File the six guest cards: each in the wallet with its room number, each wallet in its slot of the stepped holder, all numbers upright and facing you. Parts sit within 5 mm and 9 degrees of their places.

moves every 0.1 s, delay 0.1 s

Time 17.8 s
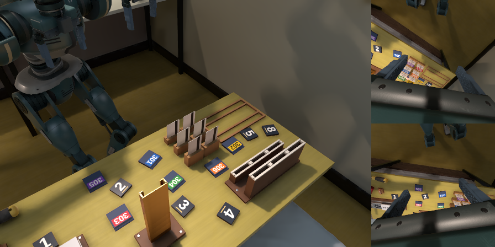C544 R413605427499600500553500585110e359563378 L465598470500600500552500585110e470555544

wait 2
R500500503502501500500
R500501506504503500500
R501501510507506500500
R501501514511509500500e495502498
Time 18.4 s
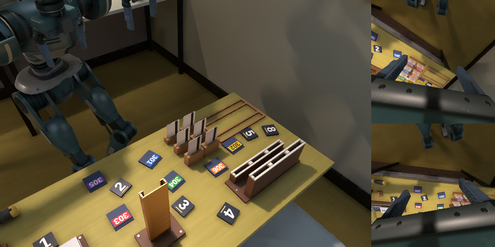C544 R413605429499600504555497583110e359563378 L465598470500600500552500585110e470555544

R501501519514511500500e493502498
R502499523517514500500e493504497
R503496526519517501500e494505496
R504493528523520503500e492506496
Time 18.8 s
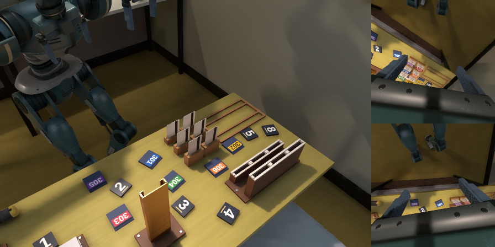C544 R414605437502597525569481570110e357564377 L465598470500600500552500585110e470556544

R506489530526522505500e491507496
R508483530528525507500e491508495
R511477530531527509500e490508495
R515472527534529512500e488509495
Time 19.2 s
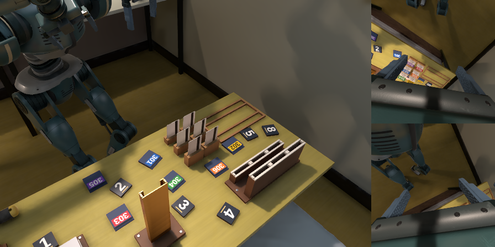C544 R417599450509581558589468532110e353567375 L465598470500600500552500585110e470556544

R519466521536532515500e488511495
R524460513539533518500e487511495
R528456504542534521500e486511495
R532456492545535524500e485511496
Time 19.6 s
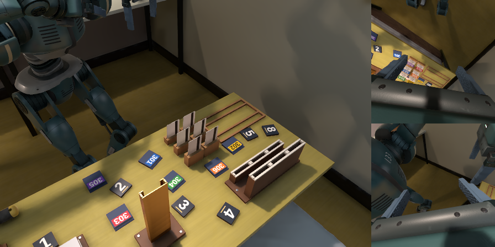C544 R426584458528546585596489474110e348571373 L465598470500600500552500585110e470556544

R536457479547535527500e484512496
R538462466549534528500e486512497
R540468452553534530500e485513497
R538479439555533530500e484513497
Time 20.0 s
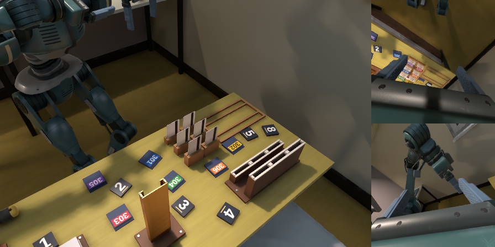C544 R441567447561505579565554447110e342575372 L466598470500600500552500585110e470556544

R534492428557532530500
R527506421558532529500
R520521417559533529500
R510536417558533528500e484510501
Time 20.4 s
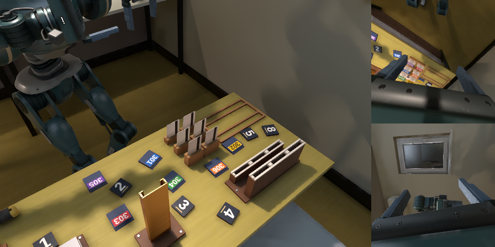C544 R454565417592489537513599498110e335581371 L465598470500600500552500585110e470555544

R501547420556533525500e486510501
R493555422550535523500e488511500
R488559426540535523500e495510499
R482561432532533524500e499508499
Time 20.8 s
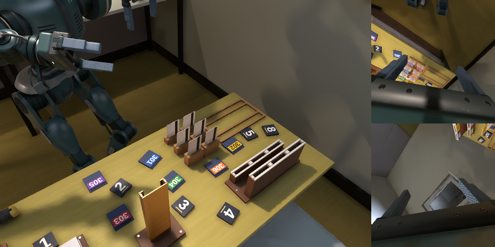C544 R454586384598515489497573569110e329585371 L465598470500600500552500585110e470555544

R475560444527530524500e501506499
R467560455524528525500e502505499
R462557467523525525500e501505499
R459552478522522525500e501505499
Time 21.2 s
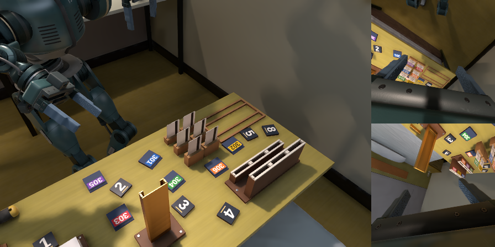C544 R443611361575557465511541590110e329589371 L465598470500600500552500585110e470556544

R457547487521519525500e502505499
R457540495519515524500e501504499
R458534501517512522500e502505499
R462527505515510520500e502504499
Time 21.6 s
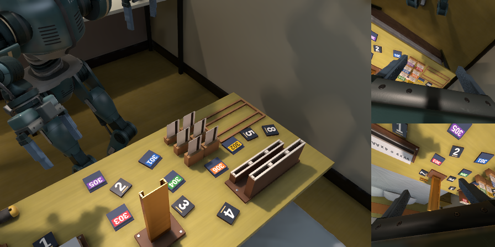C544 R425630357541587472524519595110e329591370 L465598470500600500552500585110e470556544

R465521506514508519500e503503499
R469516508513506517500e503504499
R473511509512505514500
R477508508510504512500
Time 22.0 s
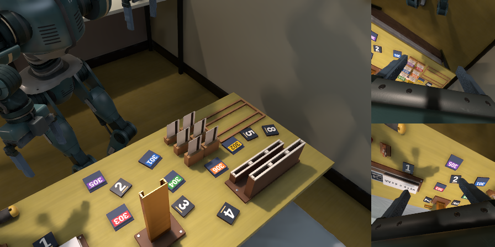C544 R411639360514598488531507595110e329593370 L465598470500600500552500585110e470556544

R482505507508503510500
R487504506506502508500
R491502504504501505500
hold
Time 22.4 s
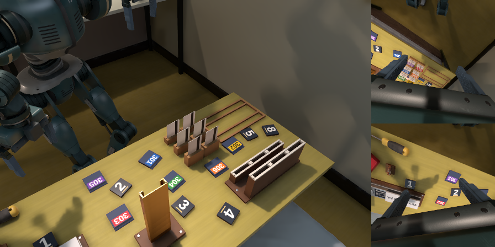C544 R404641363501600499534501594110e329593370 L466598470500600500552500585110e470556544

hold
R500500500
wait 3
B502503497
B505506494
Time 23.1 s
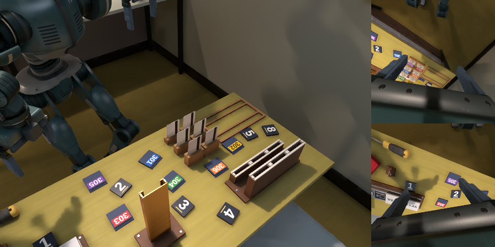C544 R403641363500600500534500594110e329593370 L465598470500600500552500585110e470556544

B508510490
B510514487
B513518483
B516521480
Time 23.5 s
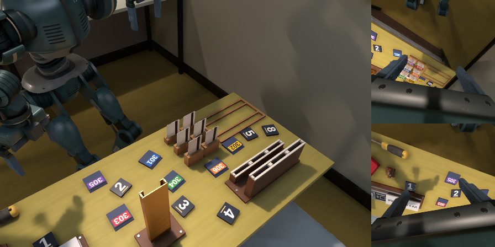C544 R404641364500600500537500593110e330593373 L470598469500600500555500583110e476556543

B518524476
B520527473
B522529471
B524531469
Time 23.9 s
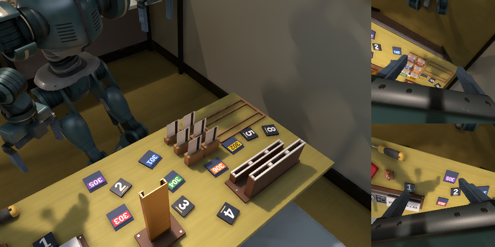C544 R406641366500600500544500590110e333593380 L480598466500600500561500579110e490556540

B526533467
B528536465
B529537463
B530538462
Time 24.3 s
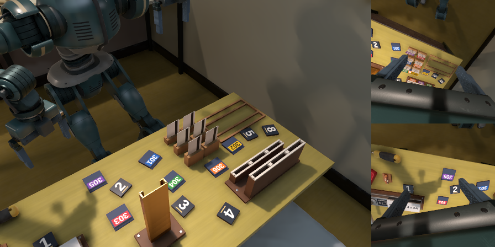C544 R410641369500600500552500585110e338593389 L493598461500600500569500573110e510556534

B530538461
B530539462
B530539462
B530539461
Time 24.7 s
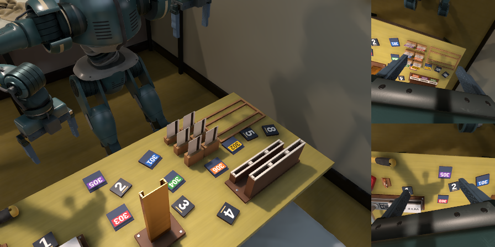C544 R414641371500600500562500579110e345593400 L507598454500600500576500565110e532556524

B530538462
B529537463
B528535465
B526534466
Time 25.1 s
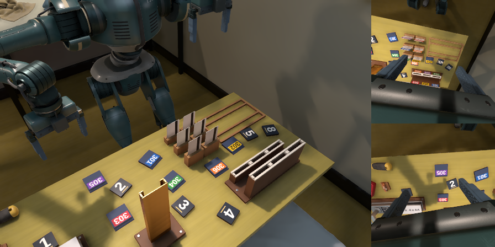C544 R419641373500600499570500571110e354593409 L520598445500600500583500556110e553556512

B524532469
B523530471
B521526474
R500501499501500500500 B518523476
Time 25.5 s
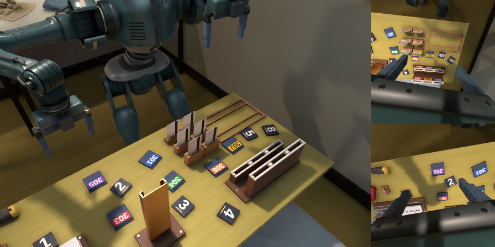C544 R423641374500600499576500565110e361593416 L530598437500600500588500548110e570556500

B515521479
B513518483
R500499501 B511514486
B508510490
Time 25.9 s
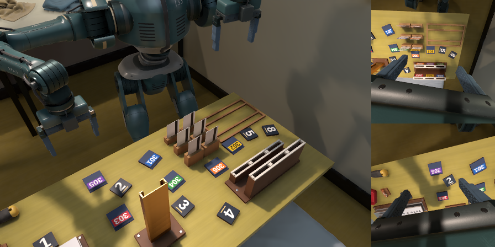C544 R426641375500600500580500560110e367593420 L536598431500600500590500543110e580556491

B505507493
hold
hold
hold
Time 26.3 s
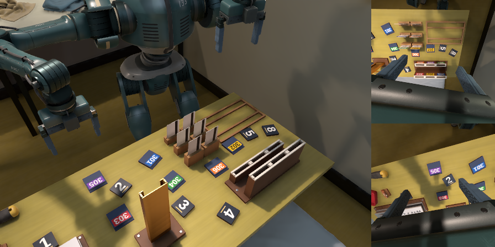C544 R426641375500600500581500559110e369593422 L538598429500600500591500541110e583556488

hold
R500500500
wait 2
R500506500500500500470 L496504499500497500460
R500514500 L491510498500493500460
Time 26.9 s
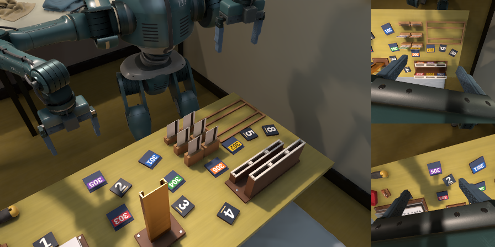C544 R426641375500600500581500559110e369593422 L538598429500600500591500541110e583556488

R501526500 L484518497501487500460
R501538499 L478524495501481500460
R501548499500499500500 L474529495501477500460
R501554499 L473530495500474500460e484496485
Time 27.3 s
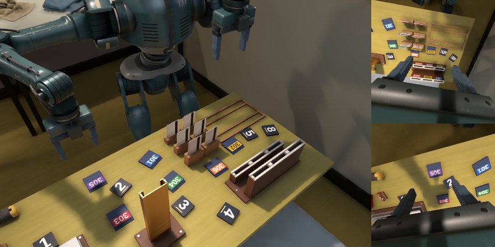C544 R426651375500600500581500559080e369596422 L532605428500600501582499557082e581556484

R501551500 L473529495500473500460
R501543500499499500500 L474528495501473500460
R500531500 L475528495501473500467
R500520500 L476528495500473500500
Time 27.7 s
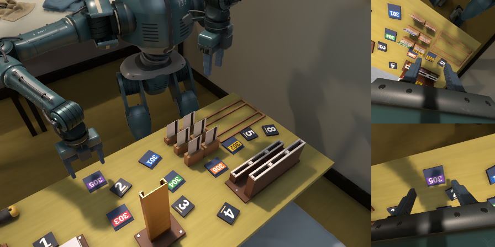C544 R427672375500600500580500560080e370601420 L520618426500600502555498583046e574554477

R500508500 L476527496500473500500e480498485
R500502500 L476527496501473500500e478499485
Re501496499 L476527495501473500500e477501484
L477528495500473500500e478503484
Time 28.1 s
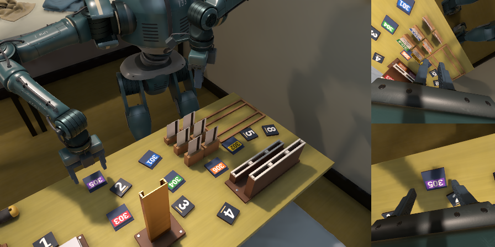C544 R427677375500600500580500560080e371602419 L510629424500600503519497598022e565554470

L477529495500473500500e476503484
L476530496500474500500e475504484
L476531496501474500500e473507484
L476533496501473500500
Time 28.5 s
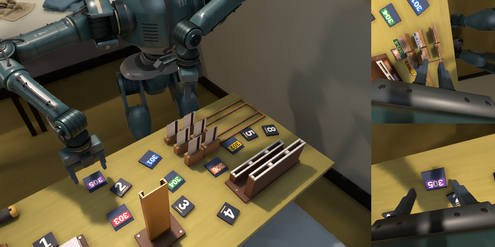C544 R427677375500600500580500560080e371601419 L500642422499600503480496598022e555556463

L478533495500475500500
L481531496500478500500
L488525498500485501500
L494518499500491501500
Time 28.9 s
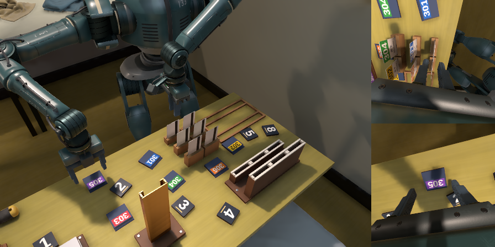C544 R427677375500600500580500560080e371601419 L491655420498600504447496585022e543560457

L498509500
hold
hold
hold
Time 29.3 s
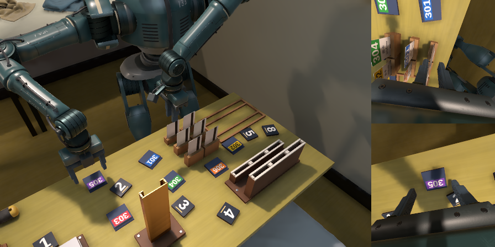C544 R427677375500600500580500560080e371601419 L489660420497600504440495580022e541563455

R502507500500500500488 L502505499502500501493
R503514501500501500500 L504512498504500502500
R503519501 L504518499504499502500
R502521500 L502520500503500502500
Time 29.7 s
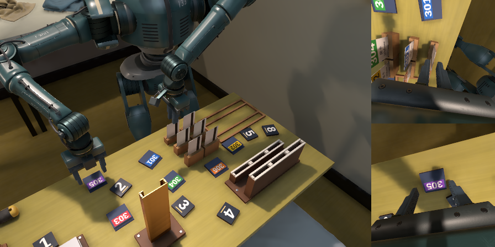C544 R428681375500600500580500559068e372602419 L490664420495600507440491580015e542565454

R501519500 L500518501502500501500
R500514500 L500515501
R500507500 L500508500
hold
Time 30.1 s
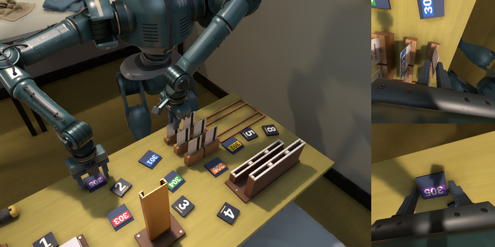C544 R428688375500600500581500559068e374604417 L491671420494599510440488579015e543571451

R500500500 L500500500
hold
R500500500500500500486 L500500500500500500485
hold
hold
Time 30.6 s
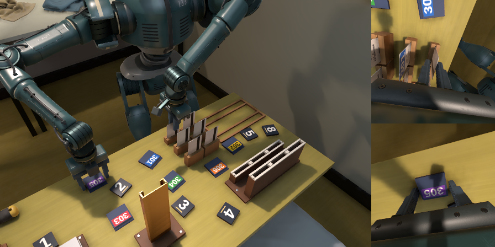C544 R428688375500600500581500559066e374604417 L491671420494599510440489579011e543571451

hold
R500499500 L501499499
R501493500500500499493 L502494498
R504484500499499498504 L502486497
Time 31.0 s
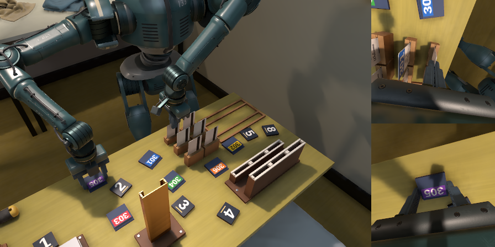C544 R428688375500600500581500559059e374604417 L490671421495599509440490580000e542571451

R517474504497495494500 L504473495502497502500
R532467510494491490500 L507457493503493504500
R498501501500501501500 L500500502499500500500
hold
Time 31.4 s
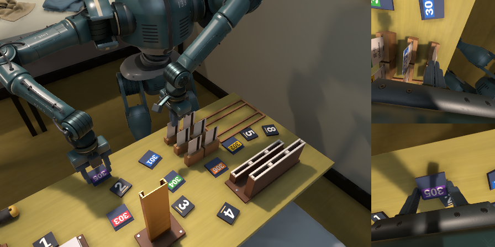C544 R435678376508600495576497565059e371602419 L491663419492599509437488577000e546567453

L495522504
hold
L499513504500502500500
R499500500500500500506
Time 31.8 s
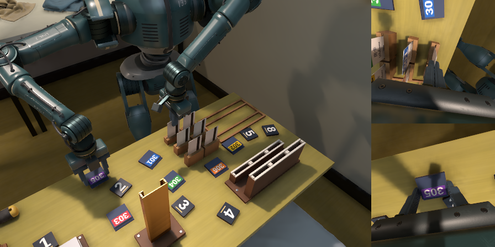C544 R430682375503600498579499561059e372603418 L491667420494599509439489578000e544569452

R499501499
hold
R505498501500499499500 L500508503
R511494503499498497500 L501502503
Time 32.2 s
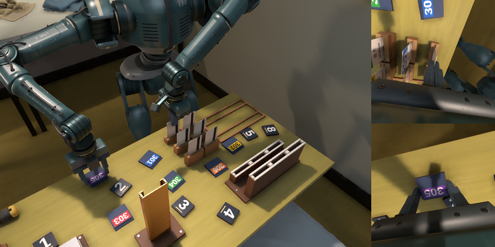C544 R430683376503600498579499561059e372603419 L490667420495599509440490579000e543569452

R524486506496495494500 L503490501500498502500
R535479509494492491500 L507477498501495503500
R545473513492490487500 L514464490503490506500
R551470515491488484500 L522459484505486509500
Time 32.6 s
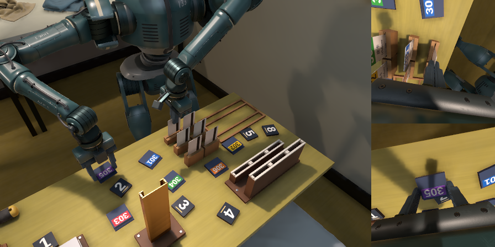C544 R439677378511599493575496567059e372603419 L492663420493599509438488578000e546567454

R554469515490486483500e501495499 L528458481506482510500e534494516
R555469515489485482500e504495496 L530460480506481511500e531497516
R555469516489485481500e506497495 L531460478506480511500
R556469516489485481500 L532461478506480511500
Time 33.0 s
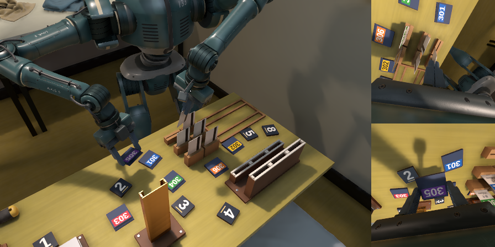C544 R461664384536592484559491580059e372601418 L502646412477596513424474559000e559565460

R556469516489485482500 L533462477507480511500
R555469516489485482500 L534464477507480511500
R556469516490486482500 L532466478506482510500
R556470515490487482500e525500483 L528470481504486508500
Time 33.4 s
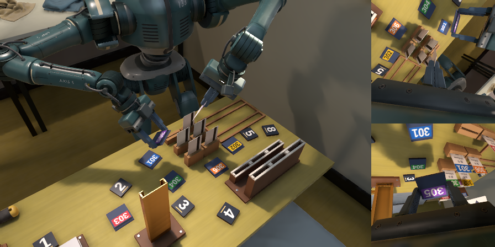C544 R485651391563576481537492592059e377601414 L516629403458590512416456532000e569567464

R553474513491488484500e527502483 L520479486503490505500
R548479510492489487500e527505484 L513487491502494503500
R536487506495493491500e525504487 L506494495
R524494502497497495500e518503491 Le499499500
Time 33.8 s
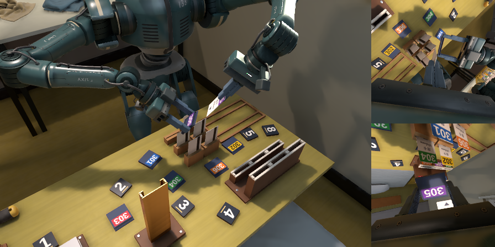C544 R507640396581557485519499598059e388603407 L526620396448585509416447516000e571568465

R511498500499499498500
hold
R500501500
hold
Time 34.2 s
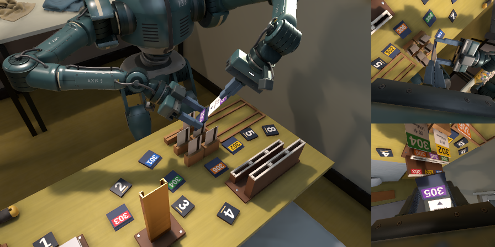C544 R513638397584553486516500599059e393603405 L526619396448585509416447515000e571568464

hold
L499499500499498500500
L499499499498496500500
L498501499498496500500
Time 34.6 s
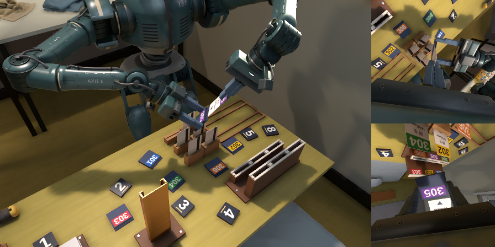C544 R513638397584553486516500599059e393603405 L526619396448585508416447515000e571568465

L497504499499497501500
L495507499
L494509500500499500500
L492513501
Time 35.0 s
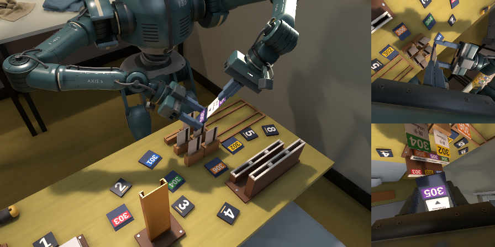C544 R513638397584553486516500599059e393603405 L525620395447585504416447512000e572567466

L490517502
L489519502
L489518501
L490515501
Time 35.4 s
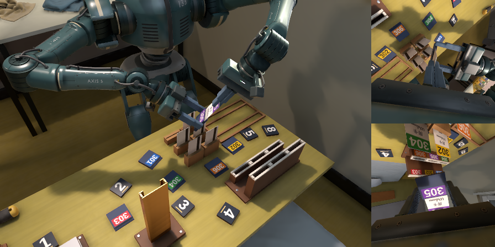C544 R513638397584553486516500599059e393603405 L521627396447585504416447512000e572569465

L493511501
L496506501
hold
hold
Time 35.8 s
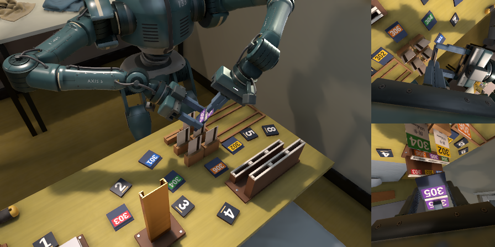C544 R513638397584553486516500599059e393603405 L518632396447585504416447512000e572571464

L500500500
L500500500500500500519
hold
hold
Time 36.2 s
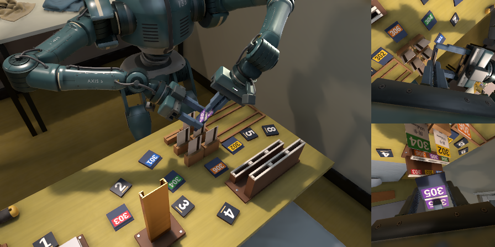C544 R513638397584553486516500599059e393603405 L518632397447585504416447512009e572571464

hold
hold
L499502500
L496506500
L493511501
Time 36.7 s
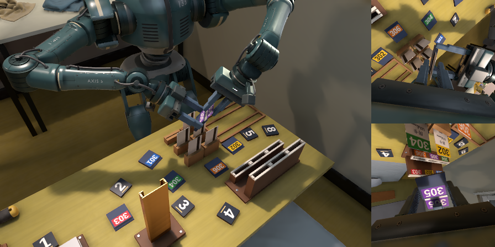C544 R513638397584553486516500599059e393603405 L517633397447585504416447512019e572571464

L491515501
L492514501
L494510500
L497505500
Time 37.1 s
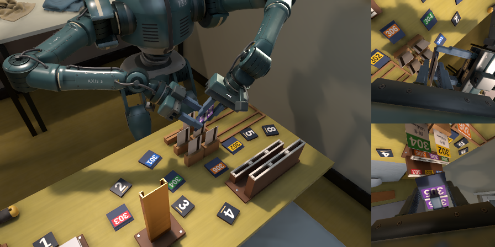C544 R513638397584553486516500599059e393603405 L514638397447585504416447512019e571573462

hold
L500501500
L500500500500500500488
hold
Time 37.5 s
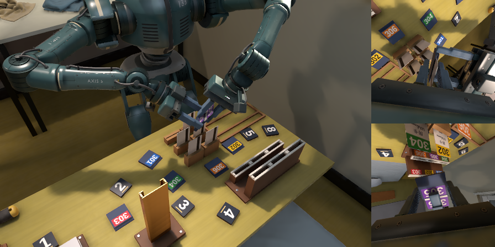C544 R513638397584553486516500599059e393603405 L513639397447585504416447512019e571573462

hold
hold
hold
L500500500500500500497
hold
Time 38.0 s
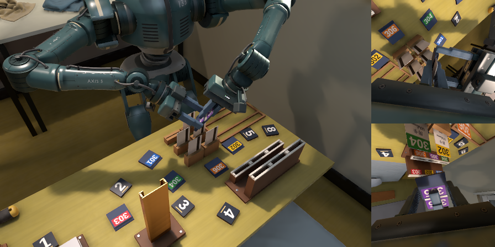C544 R513638397584553486516500599059e393603405 L513639397447585504416447512007e571573462

hold
R500500500500500500517
hold
hold
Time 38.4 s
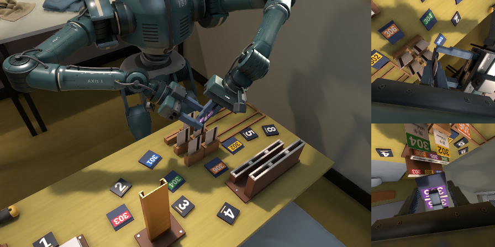C544 R513638397584553486516500599066e393603405 L513639397447585504416447512006e571574462

hold
R497499500500500501500 L503501499
R492496501 L509503499
R485495497502502504504 L518505498498503498500e502501501
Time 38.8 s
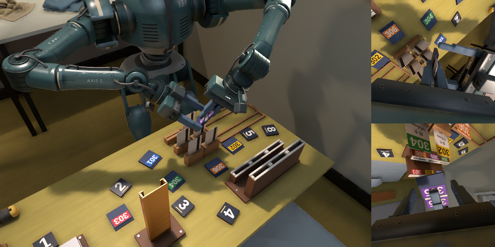C544 R512638397583553486516500599076e393603405 L514639397447585504416447512006e571574462

R477497487505506510500 L530509497496510493500
R472504479508510516500 L540512495494516489500
R474514472509512519500 L544514495493519488500
R479523470510512521500 L545515495492521487500
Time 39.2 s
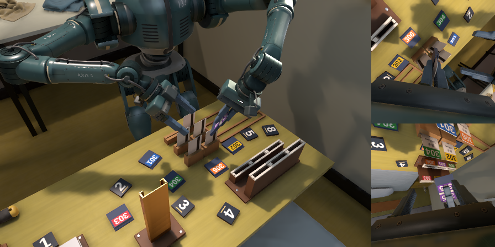C544 R503638391572567483526496596080e389598406 L528643395458590506414458529006e572575462

R483528472511512522500 L545516495491522486500
R485531477511513522500 L544517495491521486500
R487534480510513522500e530493489 L543519495492521486500
R489536484510513522500 L541522494492521486500e507510501
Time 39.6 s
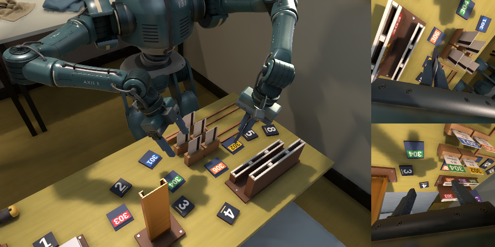C544 R496651380545588486545492589080e397596403 L546650393478597505422480559006e573577462

R490538487510513522500 L536525494492519487500
R491540491510512521500 L529526496494515490500
R493540495509511519500 L517522498496510493500
R495535498507509516500 L507515498498505496500
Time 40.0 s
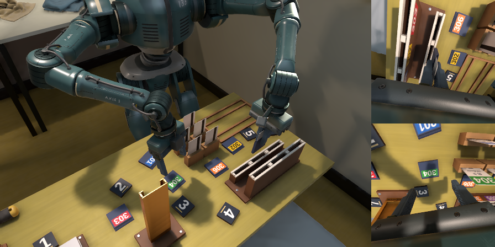C544 R492667375513599495562496578080e412596399 L560660391495600499438498578006e576581462

R497526500504506510500 L501507499
R498516500502503505500
hold
hold
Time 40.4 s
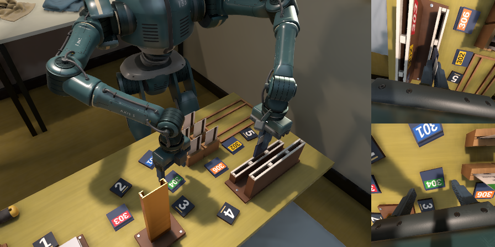C544 R490677375500600501568500573080e423601398 L561663391497600498440500580006e576583462

hold
hold
R501507500500501500488 L500503500
R501514499 L500506500
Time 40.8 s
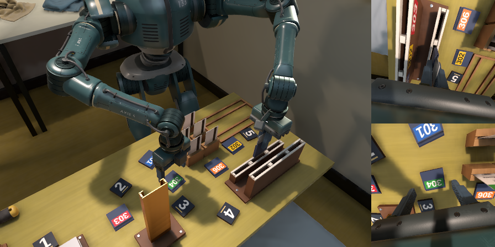C544 R491677375500600500568500573079e423601398 L561663391497600498440500580006e576583462

R501520500 L501509499
R501521500 L501509499500500499500
R500520500 L500510500
R500514499e504503500 L500510500
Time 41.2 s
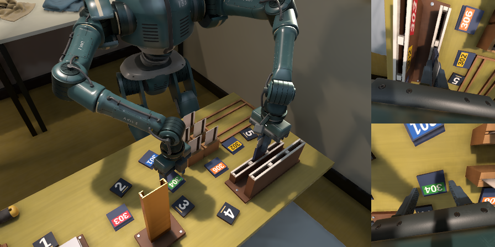C544 R491685375500600501569500573068e424606398 L561667390498600498440500580006e575585461

R500508500e503500500 L500512500
L500512500
L500512500
L501510500
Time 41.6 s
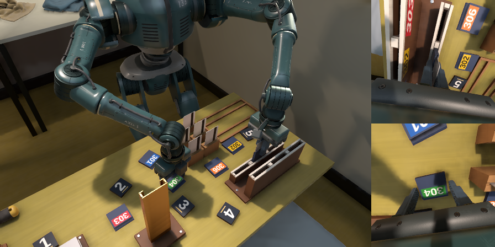C544 R491688375500600501569500573068e426607398 L561672391498600498440501580006e575587460

L501506500
L500502500
hold
hold
R500500500500500500488 L500500500500500500516
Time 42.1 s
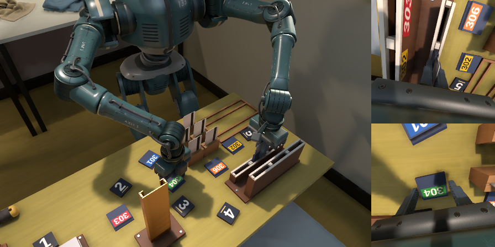C544 R491688375500600501569500573068e425607398 L561674391498600497440501580006e575589460

hold
hold
hold
R500496500 L500496500
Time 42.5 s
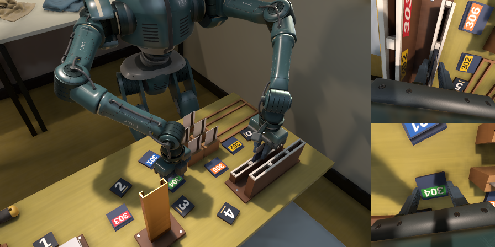C544 R491688375500600501569500573059e425607398 L561674391498600497440501580022e575589460

R500490500499500499496 L500490500
R499477503497497495500 L500481500
R498464508495493489500 L500474500
R496454513493490484500 L496469501
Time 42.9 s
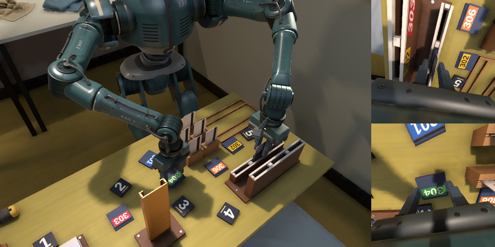C544 R491682375505600498567499575059e422604398 L561668390498600497440501580022e575587461

R495450517491489481500 L489467502
R494450519490488479500e444485515 L475470502501500500500
R494451520490487479500e446488519 L458475503502500500500
R494451521490486479500 L445481505503501500500
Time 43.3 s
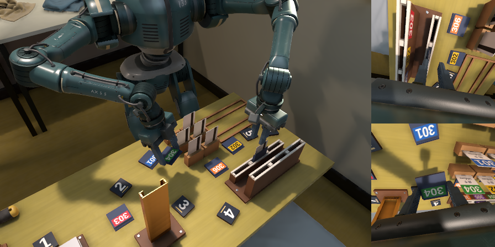C544 R489661383534593487552493585059e401597402 L554656391498600498439500580022e575579462

R494452521490487478500 L440487506503501500500
R494451522490487478500 L439492506502500500500
R493450523490487479500 L439496506502500500500
R492450524491487480500 L443502506502500500500
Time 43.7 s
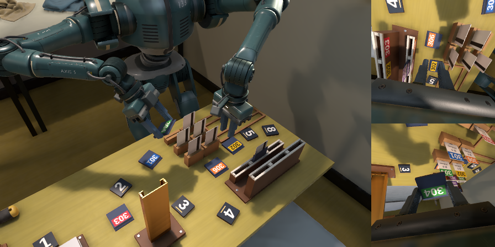C544 R486640392563575483533494594059e380596412 L529650394498600501440498580022e565574458

R492452524492488481500 L448508505502500501500
R493460519493491485500 L461512504502500501500
R495473513496494490500 L479514502
R498485508498496495500 L492512501
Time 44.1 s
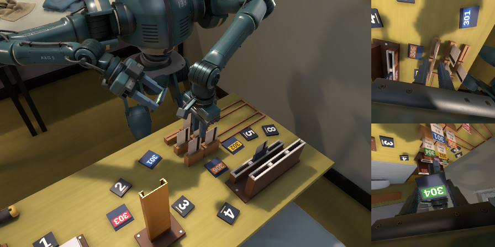C544 R482621401582556485518500598059e366598425 L510654396498600504440495580022e553575452

hold
R500499500
hold
hold
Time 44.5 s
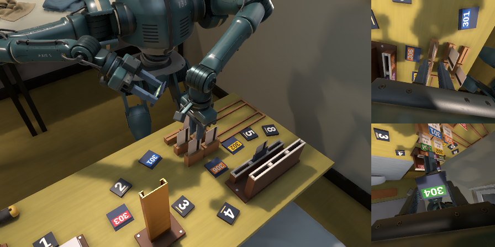C544 R482619402584553487515500599059e364598427 L509656396497600505440495580022e552577452

hold
L499505499500500500493e497499499
L499510499
L499515500
L499517501
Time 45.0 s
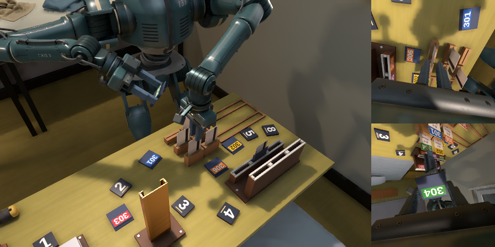C544 R482619402583554487516500599059e364597427 L509659396497600505440495580015e551577451

L499516501
L500512501
L500507500
hold
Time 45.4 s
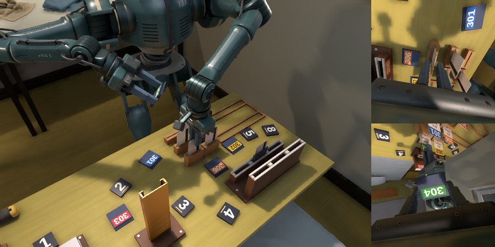C544 R482619402583554487516500599059e364597427 L508665396497600504440495580015e551581450

hold
hold
L501499500500500500485
hold
L500500500
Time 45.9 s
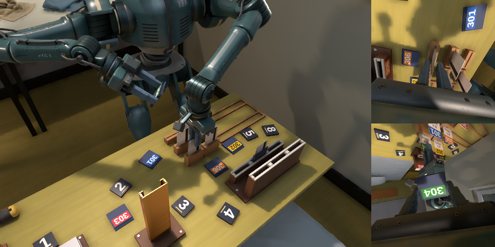C544 R482619402583554487516500599059e364597427 L508665396497600504440495580011e551581450

hold
L500497500
L500490500
L501479499500497501500
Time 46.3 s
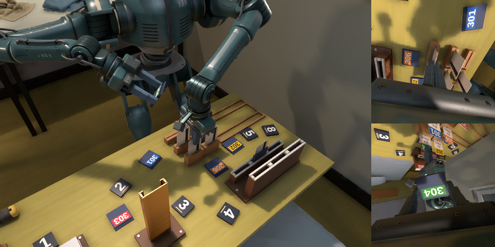C544 R482619402583554487516500599059e364597427 L508664396497600504440495580000e551581450

L501469499502493504500
L503462500505487508500
L507458500507482512500
R503502500 L512457500507479513500
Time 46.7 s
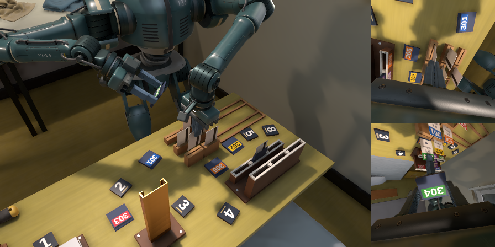C544 R482619402583554487516500599059e364597427 L509653396491599507433489573000e554576452

R507506499 L515460500508478514500
R516513498 L517462500508477514500
R526521496 L519463500508477514500e521494513
R536528494499501500500e531500470 L521464500508479513500e520494515
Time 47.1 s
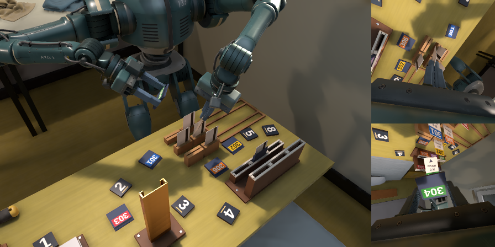C544 R485621401583554487516500599059e367597424 L515636396469594511418467546000e564574457

R542532493e539501466 L522467500508481512500e518496514
R545530493 L520472499506484510500
R543526494500500501500 L516480499504489507500
R536517494 L509489500502494504500
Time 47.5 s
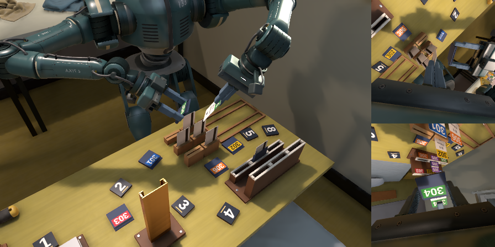C544 R502634399583554486516500599059e382599411 L524622395450586509416449518000e571572463

R525509496 L503496500
R513502497
R505500499
hold
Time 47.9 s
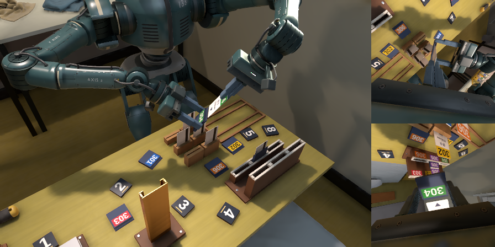C544 R513639397583554486516500599059e393602404 L526619395446584508417446513000e573572465

hold
hold
L499503500
L498505500
L496508500501500500500
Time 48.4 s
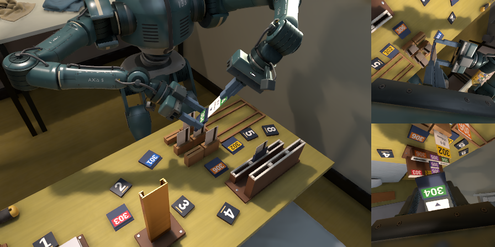C544 R513639397583554486516501599059e394602404 L526619395447584508417446513000e573572464

L494510500
L492513501
L490516502
L488518502
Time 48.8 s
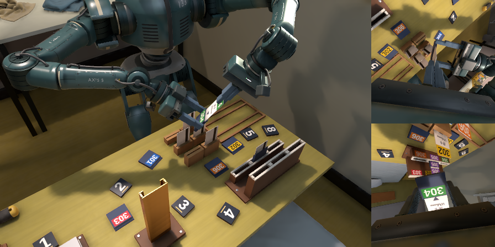C544 R513639397583554486516501599059e394602404 L523623395447584508417446512000e573573463

L488518501
L491515501
L494511501
L497505501
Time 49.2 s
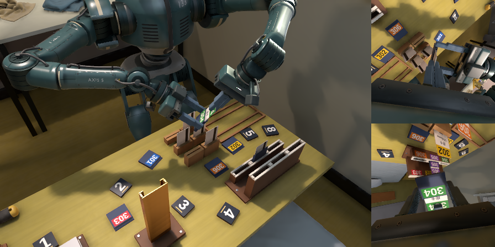C544 R513639397583554486516501599059e394602404 L519630396447584508417446512000e573576462

hold
L500500500
hold
L500500500500500500519
hold
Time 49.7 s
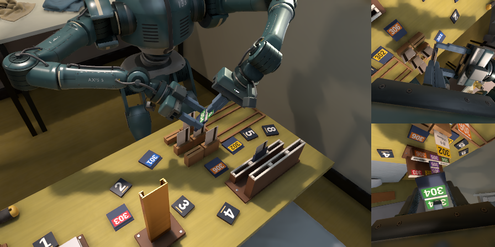C544 R513639397583554486516501599059e394602404 L518632396447584508417446512000e573576462

hold
hold
L499500500
L498503500
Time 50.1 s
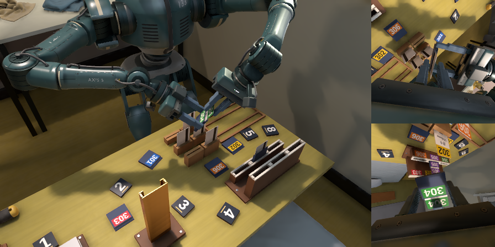C544 R513639397583554486516501599059e394602404 L518632396447584508417446512019e573576462

L495507500
L493512501
L491515501
L492513502
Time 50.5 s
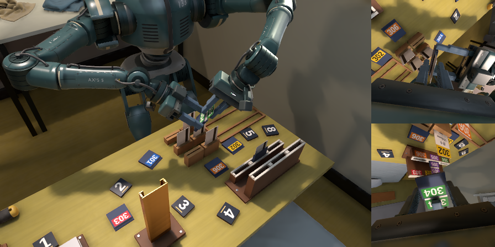C544 R513639397583554486516501599059e394602404 L516635397447584508417446512019e572577462

L494510501
L497505500
hold
hold
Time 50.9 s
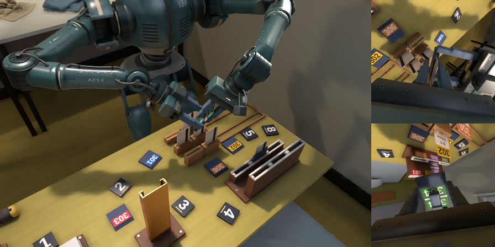C544 R513639397583554486516501599059e394602404 L514639397447584508417446512019e572579461

L500499500500500500488
hold
L500500500
hold
hold
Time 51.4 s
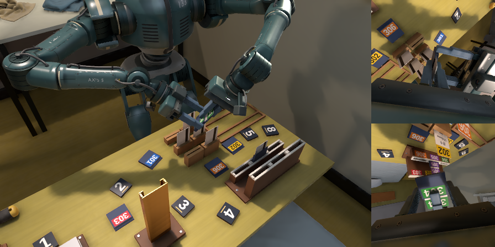C544 R513639397583554486516501599059e394602404 L513639397447584508417446512007e572579461

hold
R500500500500500500517 L501500500500499500497
hold
L500500500
hold
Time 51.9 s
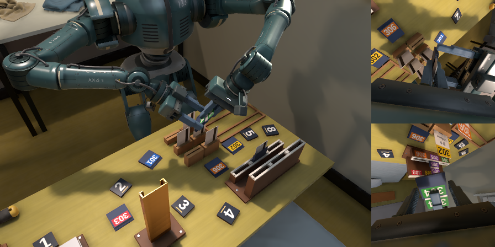C544 R513639397583554486516501599071e394602404 L514639397446584508417446512006e572579461

R496498500 L503501500
R491494502500501501500 L509502499499501500500
R497497507503504505504 L521506497499503498500
R515507513507509511500 L534509496497507495500
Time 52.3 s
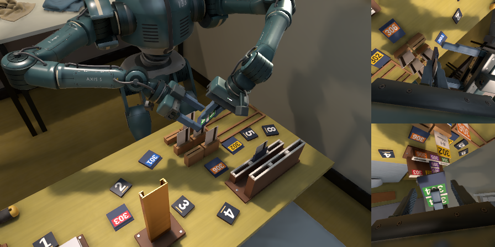C544 R512638397582555486517501599076e392601405 L515639397447584508417446512006e573579461

R529517516509512516500 L547512495496510493500e503504500
R535522515510514519500e569491483 L557513494495513492500e503504501
R533525512511515520500e571489489 L561510495494515490500
R531526512512516520500 L563507496494516489500
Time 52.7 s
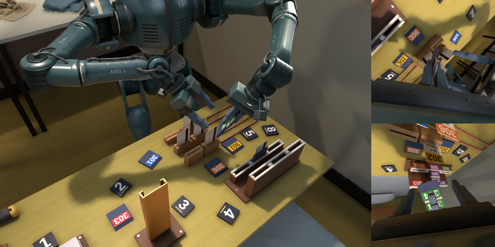C544 R521643403567572482532494595080e412599399 L534644395455589510415454527006e574581462

R529527512512516520500 L563502498494516488500
R527527512511515520500 L562497500493517488500
R526530512511515520500 L560490506493517488500
R525532512511515520500 L556483515493517488500
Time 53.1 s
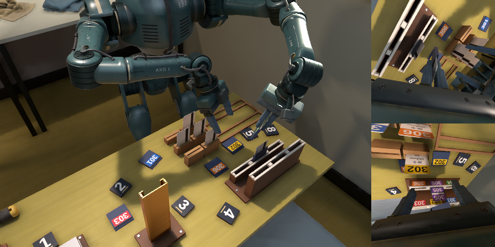C544 R534655408538591485555491583080e441597399 L560645394473596510418472550006e577583463

R522535512511515519500 L540496520494516489500e520483525
R517537510510514518500 L519525520494516489500
R511534506508511514500 L504547514495514490500
R505526503505506508500 L499550506495512492500
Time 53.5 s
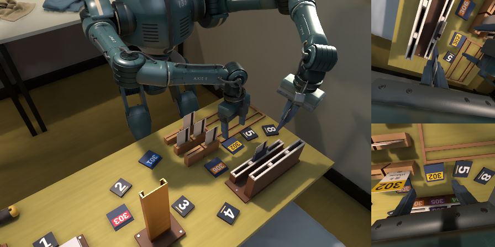C544 R543669413508600495573497568080e465604409 L577646401491599505430490570006e584578472

R501515500502503503500 L499541502496509494500
L500527500498505496500e503514499
R500501499 L500514500499502498500e504512501
R501500500500500500500 L500506500
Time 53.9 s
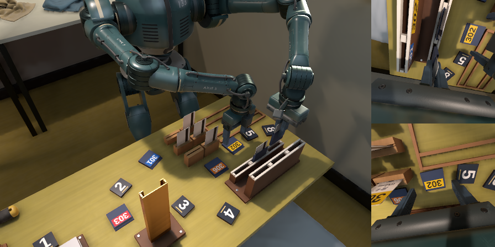C544 R544677413500600500577500564080e471609413 L577663402501600500440500580006e587583473

hold
R500500500
hold
hold
R500506499500500500488 L500503500
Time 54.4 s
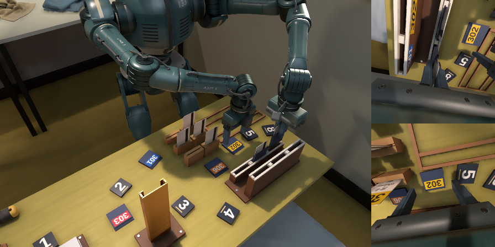C544 R544677413500600500577500564080e471609413 L577664402501600500440501580006e588585473

R501514499 L500506499501500500500
R501520499500501500500 L500510499
R501521499e503509504 L500511500
R500519499e502507503 L501512500
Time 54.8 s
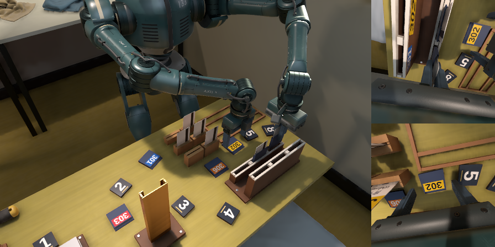C544 R545682413500600500577500563080e472612414 L577667402501600501440500580006e587586472

R500514500 L500513500
R500508500 L500513500
L500512500
L500507500
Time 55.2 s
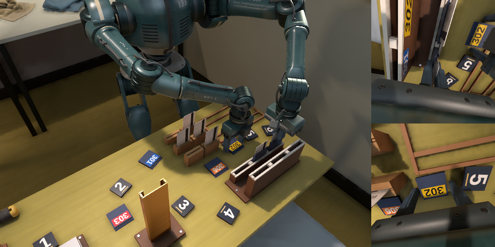C544 R545688413500600500578500563068e472615415 L577672402501600501440500580006e587589471

R500500500
hold
hold
R500500500500500500488 L500500500500500500516
hold
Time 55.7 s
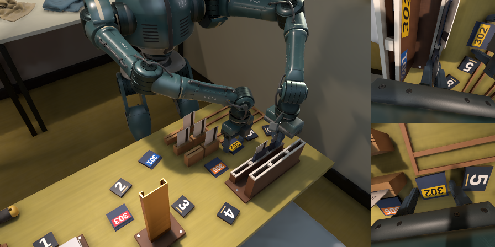C544 R545688413500600500578500563068e472615415 L577674402501600501440500580006e587590471

hold
hold
R500496500
R500490500499499499496
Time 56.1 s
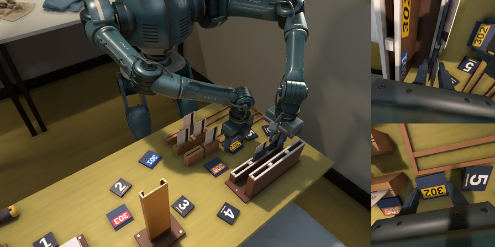C544 R545688413500600500578500563059e472615415 L577674402501600501440500580022e587590471

R501477499497498496500 L500497500
R501462498494495491500 L500491500
R501450497490492486500 L500483500
R500443496487490483500e468463478 L499476501
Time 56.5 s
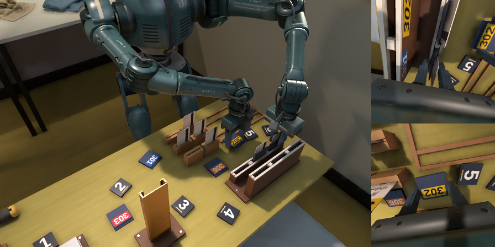C544 R545679412506600496575498566059e468609411 L577672402501600501440500580022e587589471

R498440496487489482500e464463481 L498471502
R495441497486489481500e462467484 L496470503500499500500
R489444497486489480500e457472486 L487474510501498501500
R482447497486489480500 L473479520501497501500
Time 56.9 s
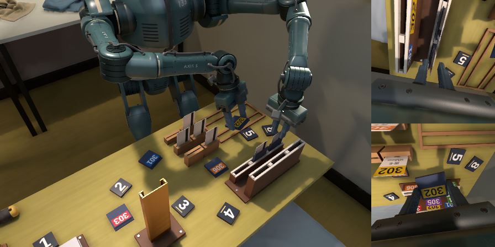C544 R544654411534592479563494577059e454595403 L576661403501600501440500580022e588583474

R471455496486488481500 L462485529502497501500
R460469496486488481500 L456491534502496502500e503481514
R454487496487489482500 L457496533502496502500
R454505497488491484500 L462499530502496502500
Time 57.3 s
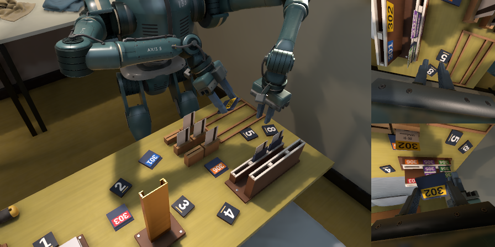C544 R532635409562572470548495588059e429589399 L562654414499600502436498577022e589576479

R463513498491493488500 L470501523
R476513499494495492500 L480501516501498501500
R488508499497497496500 L489501508
R496505500 L496500503
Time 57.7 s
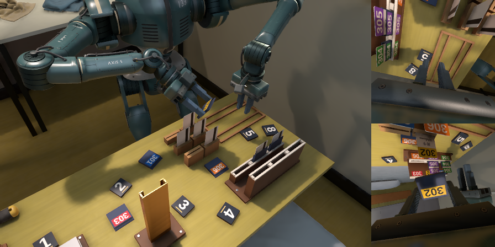C544 R516638408578555469538499593059e404599400 L549654424497600504433495574022e589573481

hold
L500500500
hold
B500498498
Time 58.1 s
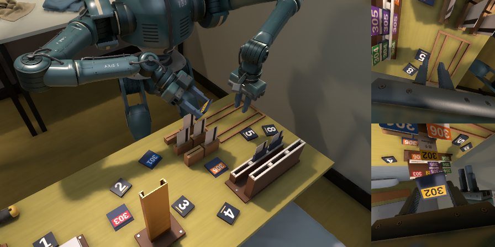C544 R515639408578554469537500593059e402601401 L548654425497600504433495574022e589572481

B502492495
B504483489
R498500499500500499500 B506476484
B506471481
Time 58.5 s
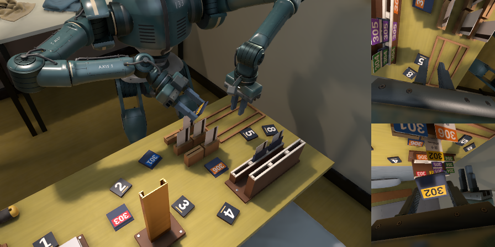C544 R510639405578554467539500592059e398601400 L543654421497600504434495575022e586572477

B507470481
B506471482
R501500500 B505476484
B504483489
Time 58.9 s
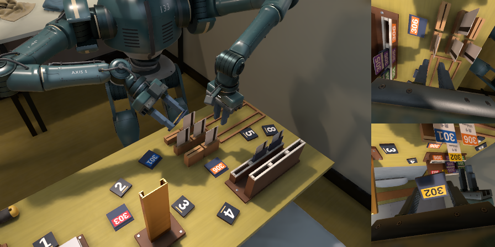C544 R493639395576553463544500590059e382601397 L527654409497600504438495579022e574572464

B502492495
hold
hold
hold
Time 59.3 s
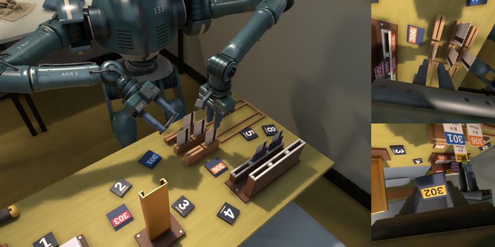C544 R489639393576553462545500589059e376601396 L523654407497600504440495580022e569572459

hold
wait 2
L500506500500500500493
L499513499
L499518499
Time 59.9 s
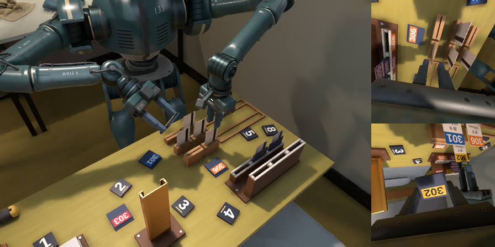C544 R489639393576553462545500589059e376601396 L523655407497600504440495580018e569573459

L499520500500501500500
L499518501
L500514501
L500508500
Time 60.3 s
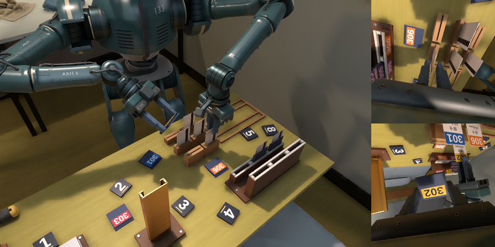C544 R489639393576553462545500589059e376601396 L523663407497600505440495580015e569577456

hold
hold
hold
L500500500500500500485
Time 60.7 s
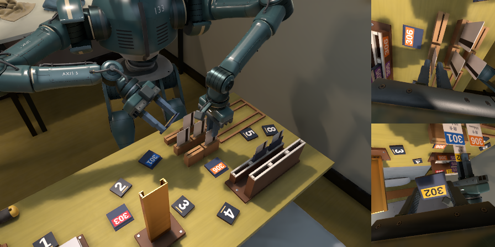C544 R489639393576553462545500589059e376601396 L523665407497600504440495580015e569578456

hold
hold
hold
L500496500
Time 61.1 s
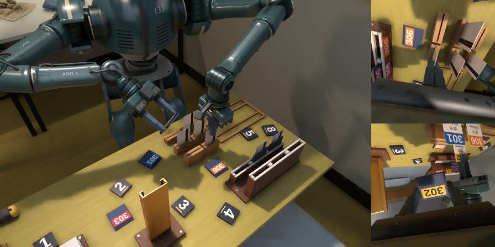C544 R489639393576553462545500589059e376601396 L523665407497600504440495580000e569578456

L500489500
L501479499501498502500
L501469498504495505500
L503459495507490508500
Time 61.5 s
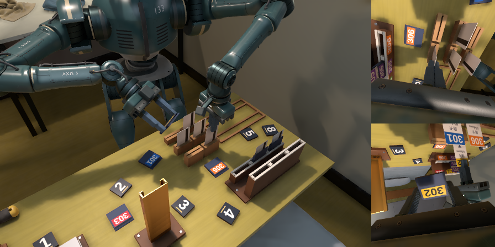C544 R489639393576553462545500589059e376601396 L523659406495600506439493579000e569576457

L505452492510486512500e503492508
R504500502 L506449490512484515500e502495505
R510499506 L507450489513483516500e500498501
R521498512 L507453488513483516500e498500498
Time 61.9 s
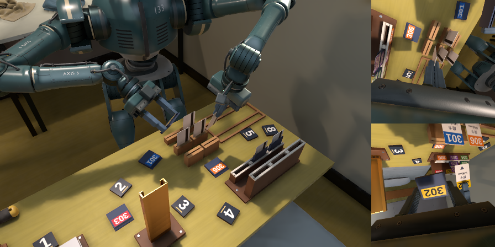C544 R490639394576553462545500589059e377601396 L525639403475595517428470562000e571573460

R536497520500501500500 L508454487512485515500
R547497522499501500500 L507462489509488511500
R551498520e564502492 L506474493506492507500
R543499512e550500497 L503486496503496504500
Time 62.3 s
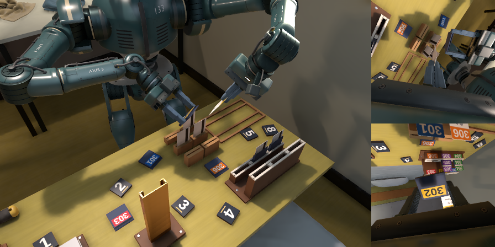C544 R506638401575553461546500589059e394603391 L528621398454586524425448541000e570573459

R530500503500501500500e531499499 L501495498
R516500498
R506500498 L499500500
hold
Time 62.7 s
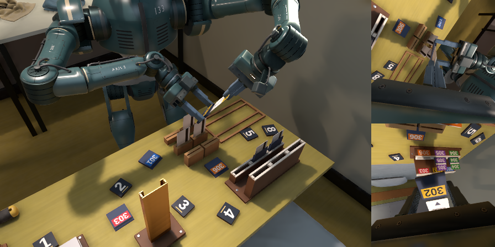C544 R517638403575553460547500588059e410603391 L529619397451584524425446538000e569573458

hold
hold
L499501500500500499500
L497503500500501498500
L496506501
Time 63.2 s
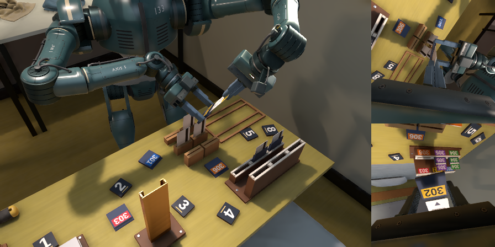C544 R517639403575553460547501588059e410603391 L528619397452585524425447539000e569573458

L495509503
L493513504
L491516505
L490518505
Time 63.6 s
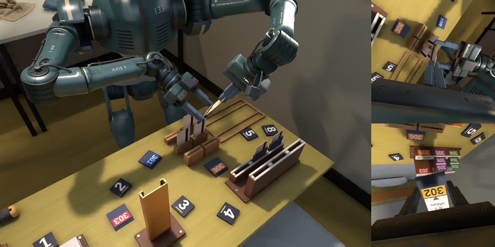C544 R517639403575553460547501588059e410603391 L526623398453585524424447539000e569574458

L490518505
L492515505
L494511504
L497506502
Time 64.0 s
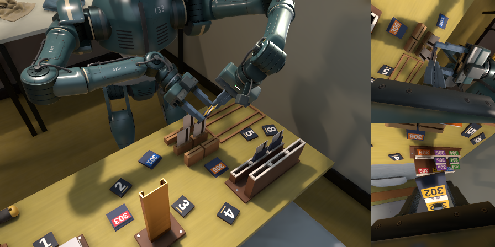C544 R517639403575553460547500588059e410603391 L522630401453585524425447539000e571576459

L499502500e498497498
hold
hold
R500500500 L500500500500500500519
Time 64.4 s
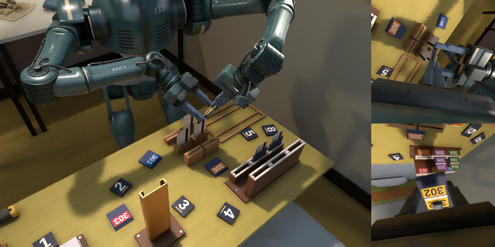C544 R517638403575553460547501588059e410603391 L521631401453585524425447539000e570576458

hold
hold
hold
L500501501
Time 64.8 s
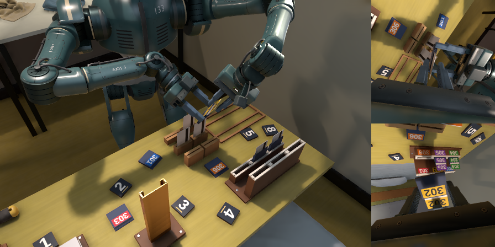C544 R517638403575553460547501588059e410603391 L521631401453585524425447539019e570576458

L498504501
L496508502
L493513504
L491516505
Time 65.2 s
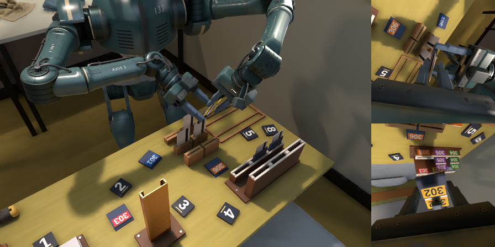C544 R517638403575553460547501588059e410603391 L520633401453585525425447539019e571576458

L492515504
L494511503
hold
L499501500
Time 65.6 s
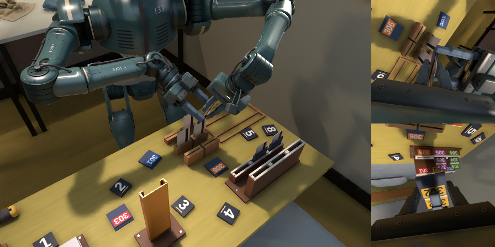C544 R517638403575553460547501588059e410603391 L517639403453585525425447539019e571578458

hold
L500500500500500500488
hold
hold
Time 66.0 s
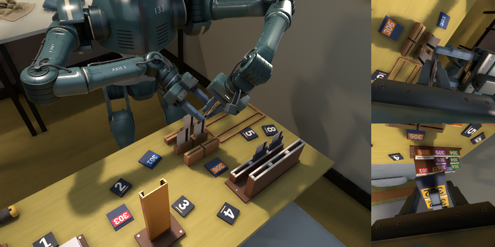C544 R517638403575553460547501588059e410603391 L517639403453585524425447539009e571578458

hold
hold
L500500500500500500497
hold
hold
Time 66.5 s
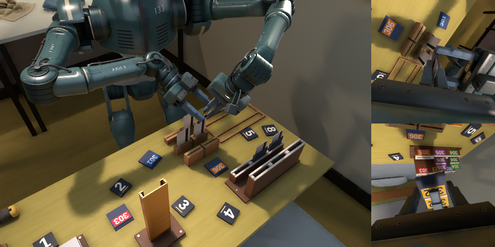C544 R517638403575553460547501588059e410603391 L517639403453585524425447539006e571578458

R500500500500500500517
hold
hold
hold
hold
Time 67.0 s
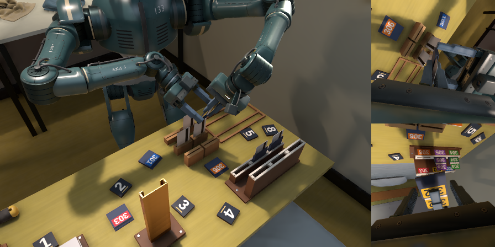C544 R517638403575553460547501588076e410603391 L517639403453585524425447539006e571578458

hold
R498499501 L502500499
R493496503500500501500 L507502496
R493500501503502504504 L517504491499502498500
R498512494508505509500 L529505486496505495500
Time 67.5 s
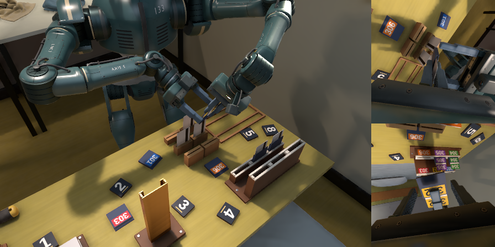C544 R516638403575554460547501588076e409602390 L518639402453585524425447539006e571579458

R505523488512507514500 L540505481493509491500
R509529485514509517500 L549504477491512488500
R512531485515510518500 L554503475489513487500
R512530486516510518500e534499507 L555503475488514486500e494496494
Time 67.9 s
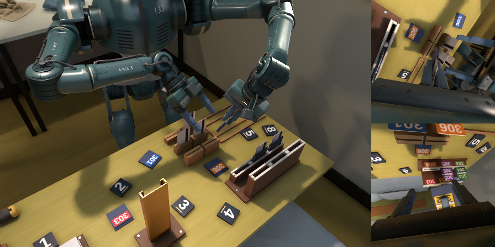C544 R517646399560572463555497583080e416600391 L534641395466592521425460552006e570579456

R511529488516510518500 L556504474488514486500e493496494
R510528489516510518500 L555504473488514486500e494501493
R510530489516510519500 L551509476490512487500
R511530489516510519500 L544514479491511488500
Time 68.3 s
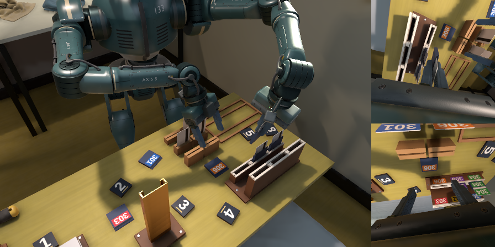C544 R522658394533591476568495573080e431602395 L557642384488599510432484571006e567579453

R509529491514509517500 L530516485493508492500
R507528492512508514500 L515514492496504495500
R505525494510507511500 L505511497
R502519496506505507500
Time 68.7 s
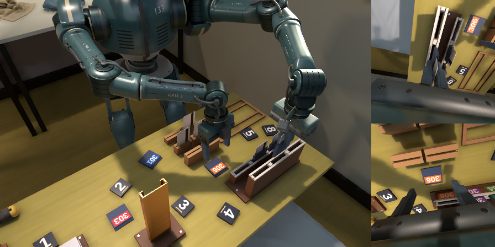C544 R526671390507600494577498564080e449608404 L571648378500600501440499580006e567583451

R500513498503503504500
hold
hold
hold
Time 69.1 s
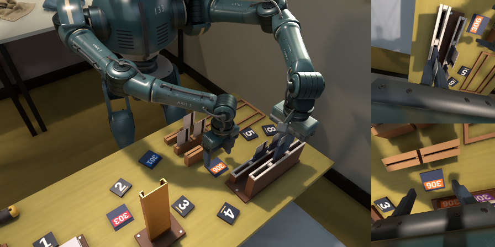C544 R527677389500600501580500560080e456612411 L571650377501600501440500580006e567583451

L500500500
R500501499499500500488
R500506499 L501503500
R501512498 L501506500
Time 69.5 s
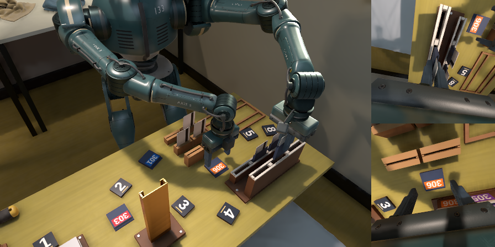C544 R527677389500600500580500560070e456612411 L571650377501600501440500580006e567583451

R501518498 L501509500
R501521499 L501511500499500500500
R501519500 L500512501
R500515499 L500513501
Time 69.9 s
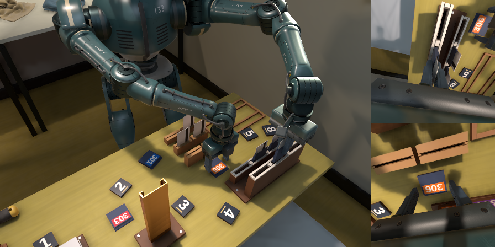C544 R527685388500600500580500560068e458616413 L571654377501600500440500580006e567585451

R500509500 L500513500
R500504500 L500512499
L500508500
hold
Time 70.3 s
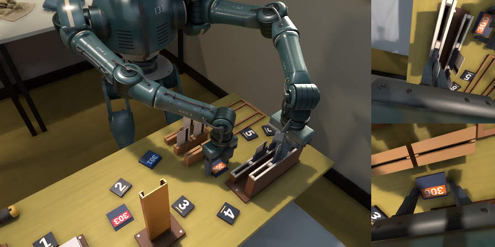C544 R527688388500600500580500560068e459618415 L571659377501600500440500580006e568587451

L500500500
hold
R500500500500500500488 L500499500500500500516
hold
L500500500
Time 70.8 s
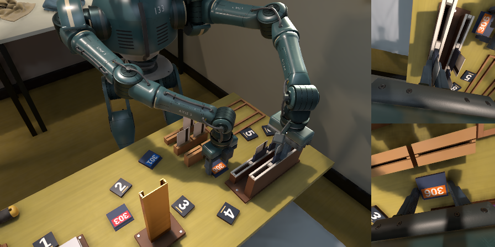C544 R527688388500600500580500560060e459618415 L571659378501600500440501580013e568588451

hold
R500499500
R500495500500500500496 L500495500
R500488499500500499500 L500489500
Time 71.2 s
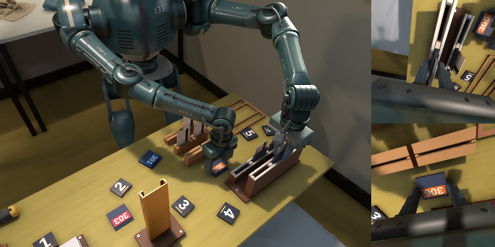C544 R527688388500600500580500560059e459618415 L571659378501600500440500580022e568588451

R496482497497499496500e480487478 L499483500
R491478496494497493500 L499481500
R487477495493495491500 L500480500
R484473494491494489500 L499477501
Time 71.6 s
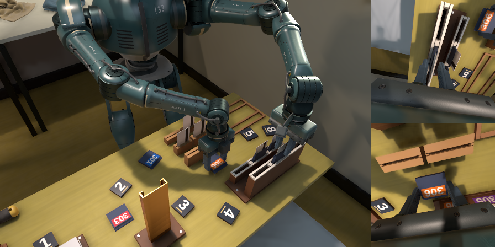C544 R525680387507600494578498562059e451613407 L571652377501600500440501580022e568585452

R479470493489492487500 L497473503
R475467493487491484500 L487473509
R473467493486490483500 L472477519501501500500e506477517
R472467494486490483500 L460485529501501501500e509477521
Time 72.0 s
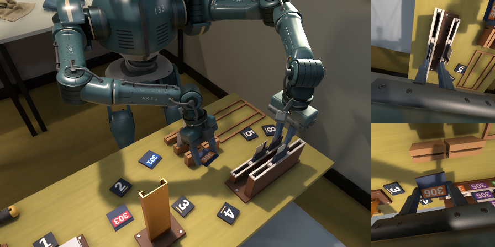C544 R516667384529593479570495571059e429606394 L567642380501600500440501580022e568580454

R471467494485489482500 L454494533501500501500
R470467493485489482500 L452503534502499501500
R469467493485490482500e436497503 L452509534e503495506
R468466493486491483500e437498509 L452513534501500502500e503493509
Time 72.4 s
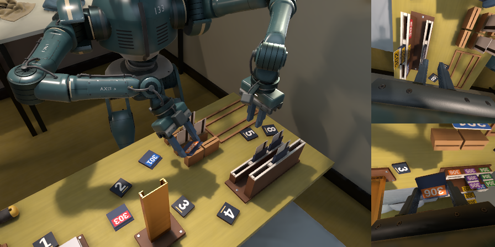C544 R503653381555576466557495582059e402603390 L548640394501600502440499580022e572572462

R469468494487491484500e440501513 L453515534501500502500e501495505
R473473495489493487500 L453518534e498496500
R480482496493495492500 L454521532502500501500e495498494
R489490498496497496500 L457524530e493498491
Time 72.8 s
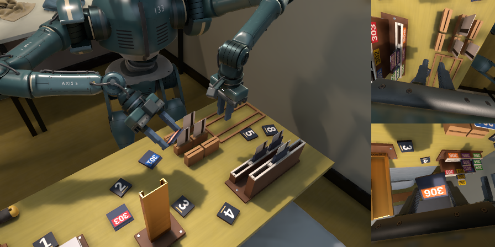C544 R491640379574556461547499588059e378603395 L528647408499600503440497580022e572569465

R496496499 L464526526501500502500
L473524520
L485519511
L493513505
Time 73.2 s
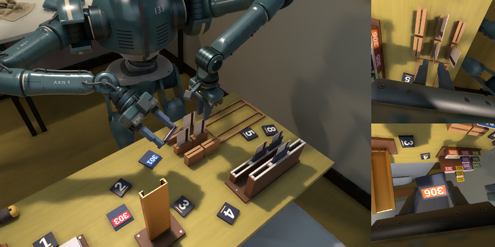C544 R489638378575553461545500589059e373602397 L515657418497600504440495580022e569570460

hold
hold
hold
hold
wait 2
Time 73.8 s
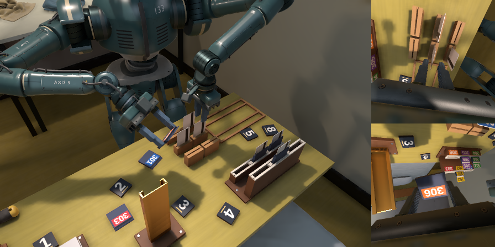C544 R489638378575553461546500589059e373602397 L514659419497600504440495580022e569571459

hold
L501505500500500500493
L501510500
L500515501
L499517501
L499515501
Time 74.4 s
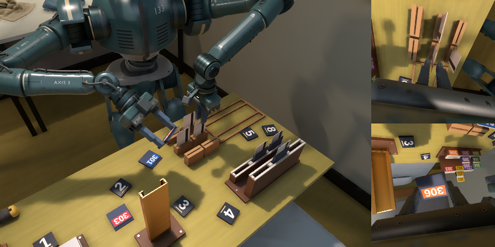C544 R489638378575553461546500589059e373602397 L514662419497600504440495580015e569573458

L500512501
L500507500
hold
hold
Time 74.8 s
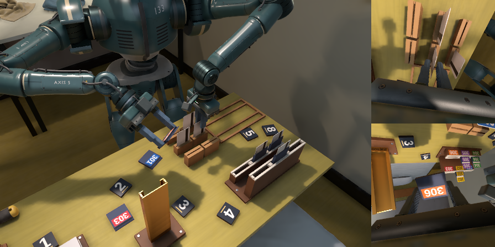C544 R489638378575553461546500589059e373602397 L514668419497600504440495580015e568576456

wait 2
L500500500500500499485
hold
L500500500500500500500
hold
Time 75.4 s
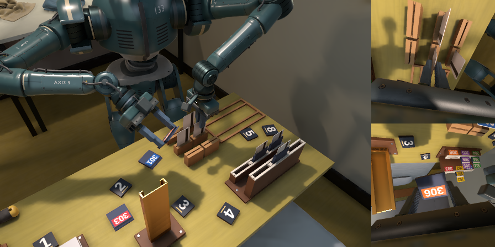C544 R489638378575553461546500589059e373602397 L514668419498600504440495580005e568575456

L500499500
L501494500
L501487499
L502478497501498502500e502489508
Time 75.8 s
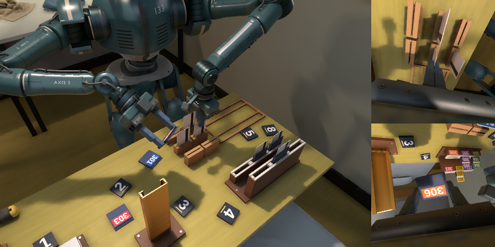C544 R489638378575553461546500589059e373602397 L514667419497600504440495580000e568575456

L503469495503496504500
L507460489506492507500
R501500501 L512455484509488510500
R504500505 L515452479511486512500
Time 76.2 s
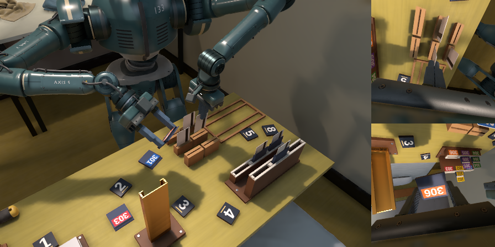C544 R489638378575553461546500589059e373602397 L515654417491599509436488576000e570571461

R508500512 L516452477511486514500
R517499524 L517453475511485514500
R526498534 L517455475511485513500
R534498541499501499500 L516459476510487511500e491498490
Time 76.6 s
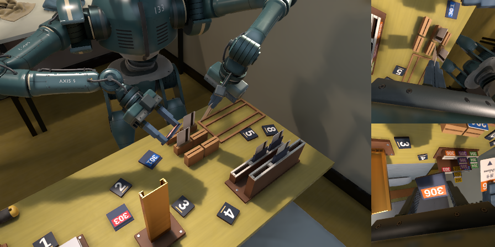C544 R492638383575553461546500589059e377604396 L522634407470593520426464557000e572572463

R539499543 L515465479508490509500
R541499536e558506492 L510475485505493506500
R539500527e552502496 L506486490503496504500
R530501513e536499499 L503494495
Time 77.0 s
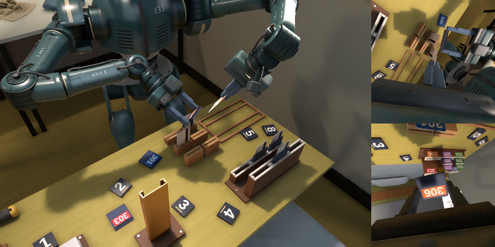C544 R508638400575553460546501589059e399608391 L528619398454586524424448540000e569572459

R519501502e521501501
R509500497
hold
hold
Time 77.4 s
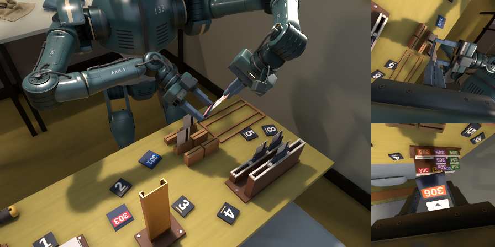C544 R517638403575553460546501589059e409608391 L529618397453585525425447539000e568572458

hold
L499502500
L498505500500500499500
L497508501
L495510502
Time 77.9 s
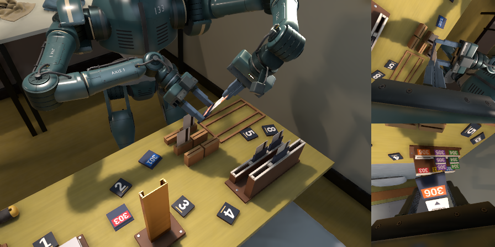C544 R517638403575553460546501589059e409608391 L528619397453585525424447539000e568572458

L493513504
L491517505
L490518505
L490518505
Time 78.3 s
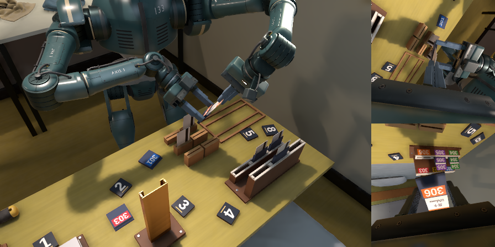C544 R517638403575553460546501589059e409608391 L525625399453585525424447539000e569574458

L492515504
L494511503
L497505502
hold
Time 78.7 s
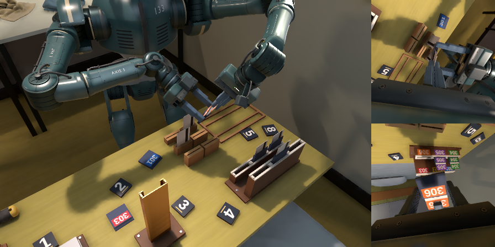C544 R517638403575553460546501589059e409608391 L522631401453585525424447539000e570576458

L500500500
hold
L500500500501500500519
hold
hold
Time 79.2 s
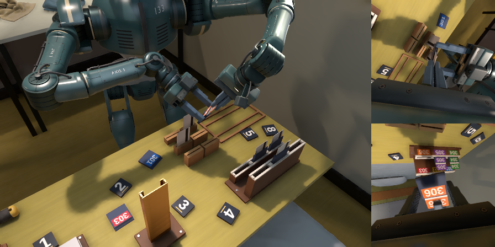C544 R517638403575553460546501589059e409608391 L522631401453585525424447538007e571576458

hold
hold
L498503500
L496507502
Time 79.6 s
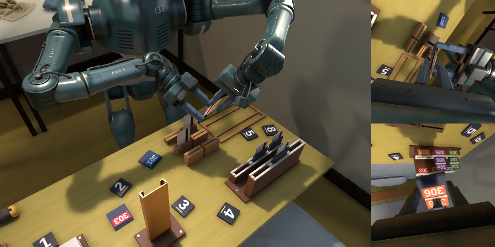C544 R517638403575553460546501589059e409608391 L522631401453585525424447538019e570576458

L493512504
L492515504e501501501
L493514504
L495510503
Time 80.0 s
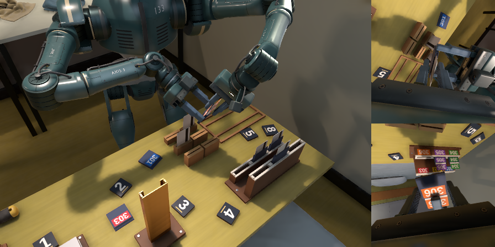C544 R517638403575553460546501589059e409608391 L519636402453585525424447538019e571577458

hold
hold
hold
L499500500500500500488
hold
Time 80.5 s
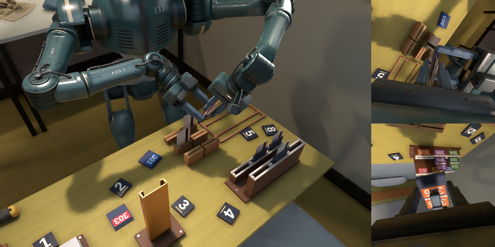C544 R517638403575553460546501589059e409608391 L518638403453585525424447538019e571578458

L500500500
hold
hold
hold
L500500500499500500497
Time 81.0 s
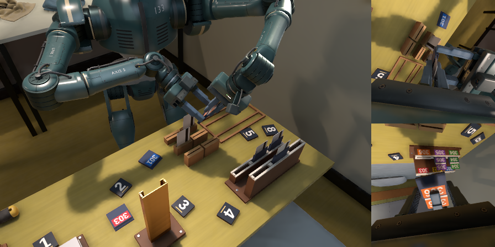C544 R517638403575553460546501589059e409608391 L518638403453585525424447538007e571578458

hold
hold
hold
R500500500500500500517
hold
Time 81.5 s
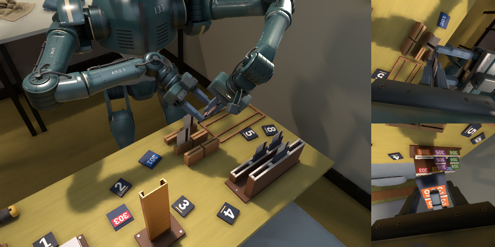C544 R517638403575553460546501589059e409608391 L518638403453585525424447538006e571578458

hold
hold
R497499501 L503501498
R493496504501500501500 L509503496500500499500
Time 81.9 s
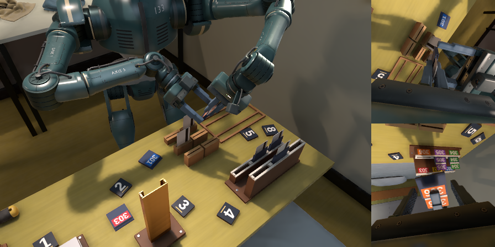C544 R517638403575553460546501589076e409608391 L518638403453585525424447539006e571578458

R484498504503501504504 L517507490498503496500
R471504503506501510500 L527512482494508492500
R461514499509502515500 L533518476490513488500
R458522496511502519500e477483500 L534523472488515485500
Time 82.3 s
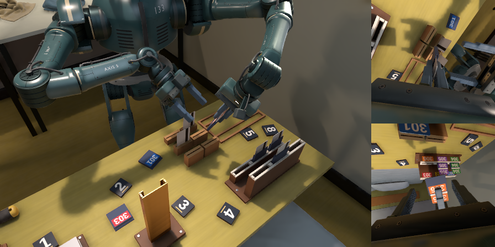C544 R508639404569562463547500588080e405605390 L527642397462590523424456547006e570579456

R460529494512502521500 L533525471487516484500e488502487
R462530492512502522500 L531527470487516484500e489504488
R463532492513503522500 L528529472487515485500e491505489
R464532493513503522500 L524533476488514486500
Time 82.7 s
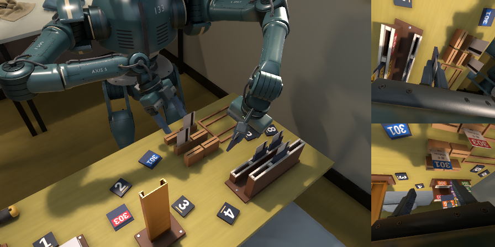C544 R491651402546585474550500587080e397600391 L540652385487598512431483570006e565580451

R465533493513503521500 L517530482491511489500
R466535493513502521500 L508524491494507493500
R468536493512502520500 L503514496497503497500
R473535494510502518500
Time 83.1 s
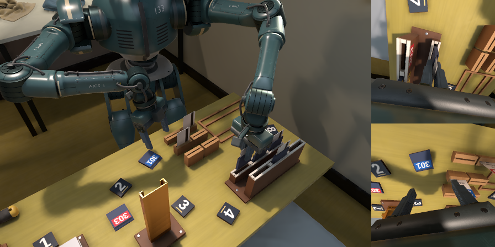C544 R477665399518598490553499585080e394601391 L546664379501600501440500580006e563584447

R482530496508502514500 L500501500
R491522498505501509500
R497512500
R499505500
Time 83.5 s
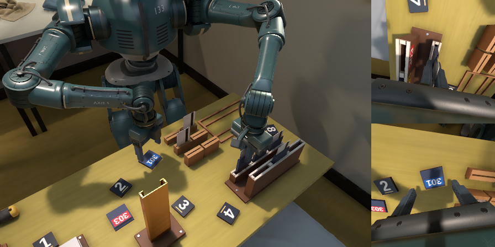C544 R471676397500600500555500584080e397606391 L546664379501600501440500580006e563585447

hold
hold
R500500500
R500504500500500500488 L500502500
R500510500 L499505501500500499500
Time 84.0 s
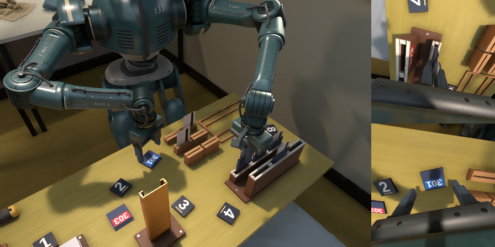C544 R470677397500600500555500584080e398607391 L546664379501600501440500580006e563585447

R501516500 L499508501
R500521500500501500500 L500510500
R500521500 L501512500
R500517500 L500513500
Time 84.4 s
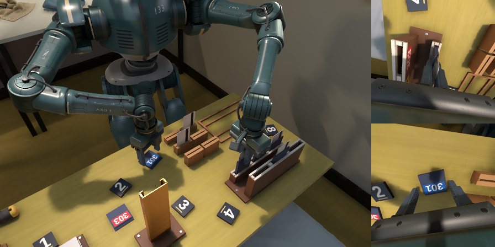C544 R470684397500600500555500583068e398610391 L546668379502600501440501580006e563586447

R500511500 L500512500
L500512500
L500508500
L500504500
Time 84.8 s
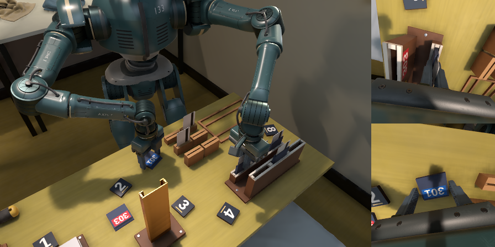C544 R470688397500600500556500583068e399613392 L546673379502600501440501580006e563589446

hold
hold
R500500500500500500488 L500500500500500500516
hold
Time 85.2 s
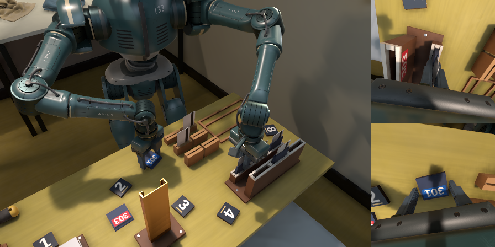C544 R470688397500600500555500583067e399613392 L546673379502600501440501580007e563589446

hold
hold
R500499500 L500499500
R501493500499500499496e499493499 L500493500
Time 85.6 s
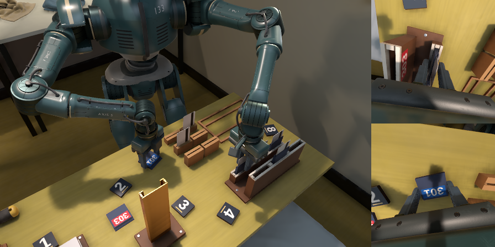C544 R470688397500600500555500583059e399613392 L546673379502600501440501580022e563589446

R501484498498499497500 L500485500
R502473491495499491500 L500477500
R504464483491498484500 L499471500
R505459477488497479500 L493468504
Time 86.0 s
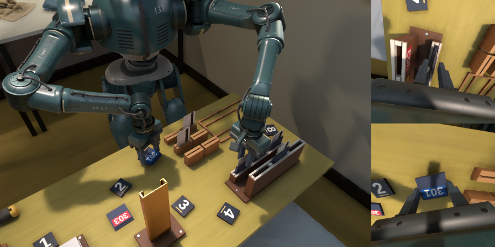C544 R471680395509599495555499584059e396609391 L546666379502600501440501580022e563587447

R505458474487497477500 L484469510
R505459473486497476500 L469475519501500501500e499476508
R505461473486497476500 L456482527
R505461472486497476500e466496515 L449488531502500502500
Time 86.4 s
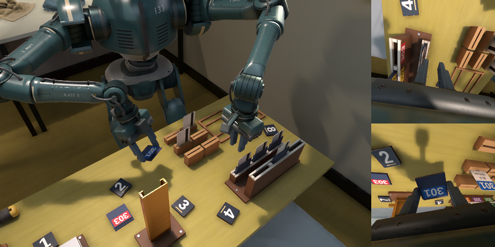C544 R473662384541588477550499586059e379605395 L537655385501600501440500580022e564578450

R505460471487497477500 L447493533
R504460471487497478500 L447498533502500502500
R503463473489498480500 L447502532502500502500
R502472479492499485500 L451508530502500502500e485492491
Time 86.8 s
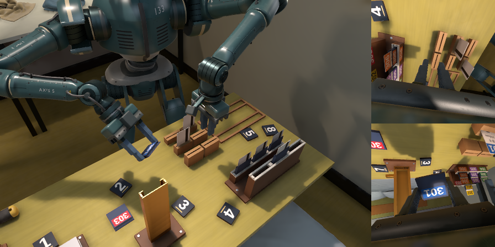C544 R475645372568564464547500588059e365604401 L515652399499600503440497580022e561571451

R502482486495499491500 L459512525
R501491493497499496500 L474515516501500501500
R500498498499500499500 L488515508
L497509503
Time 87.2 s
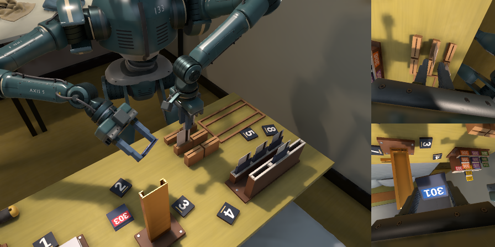C544 R475639367575553461545500589059e362605404 L500657407498600505440495580022e555569447

L499503501
hold
hold
L500505500500500500493
L499510501
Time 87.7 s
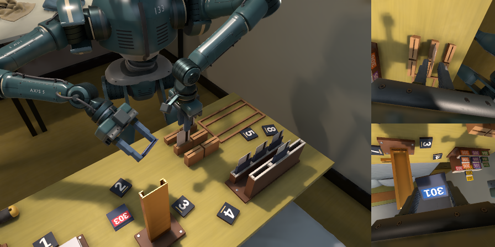C544 R476639367575553461546500589059e362605404 L500659408498600505440495580022e555570446

L499515501
L500516500
L500515500
L500512500
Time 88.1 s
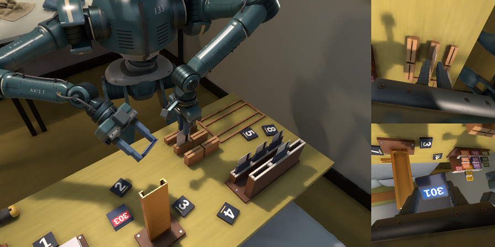C544 R476639367575553461546500589059e362605404 L499665408498600505440495580015e554573445

hold
L500502500
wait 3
L500500501500500500485
hold
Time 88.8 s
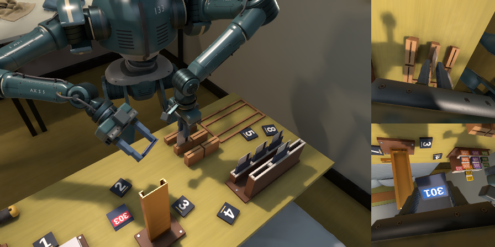C544 R476639367575553461546500589059e362605404 L499667408498600505440495580015e554575444

hold
hold
L500499500
L500493499
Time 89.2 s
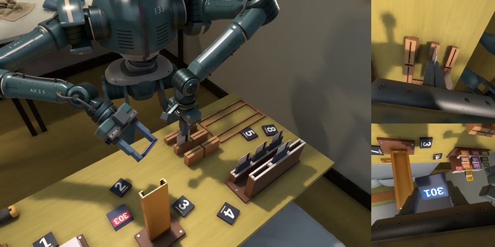C544 R476639367575553461546500589059e362605404 L499668408498600505440495580000e554575444

L501486499
L503476498501498502500
R501500501 L508467497503495504500
R505499506 L517459494506492507500
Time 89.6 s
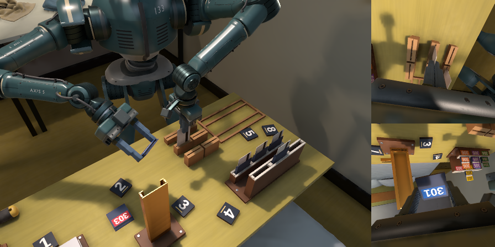C544 R476639367575553461546500589059e362605404 L500662408497600505439494579000e555573446

R510499513 L524454491509489510500e522495521
R520499524 L530452489510486513500e522498521
R530499535 L532453489511485514500e519501518
R538499543 L534454488511485513500
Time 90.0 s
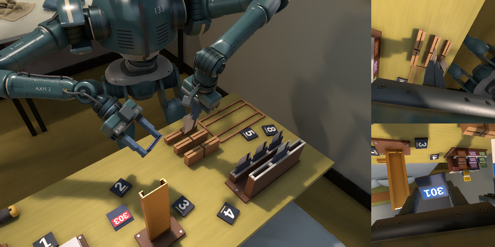C544 R480639372575553461546500589059e365606402 L509643405482597515430477567000e564571454

R543499547 L534455487511486513500
R545499547499500499500 L532459488509488511500
R546498545e561511485 L529465490508490509500
R546499538e564506490 L521475492506493506500
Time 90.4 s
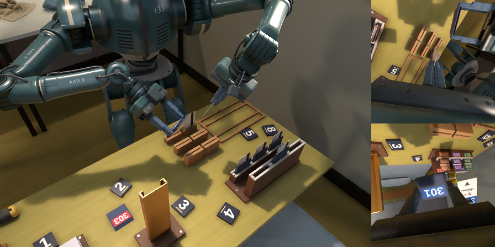C544 R497638391575553461546501589059e383613394 L523625399460589523425454547000e569572458

R544500529e559504495 L512485495503496504500
R534501515 L505494498
R521501503500500500500
R510501498
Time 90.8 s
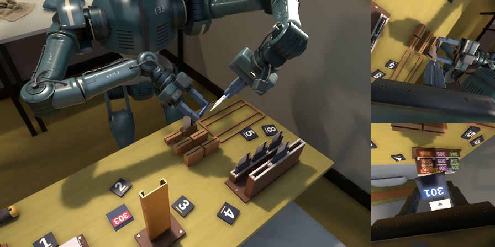C544 R515638403575553461546501589059e407615392 L529617397453585524425447539000e568572458

hold
hold
hold
hold
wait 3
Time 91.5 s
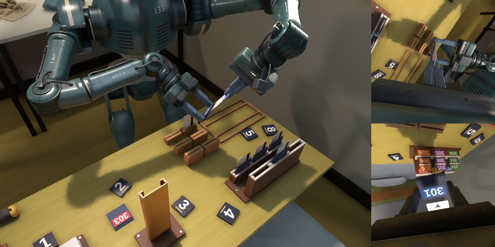C544 R517639403575553461546501589059e409615392 L529617397453585524425447539000e568572458

L499503501
L497506501501499499500
L496509502
L494511503500500500500
L493513504
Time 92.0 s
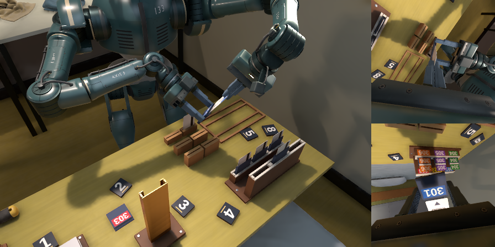C544 R517639403575553461546501589059e409615392 L528619397454585525424447538000e569573458

L491516505
L490519505
L490519505e502502501
L491516504
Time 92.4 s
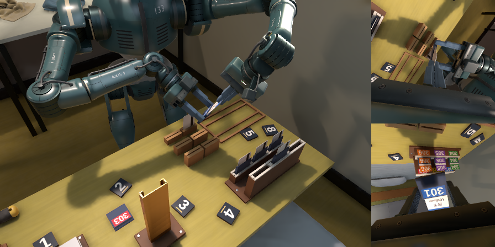C544 R517639403575553461546501589059e409615392 L525626399453585524424447538000e570575459

L493511503
L497507502
hold
hold
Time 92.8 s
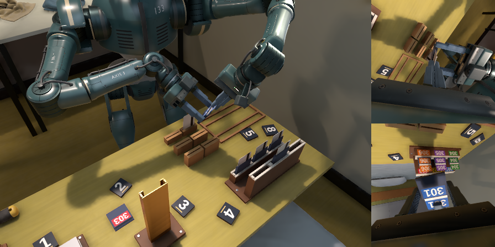C544 R517639403575553461546501589059e409615392 L522631401453585524424447538000e571576459

hold
L500499500500500500519
hold
hold
hold
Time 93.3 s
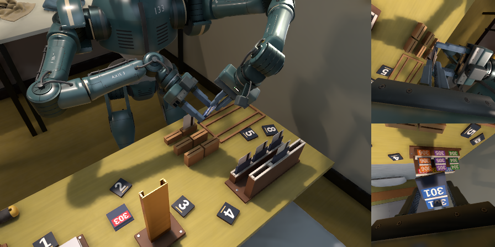C544 R517639403575553461546501589059e409615392 L522631401453585524424447538012e571576459

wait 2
L499502501
L497505502
L495510503
L492514503
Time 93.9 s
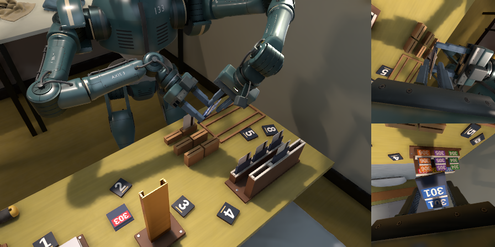C544 R517639403575553461546501589059e409615392 L521632401453585524424447538019e571576459

L492515504
L493512504
L496507502
hold
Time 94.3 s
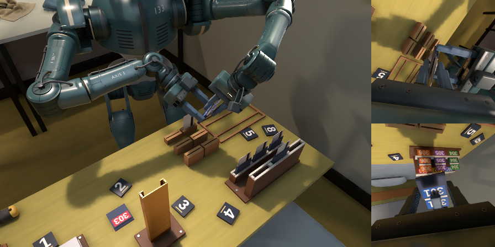C544 R517639403575553461546501589059e409615392 L518637403453585524424447538019e571578459

hold
L500500500500500500488
hold
hold
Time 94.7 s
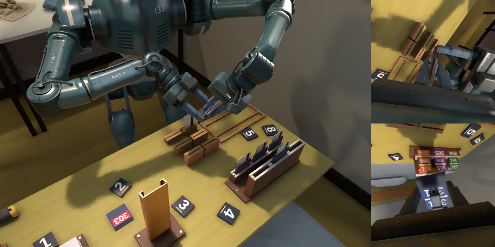C544 R517639403575553461546501589059e409615392 L518638403453585524424447538016e571578458

hold
hold
L500500500500500500497
hold
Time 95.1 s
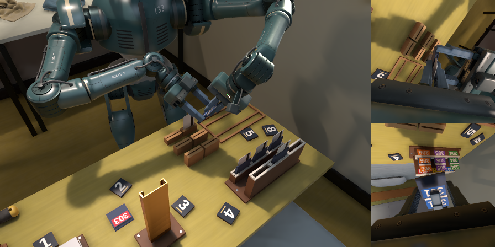C544 R517639403575553461546501589059e409615392 L518638403453585524424447538007e571578458

hold
R500500500500500500517
hold
hold
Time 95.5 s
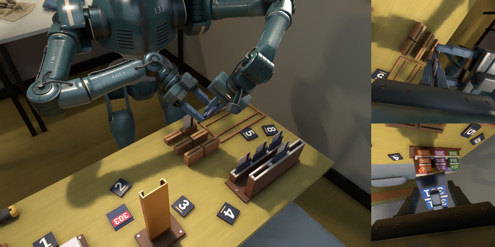C544 R517639403575553461546501589068e409615392 L518638403453585524424447538006e571578458

hold
R497498501 L503501498
R491495503501501501500 L509502496
R480496496503502503504 L518497493499501498500
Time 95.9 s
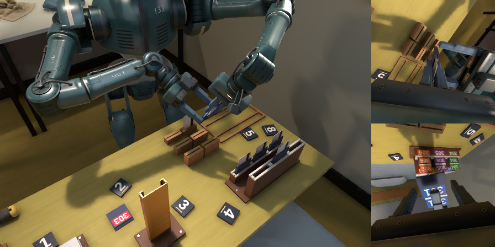C544 R516638403575553461546501589076e409615392 L519638402453585524424447538006e571578458

R467503483506504507500 L530488491497503496500
R457511470509506511500e461486500 L539478490496505495500
R454518462511507514500e460485502 L545470490495507494500
R454522457513508515500e465487504 L549466491494508492500
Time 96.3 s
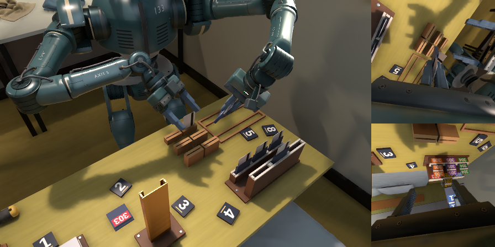C544 R502640395566565462552498586080e398611391 L532632399459588523424453544006e572577459

R455525455514509516500 L550465491493508492500
R456525456514509517500 L550468492493509492500
R457526456515509518500 L553471492493509491500e493487498
R457527456515509518500 L555479491493509491500
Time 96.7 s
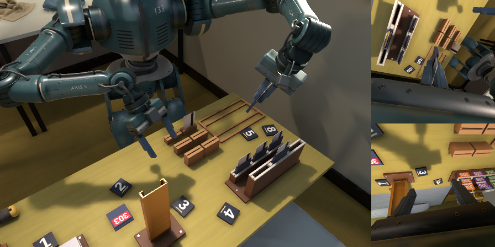C544 R483650376544585470563495578080e385607393 L553618395472594518426467558006e570572460

R458527457515509517500 L558489491493509491500
R459528458514509516500 L555508492494509491500
R460529458513509516500 L548529493493508491500
R463530460512508515500 L536546494493508491500
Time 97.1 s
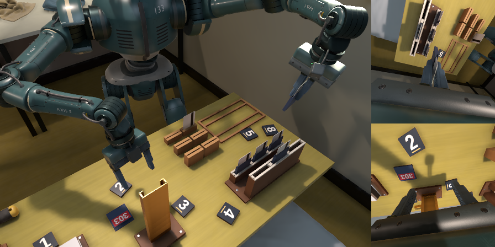C544 R466662358519597486573495568080e385607393 L576616391486598511430482570006e568571458

R467531465511507513500 L525555496493508491500
R475528474507505510500e522505497 L514555497494507492500e514515510
R486522485504503506500 L507552498495506494500e511514508
R495513494501502503500 L503541498496505496500e507511504
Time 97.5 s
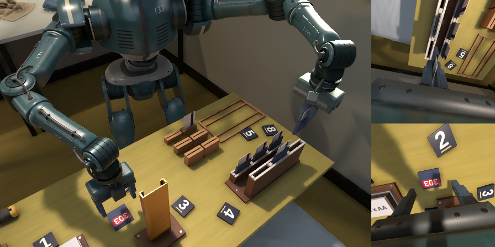C544 R453674345502600500579499561080e394610392 L586638390498600503437497578006e574578462

R498507498 L502528499e504509502
L501514500499501499500e502505501
R500500500 L500505500
hold
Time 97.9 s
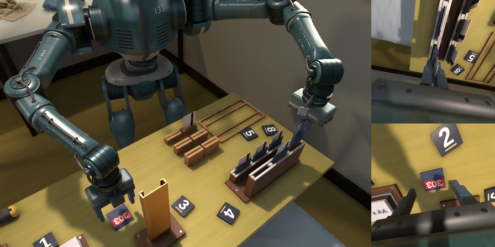C544 R453677344500600500580500560080e396611392 L587649389501600500441500580006e576582463

hold
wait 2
R501507499500500500488 L500503500
R501514499 L501506500
R501520499 L501510500500499500500
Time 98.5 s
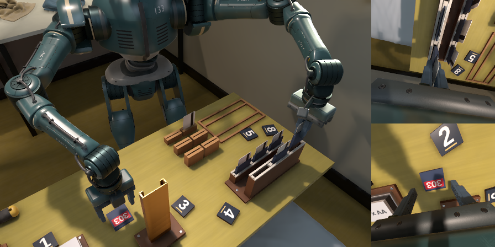C544 R453679344500600500580500560072e396612392 L587650389501600500440501580006e576583463

R501521499500501500500 L501511500
R500519500 L500512500
R500514500 L500513500
R500508500 L500512500
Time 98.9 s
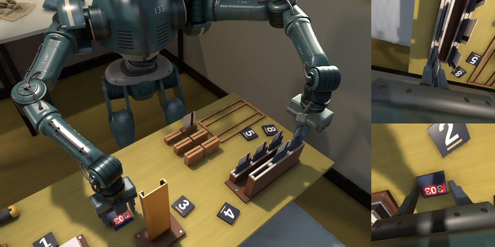C544 R453687344500600500581500559068e399616392 L587654389501600500440501580006e577585463

L500511500
hold
L500502499
hold
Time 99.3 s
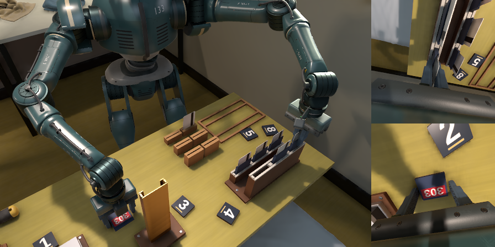C544 R453688344500600500581500559068e399617392 L587658389501600500440501580006e577587462

L500500500
R500500500500500500488 L500500500500500500516
hold
hold
hold
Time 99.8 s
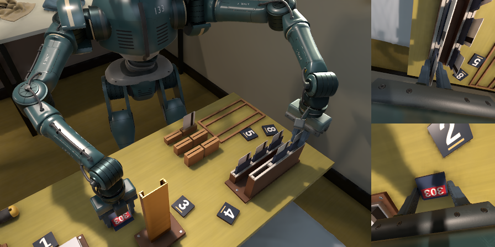C544 R453688344500600500581500559060e399617392 L587658389501600500440501580019e577587462

R500499500 L500499500
R500493500500499500496 L500493500
R502486501499499498500 L500485500
R509475507495497493500 L500476500
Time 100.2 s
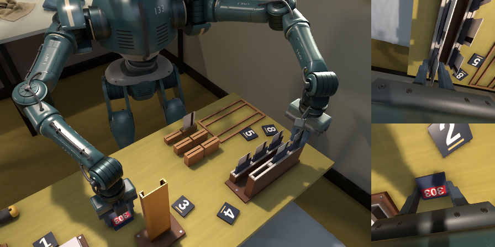C544 R453687344500600500580500559059e399616392 L587657389501600500440500580022e577586462

R516467513490494489500 L499470501
R522462519487492485500e464486505 L493467504
R527462523486490482500e465488507 L484467508
R528464526485490481500 L468475516
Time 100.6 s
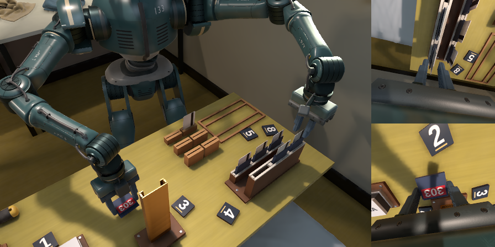C544 R459674349515598488576497565059e388612393 L586646390501600500440501580022e577581464

R529466527485490481500 L454486523501500500500
R529467527485490482500 L446496528501500501500
R529467527485489482500 L444502529501500501500e504489516
R530467528485489481500 L443507529501500501500e501491510
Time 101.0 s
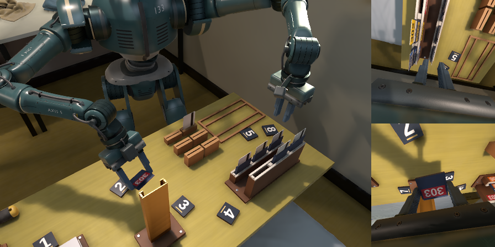C544 R471659360542586471564494577059e376610397 L569638398501600500440500580022e579575472

R530466530485490481500 L442510528502500501500e499493504
R529468529486491483500 L444513528502500502500e498497499
R526470527488492485500 L444515528e495495495
R519478521491494490500 L445517528501500502500
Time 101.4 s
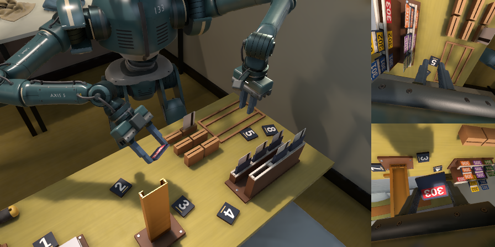C544 R483645372567564462551497586059e372612399 L545642410500600502440498580022e579572475

R512485513494497494500 L445519527
R506494506498499497500 L446521526501500501500
L447523526502500501500
L452524524e481498472
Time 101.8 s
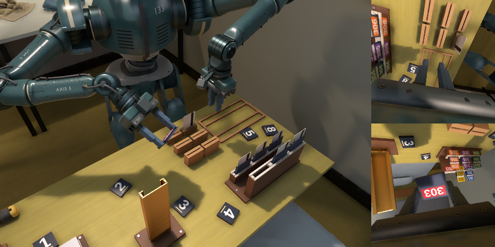C544 R489639378575553461546500589059e373615399 L522650422499600503440497580022e575570469

L459524521e481500473
L474521514e486502480
L487516507
L496509502500500501500
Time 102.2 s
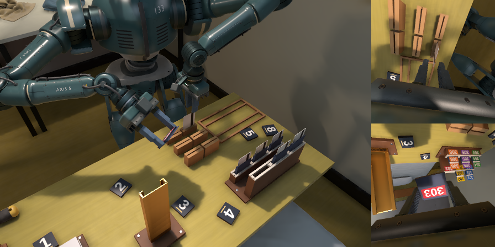C544 R489639378575553461546500589059e373615399 L505659431498600504440496580022e567570458

hold
hold
hold
hold
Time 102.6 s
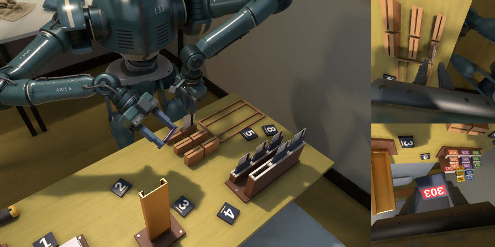C544 R489639378575553461546500589059e373615399 L504662431498600505440495580022e566571456

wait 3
L501505500500500500493
L501510500
L500514500
L499516500
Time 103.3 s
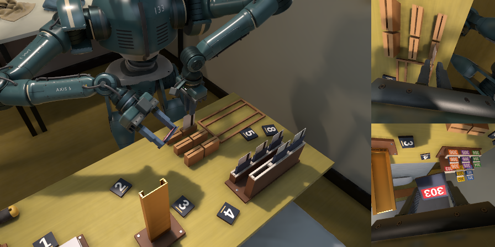C544 R489639378575553461546500589059e373615399 L505664431498600505440495580015e566572456

L499516501
L500512501
L500507501
hold
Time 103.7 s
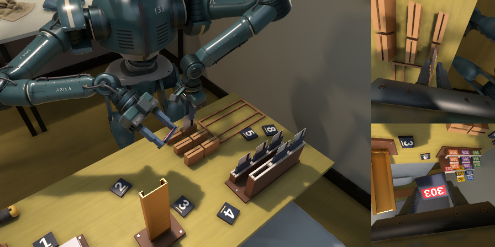C544 R489639378575553461546500589059e373615399 L504670432498600505440495580015e566576453

L500500500
hold
L500500500500500500485
hold
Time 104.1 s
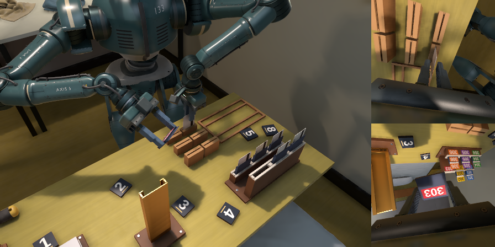C544 R489639378575553461546500589059e373615399 L504670432497600505440495580014e566576453

L500500500
hold
L500499500
L500494499
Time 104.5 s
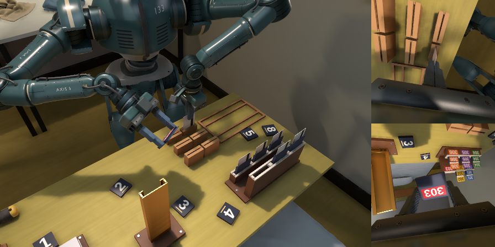C544 R489639378575553461546500589059e373615399 L504670432497600505440495580000e566576453

L501487499
L503477497501499501500
L505469493503497503500e509488516
L511463485505493506500e513490521
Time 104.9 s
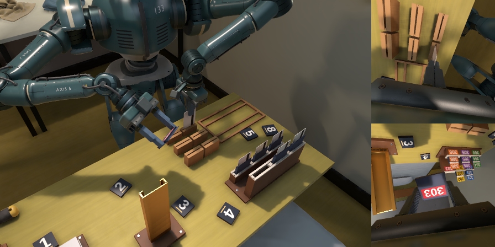C544 R489639378575553461546500589059e373615399 L505663431496600506439493579000e567574455

L516458477506490508500
L520457472508489510500
R501500501 L522458471509489511500
R504500505 L523460470509488511500
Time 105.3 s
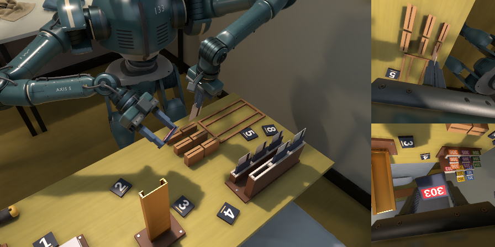C544 R489639378575553461546500589059e373615399 L512646421483597514431478568000e573571464

R509499512 L523460468509487511500
R517499523 L523460468509488511500
R525499534e532507490 L523461468509489510500
R534499542e545508488 L522465470508490509500
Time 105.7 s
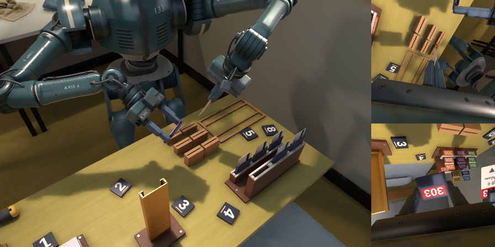C544 R494638385575553461546500589059e377616397 L522629408464591522425458551000e574573464

R538499543 L518471474506491507500
R540500537500500501500 L513480481504494505500
R539500527 L508487488502497502500
R530500513 L504494494
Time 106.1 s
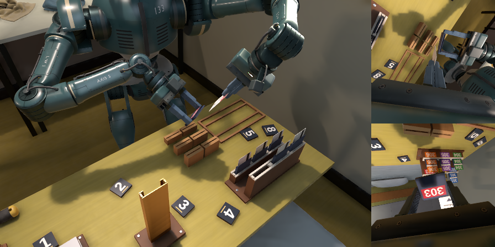C544 R510638401575554461546500589059e399620393 L529618398453585525425447539000e570574459

R520501502 L501498498500499500500
R509501497
hold
hold
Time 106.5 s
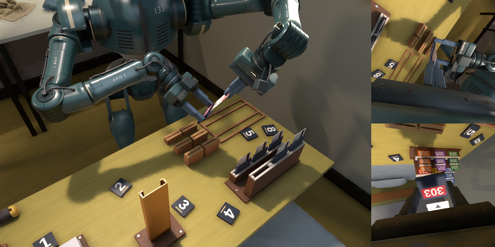C544 R517639403575554461546500589059e410621393 L529617397453585525424447538000e569574458

hold
L500503500
L499506501
L497509502
L494511503e501500501
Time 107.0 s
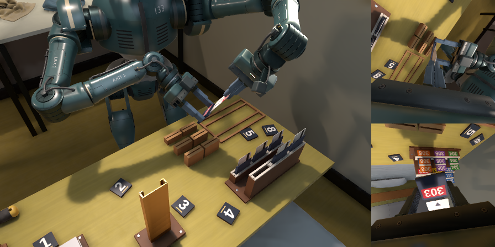C544 R517639403575554461546500589059e409621393 L529618397453585524424447538000e569574458

L492513504
L491515504
L490519505
L489520506
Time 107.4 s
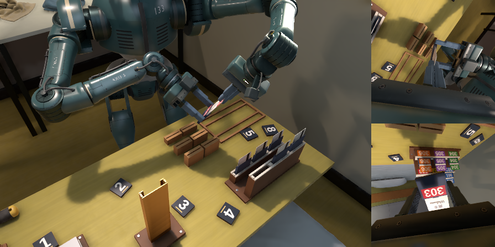C544 R517639403575554461546500589059e409621393 L526624399453585524424447538000e570575458

L491517505
L493511503
L496506502
hold
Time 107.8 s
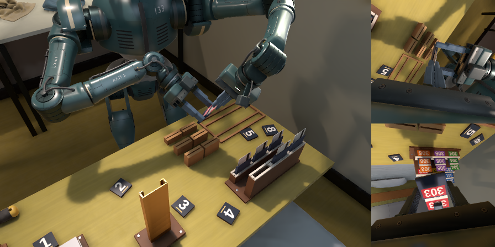C544 R517639403575554461546500589059e409621393 L522631401453585524424447538000e571577459

hold
hold
L500500500501500500519
hold
L500500500500500500500
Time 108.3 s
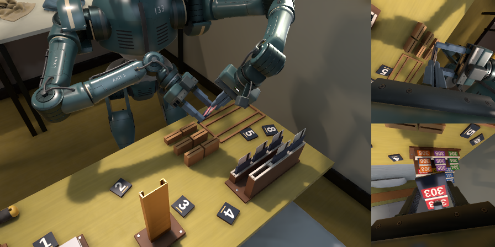C544 R517639403575554461546500589059e409621393 L522631401453584525424446538006e571577459

hold
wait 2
L499502500
L497505501
L495510503
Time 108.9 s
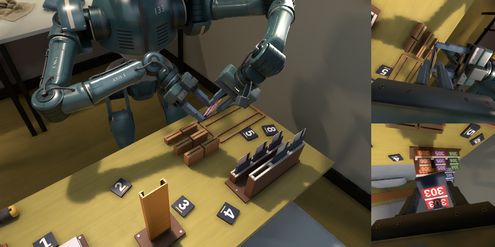C544 R517639403575554461546500589059e409621393 L522631401453585525424447538019e571578459

L492515504
L492515504
L493512503
L496507502
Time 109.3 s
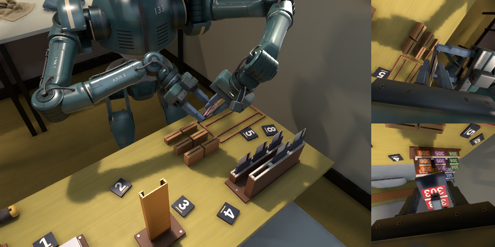C544 R517639403575554461546500589059e409621393 L519636402453585525424447538019e572579458

hold
hold
L500500501500500500488
hold
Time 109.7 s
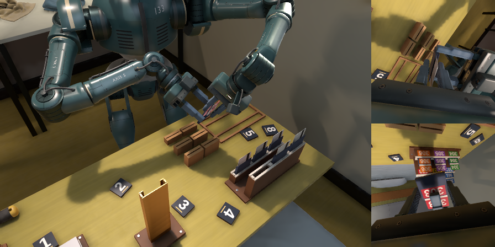C544 R517639403575554461546500589059e409621393 L518638403453585525424447538019e572580458

L500500500
hold
hold
hold
R500500501500500500517 L500500500500500500497
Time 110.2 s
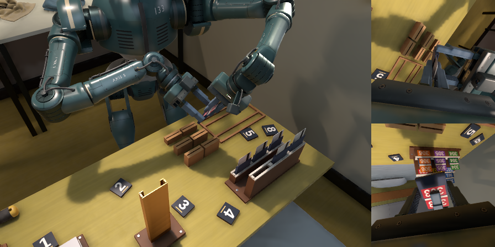C544 R517639402575554461546500589059e409621393 L518638403453584525424446538007e572580458

hold
hold
hold
hold
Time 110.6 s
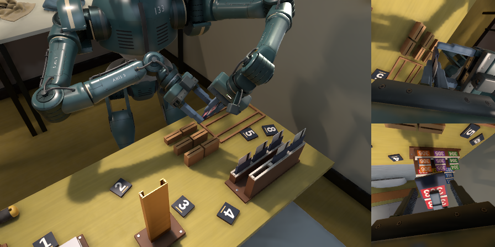C544 R517639403575554461546500589076e410621393 L518638403453584525425446538006e572580458

hold
R497498501e498496499 L504501498
R492495503e495495499 L510503495499501499500
R483488504e487492498 L520504487497504496500
R472480502e476488497 L531505476494508492500
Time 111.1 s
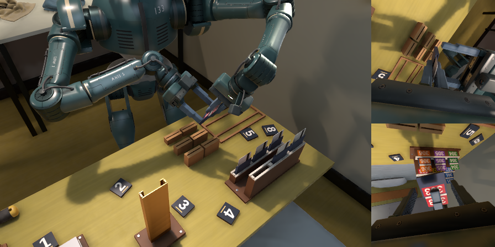C544 R516638403575554461546500589076e408620393 L520639402453585525424447538006e572580458

R463475498500500499500e465484498 L539505466490511488500
R461473495 L543504460488514485500
R467477494 L543503456486516484500
R477484495 L543504453486517483500
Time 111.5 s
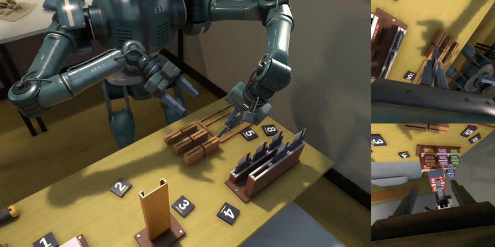C544 R502628403575553461546500589076e395614392 L535641389470594519425465556006e566580452

R488492497 L541508454487516484500e474505478
R495497498 L537513457488514485500e476510480
L528516468490511489500e485512487
L516517482494507493500e493510494
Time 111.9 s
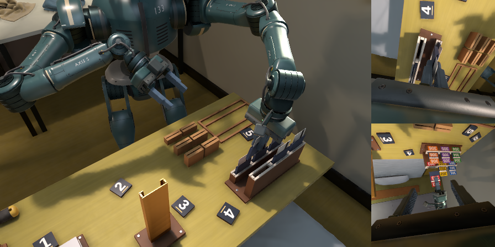C544 R495624402575553461546500589076e388611393 L552644370495600506435492576006e556583443

L506513493497503497500e498505497
hold
hold
L500500500
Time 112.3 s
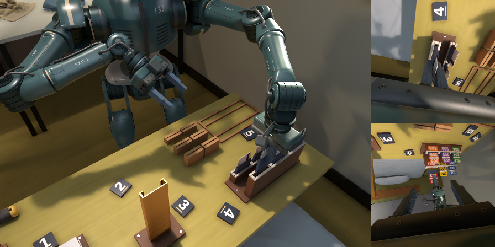C544 R495624402575553461546500589076e388611393 L556649366501600500440500580006e554586441

hold
L500502500
L499505500
L499509501
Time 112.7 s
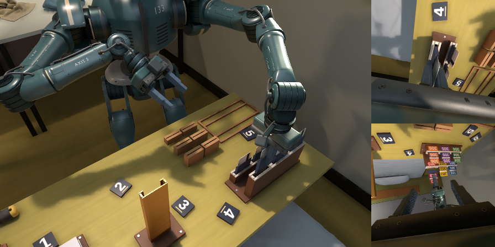C544 R495624402575553461546500589076e388611393 L556649366501600500440500580006e554586441

L500510501
L501511500
L500512500
L500513500
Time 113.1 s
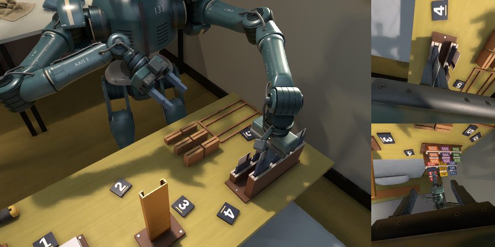C544 R495624402575553461546500589076e388611393 L556653366501600500440500580006e555588441

L500513500
L500509499
hold
L500500500
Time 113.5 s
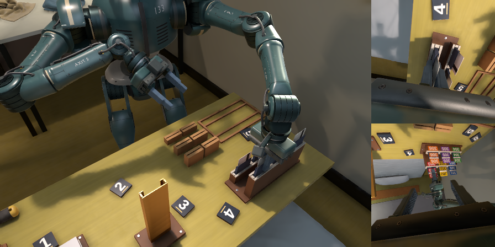C544 R495624402575553461546500589076e388611393 L556658366501600500440500580006e555590440

hold
hold
L500500500
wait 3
L500500501500500499516
hold
L500500500
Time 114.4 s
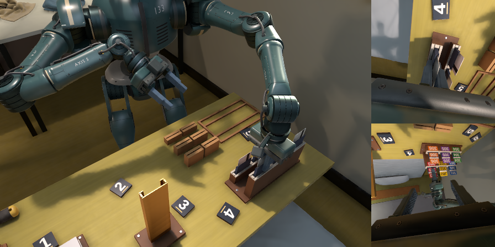C544 R495624402575553461546500589076e388611393 L556658366501600500440501580011e555590440

hold
hold
hold
L499497500
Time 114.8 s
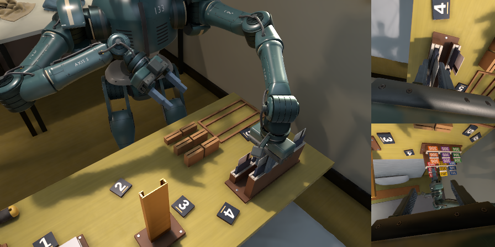C544 R495624402575553461546500589076e388611393 L556658366502600500440501580022e555590440

L500490500
L500480500
L500471500
L498465504500500500538
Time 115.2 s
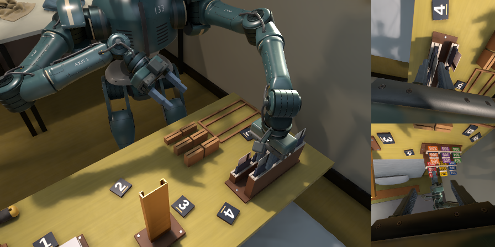C544 R495624402575553461546500589076e388611393 L556653366502600500440501580022e555588441

L496461511
L494460519
L492461524
L492468524
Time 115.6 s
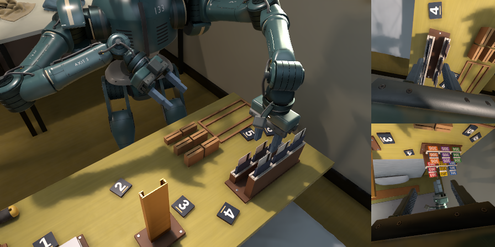C544 R495624402575553461546500589076e388611393 L554636371502600500440501580047e558579445

L494478518500500501500
L497489510
L499496503
hold
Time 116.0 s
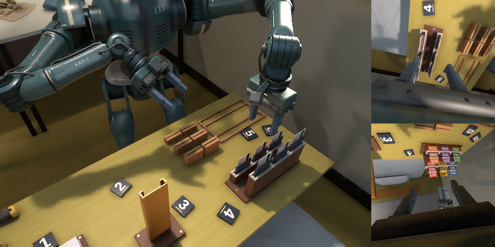C544 R495624402575553461546500589076e388611393 L552628378501600499440501580060e563572452

hold
hold
L500500500
hold
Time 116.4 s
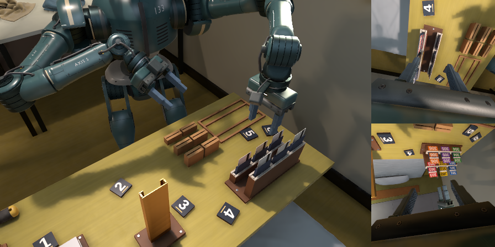C544 R495624402575553461546500589076e388611393 L551628378501600500440501580060e563572452

hold
hold
hold
hold
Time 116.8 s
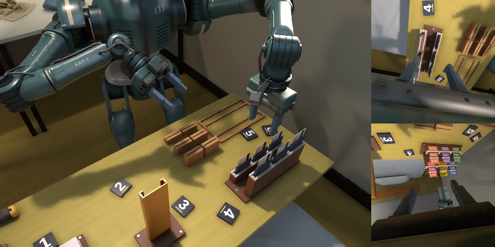C544 R495624402575553461546500589076e388611393 L551628378501600500440501580060e563572452

done
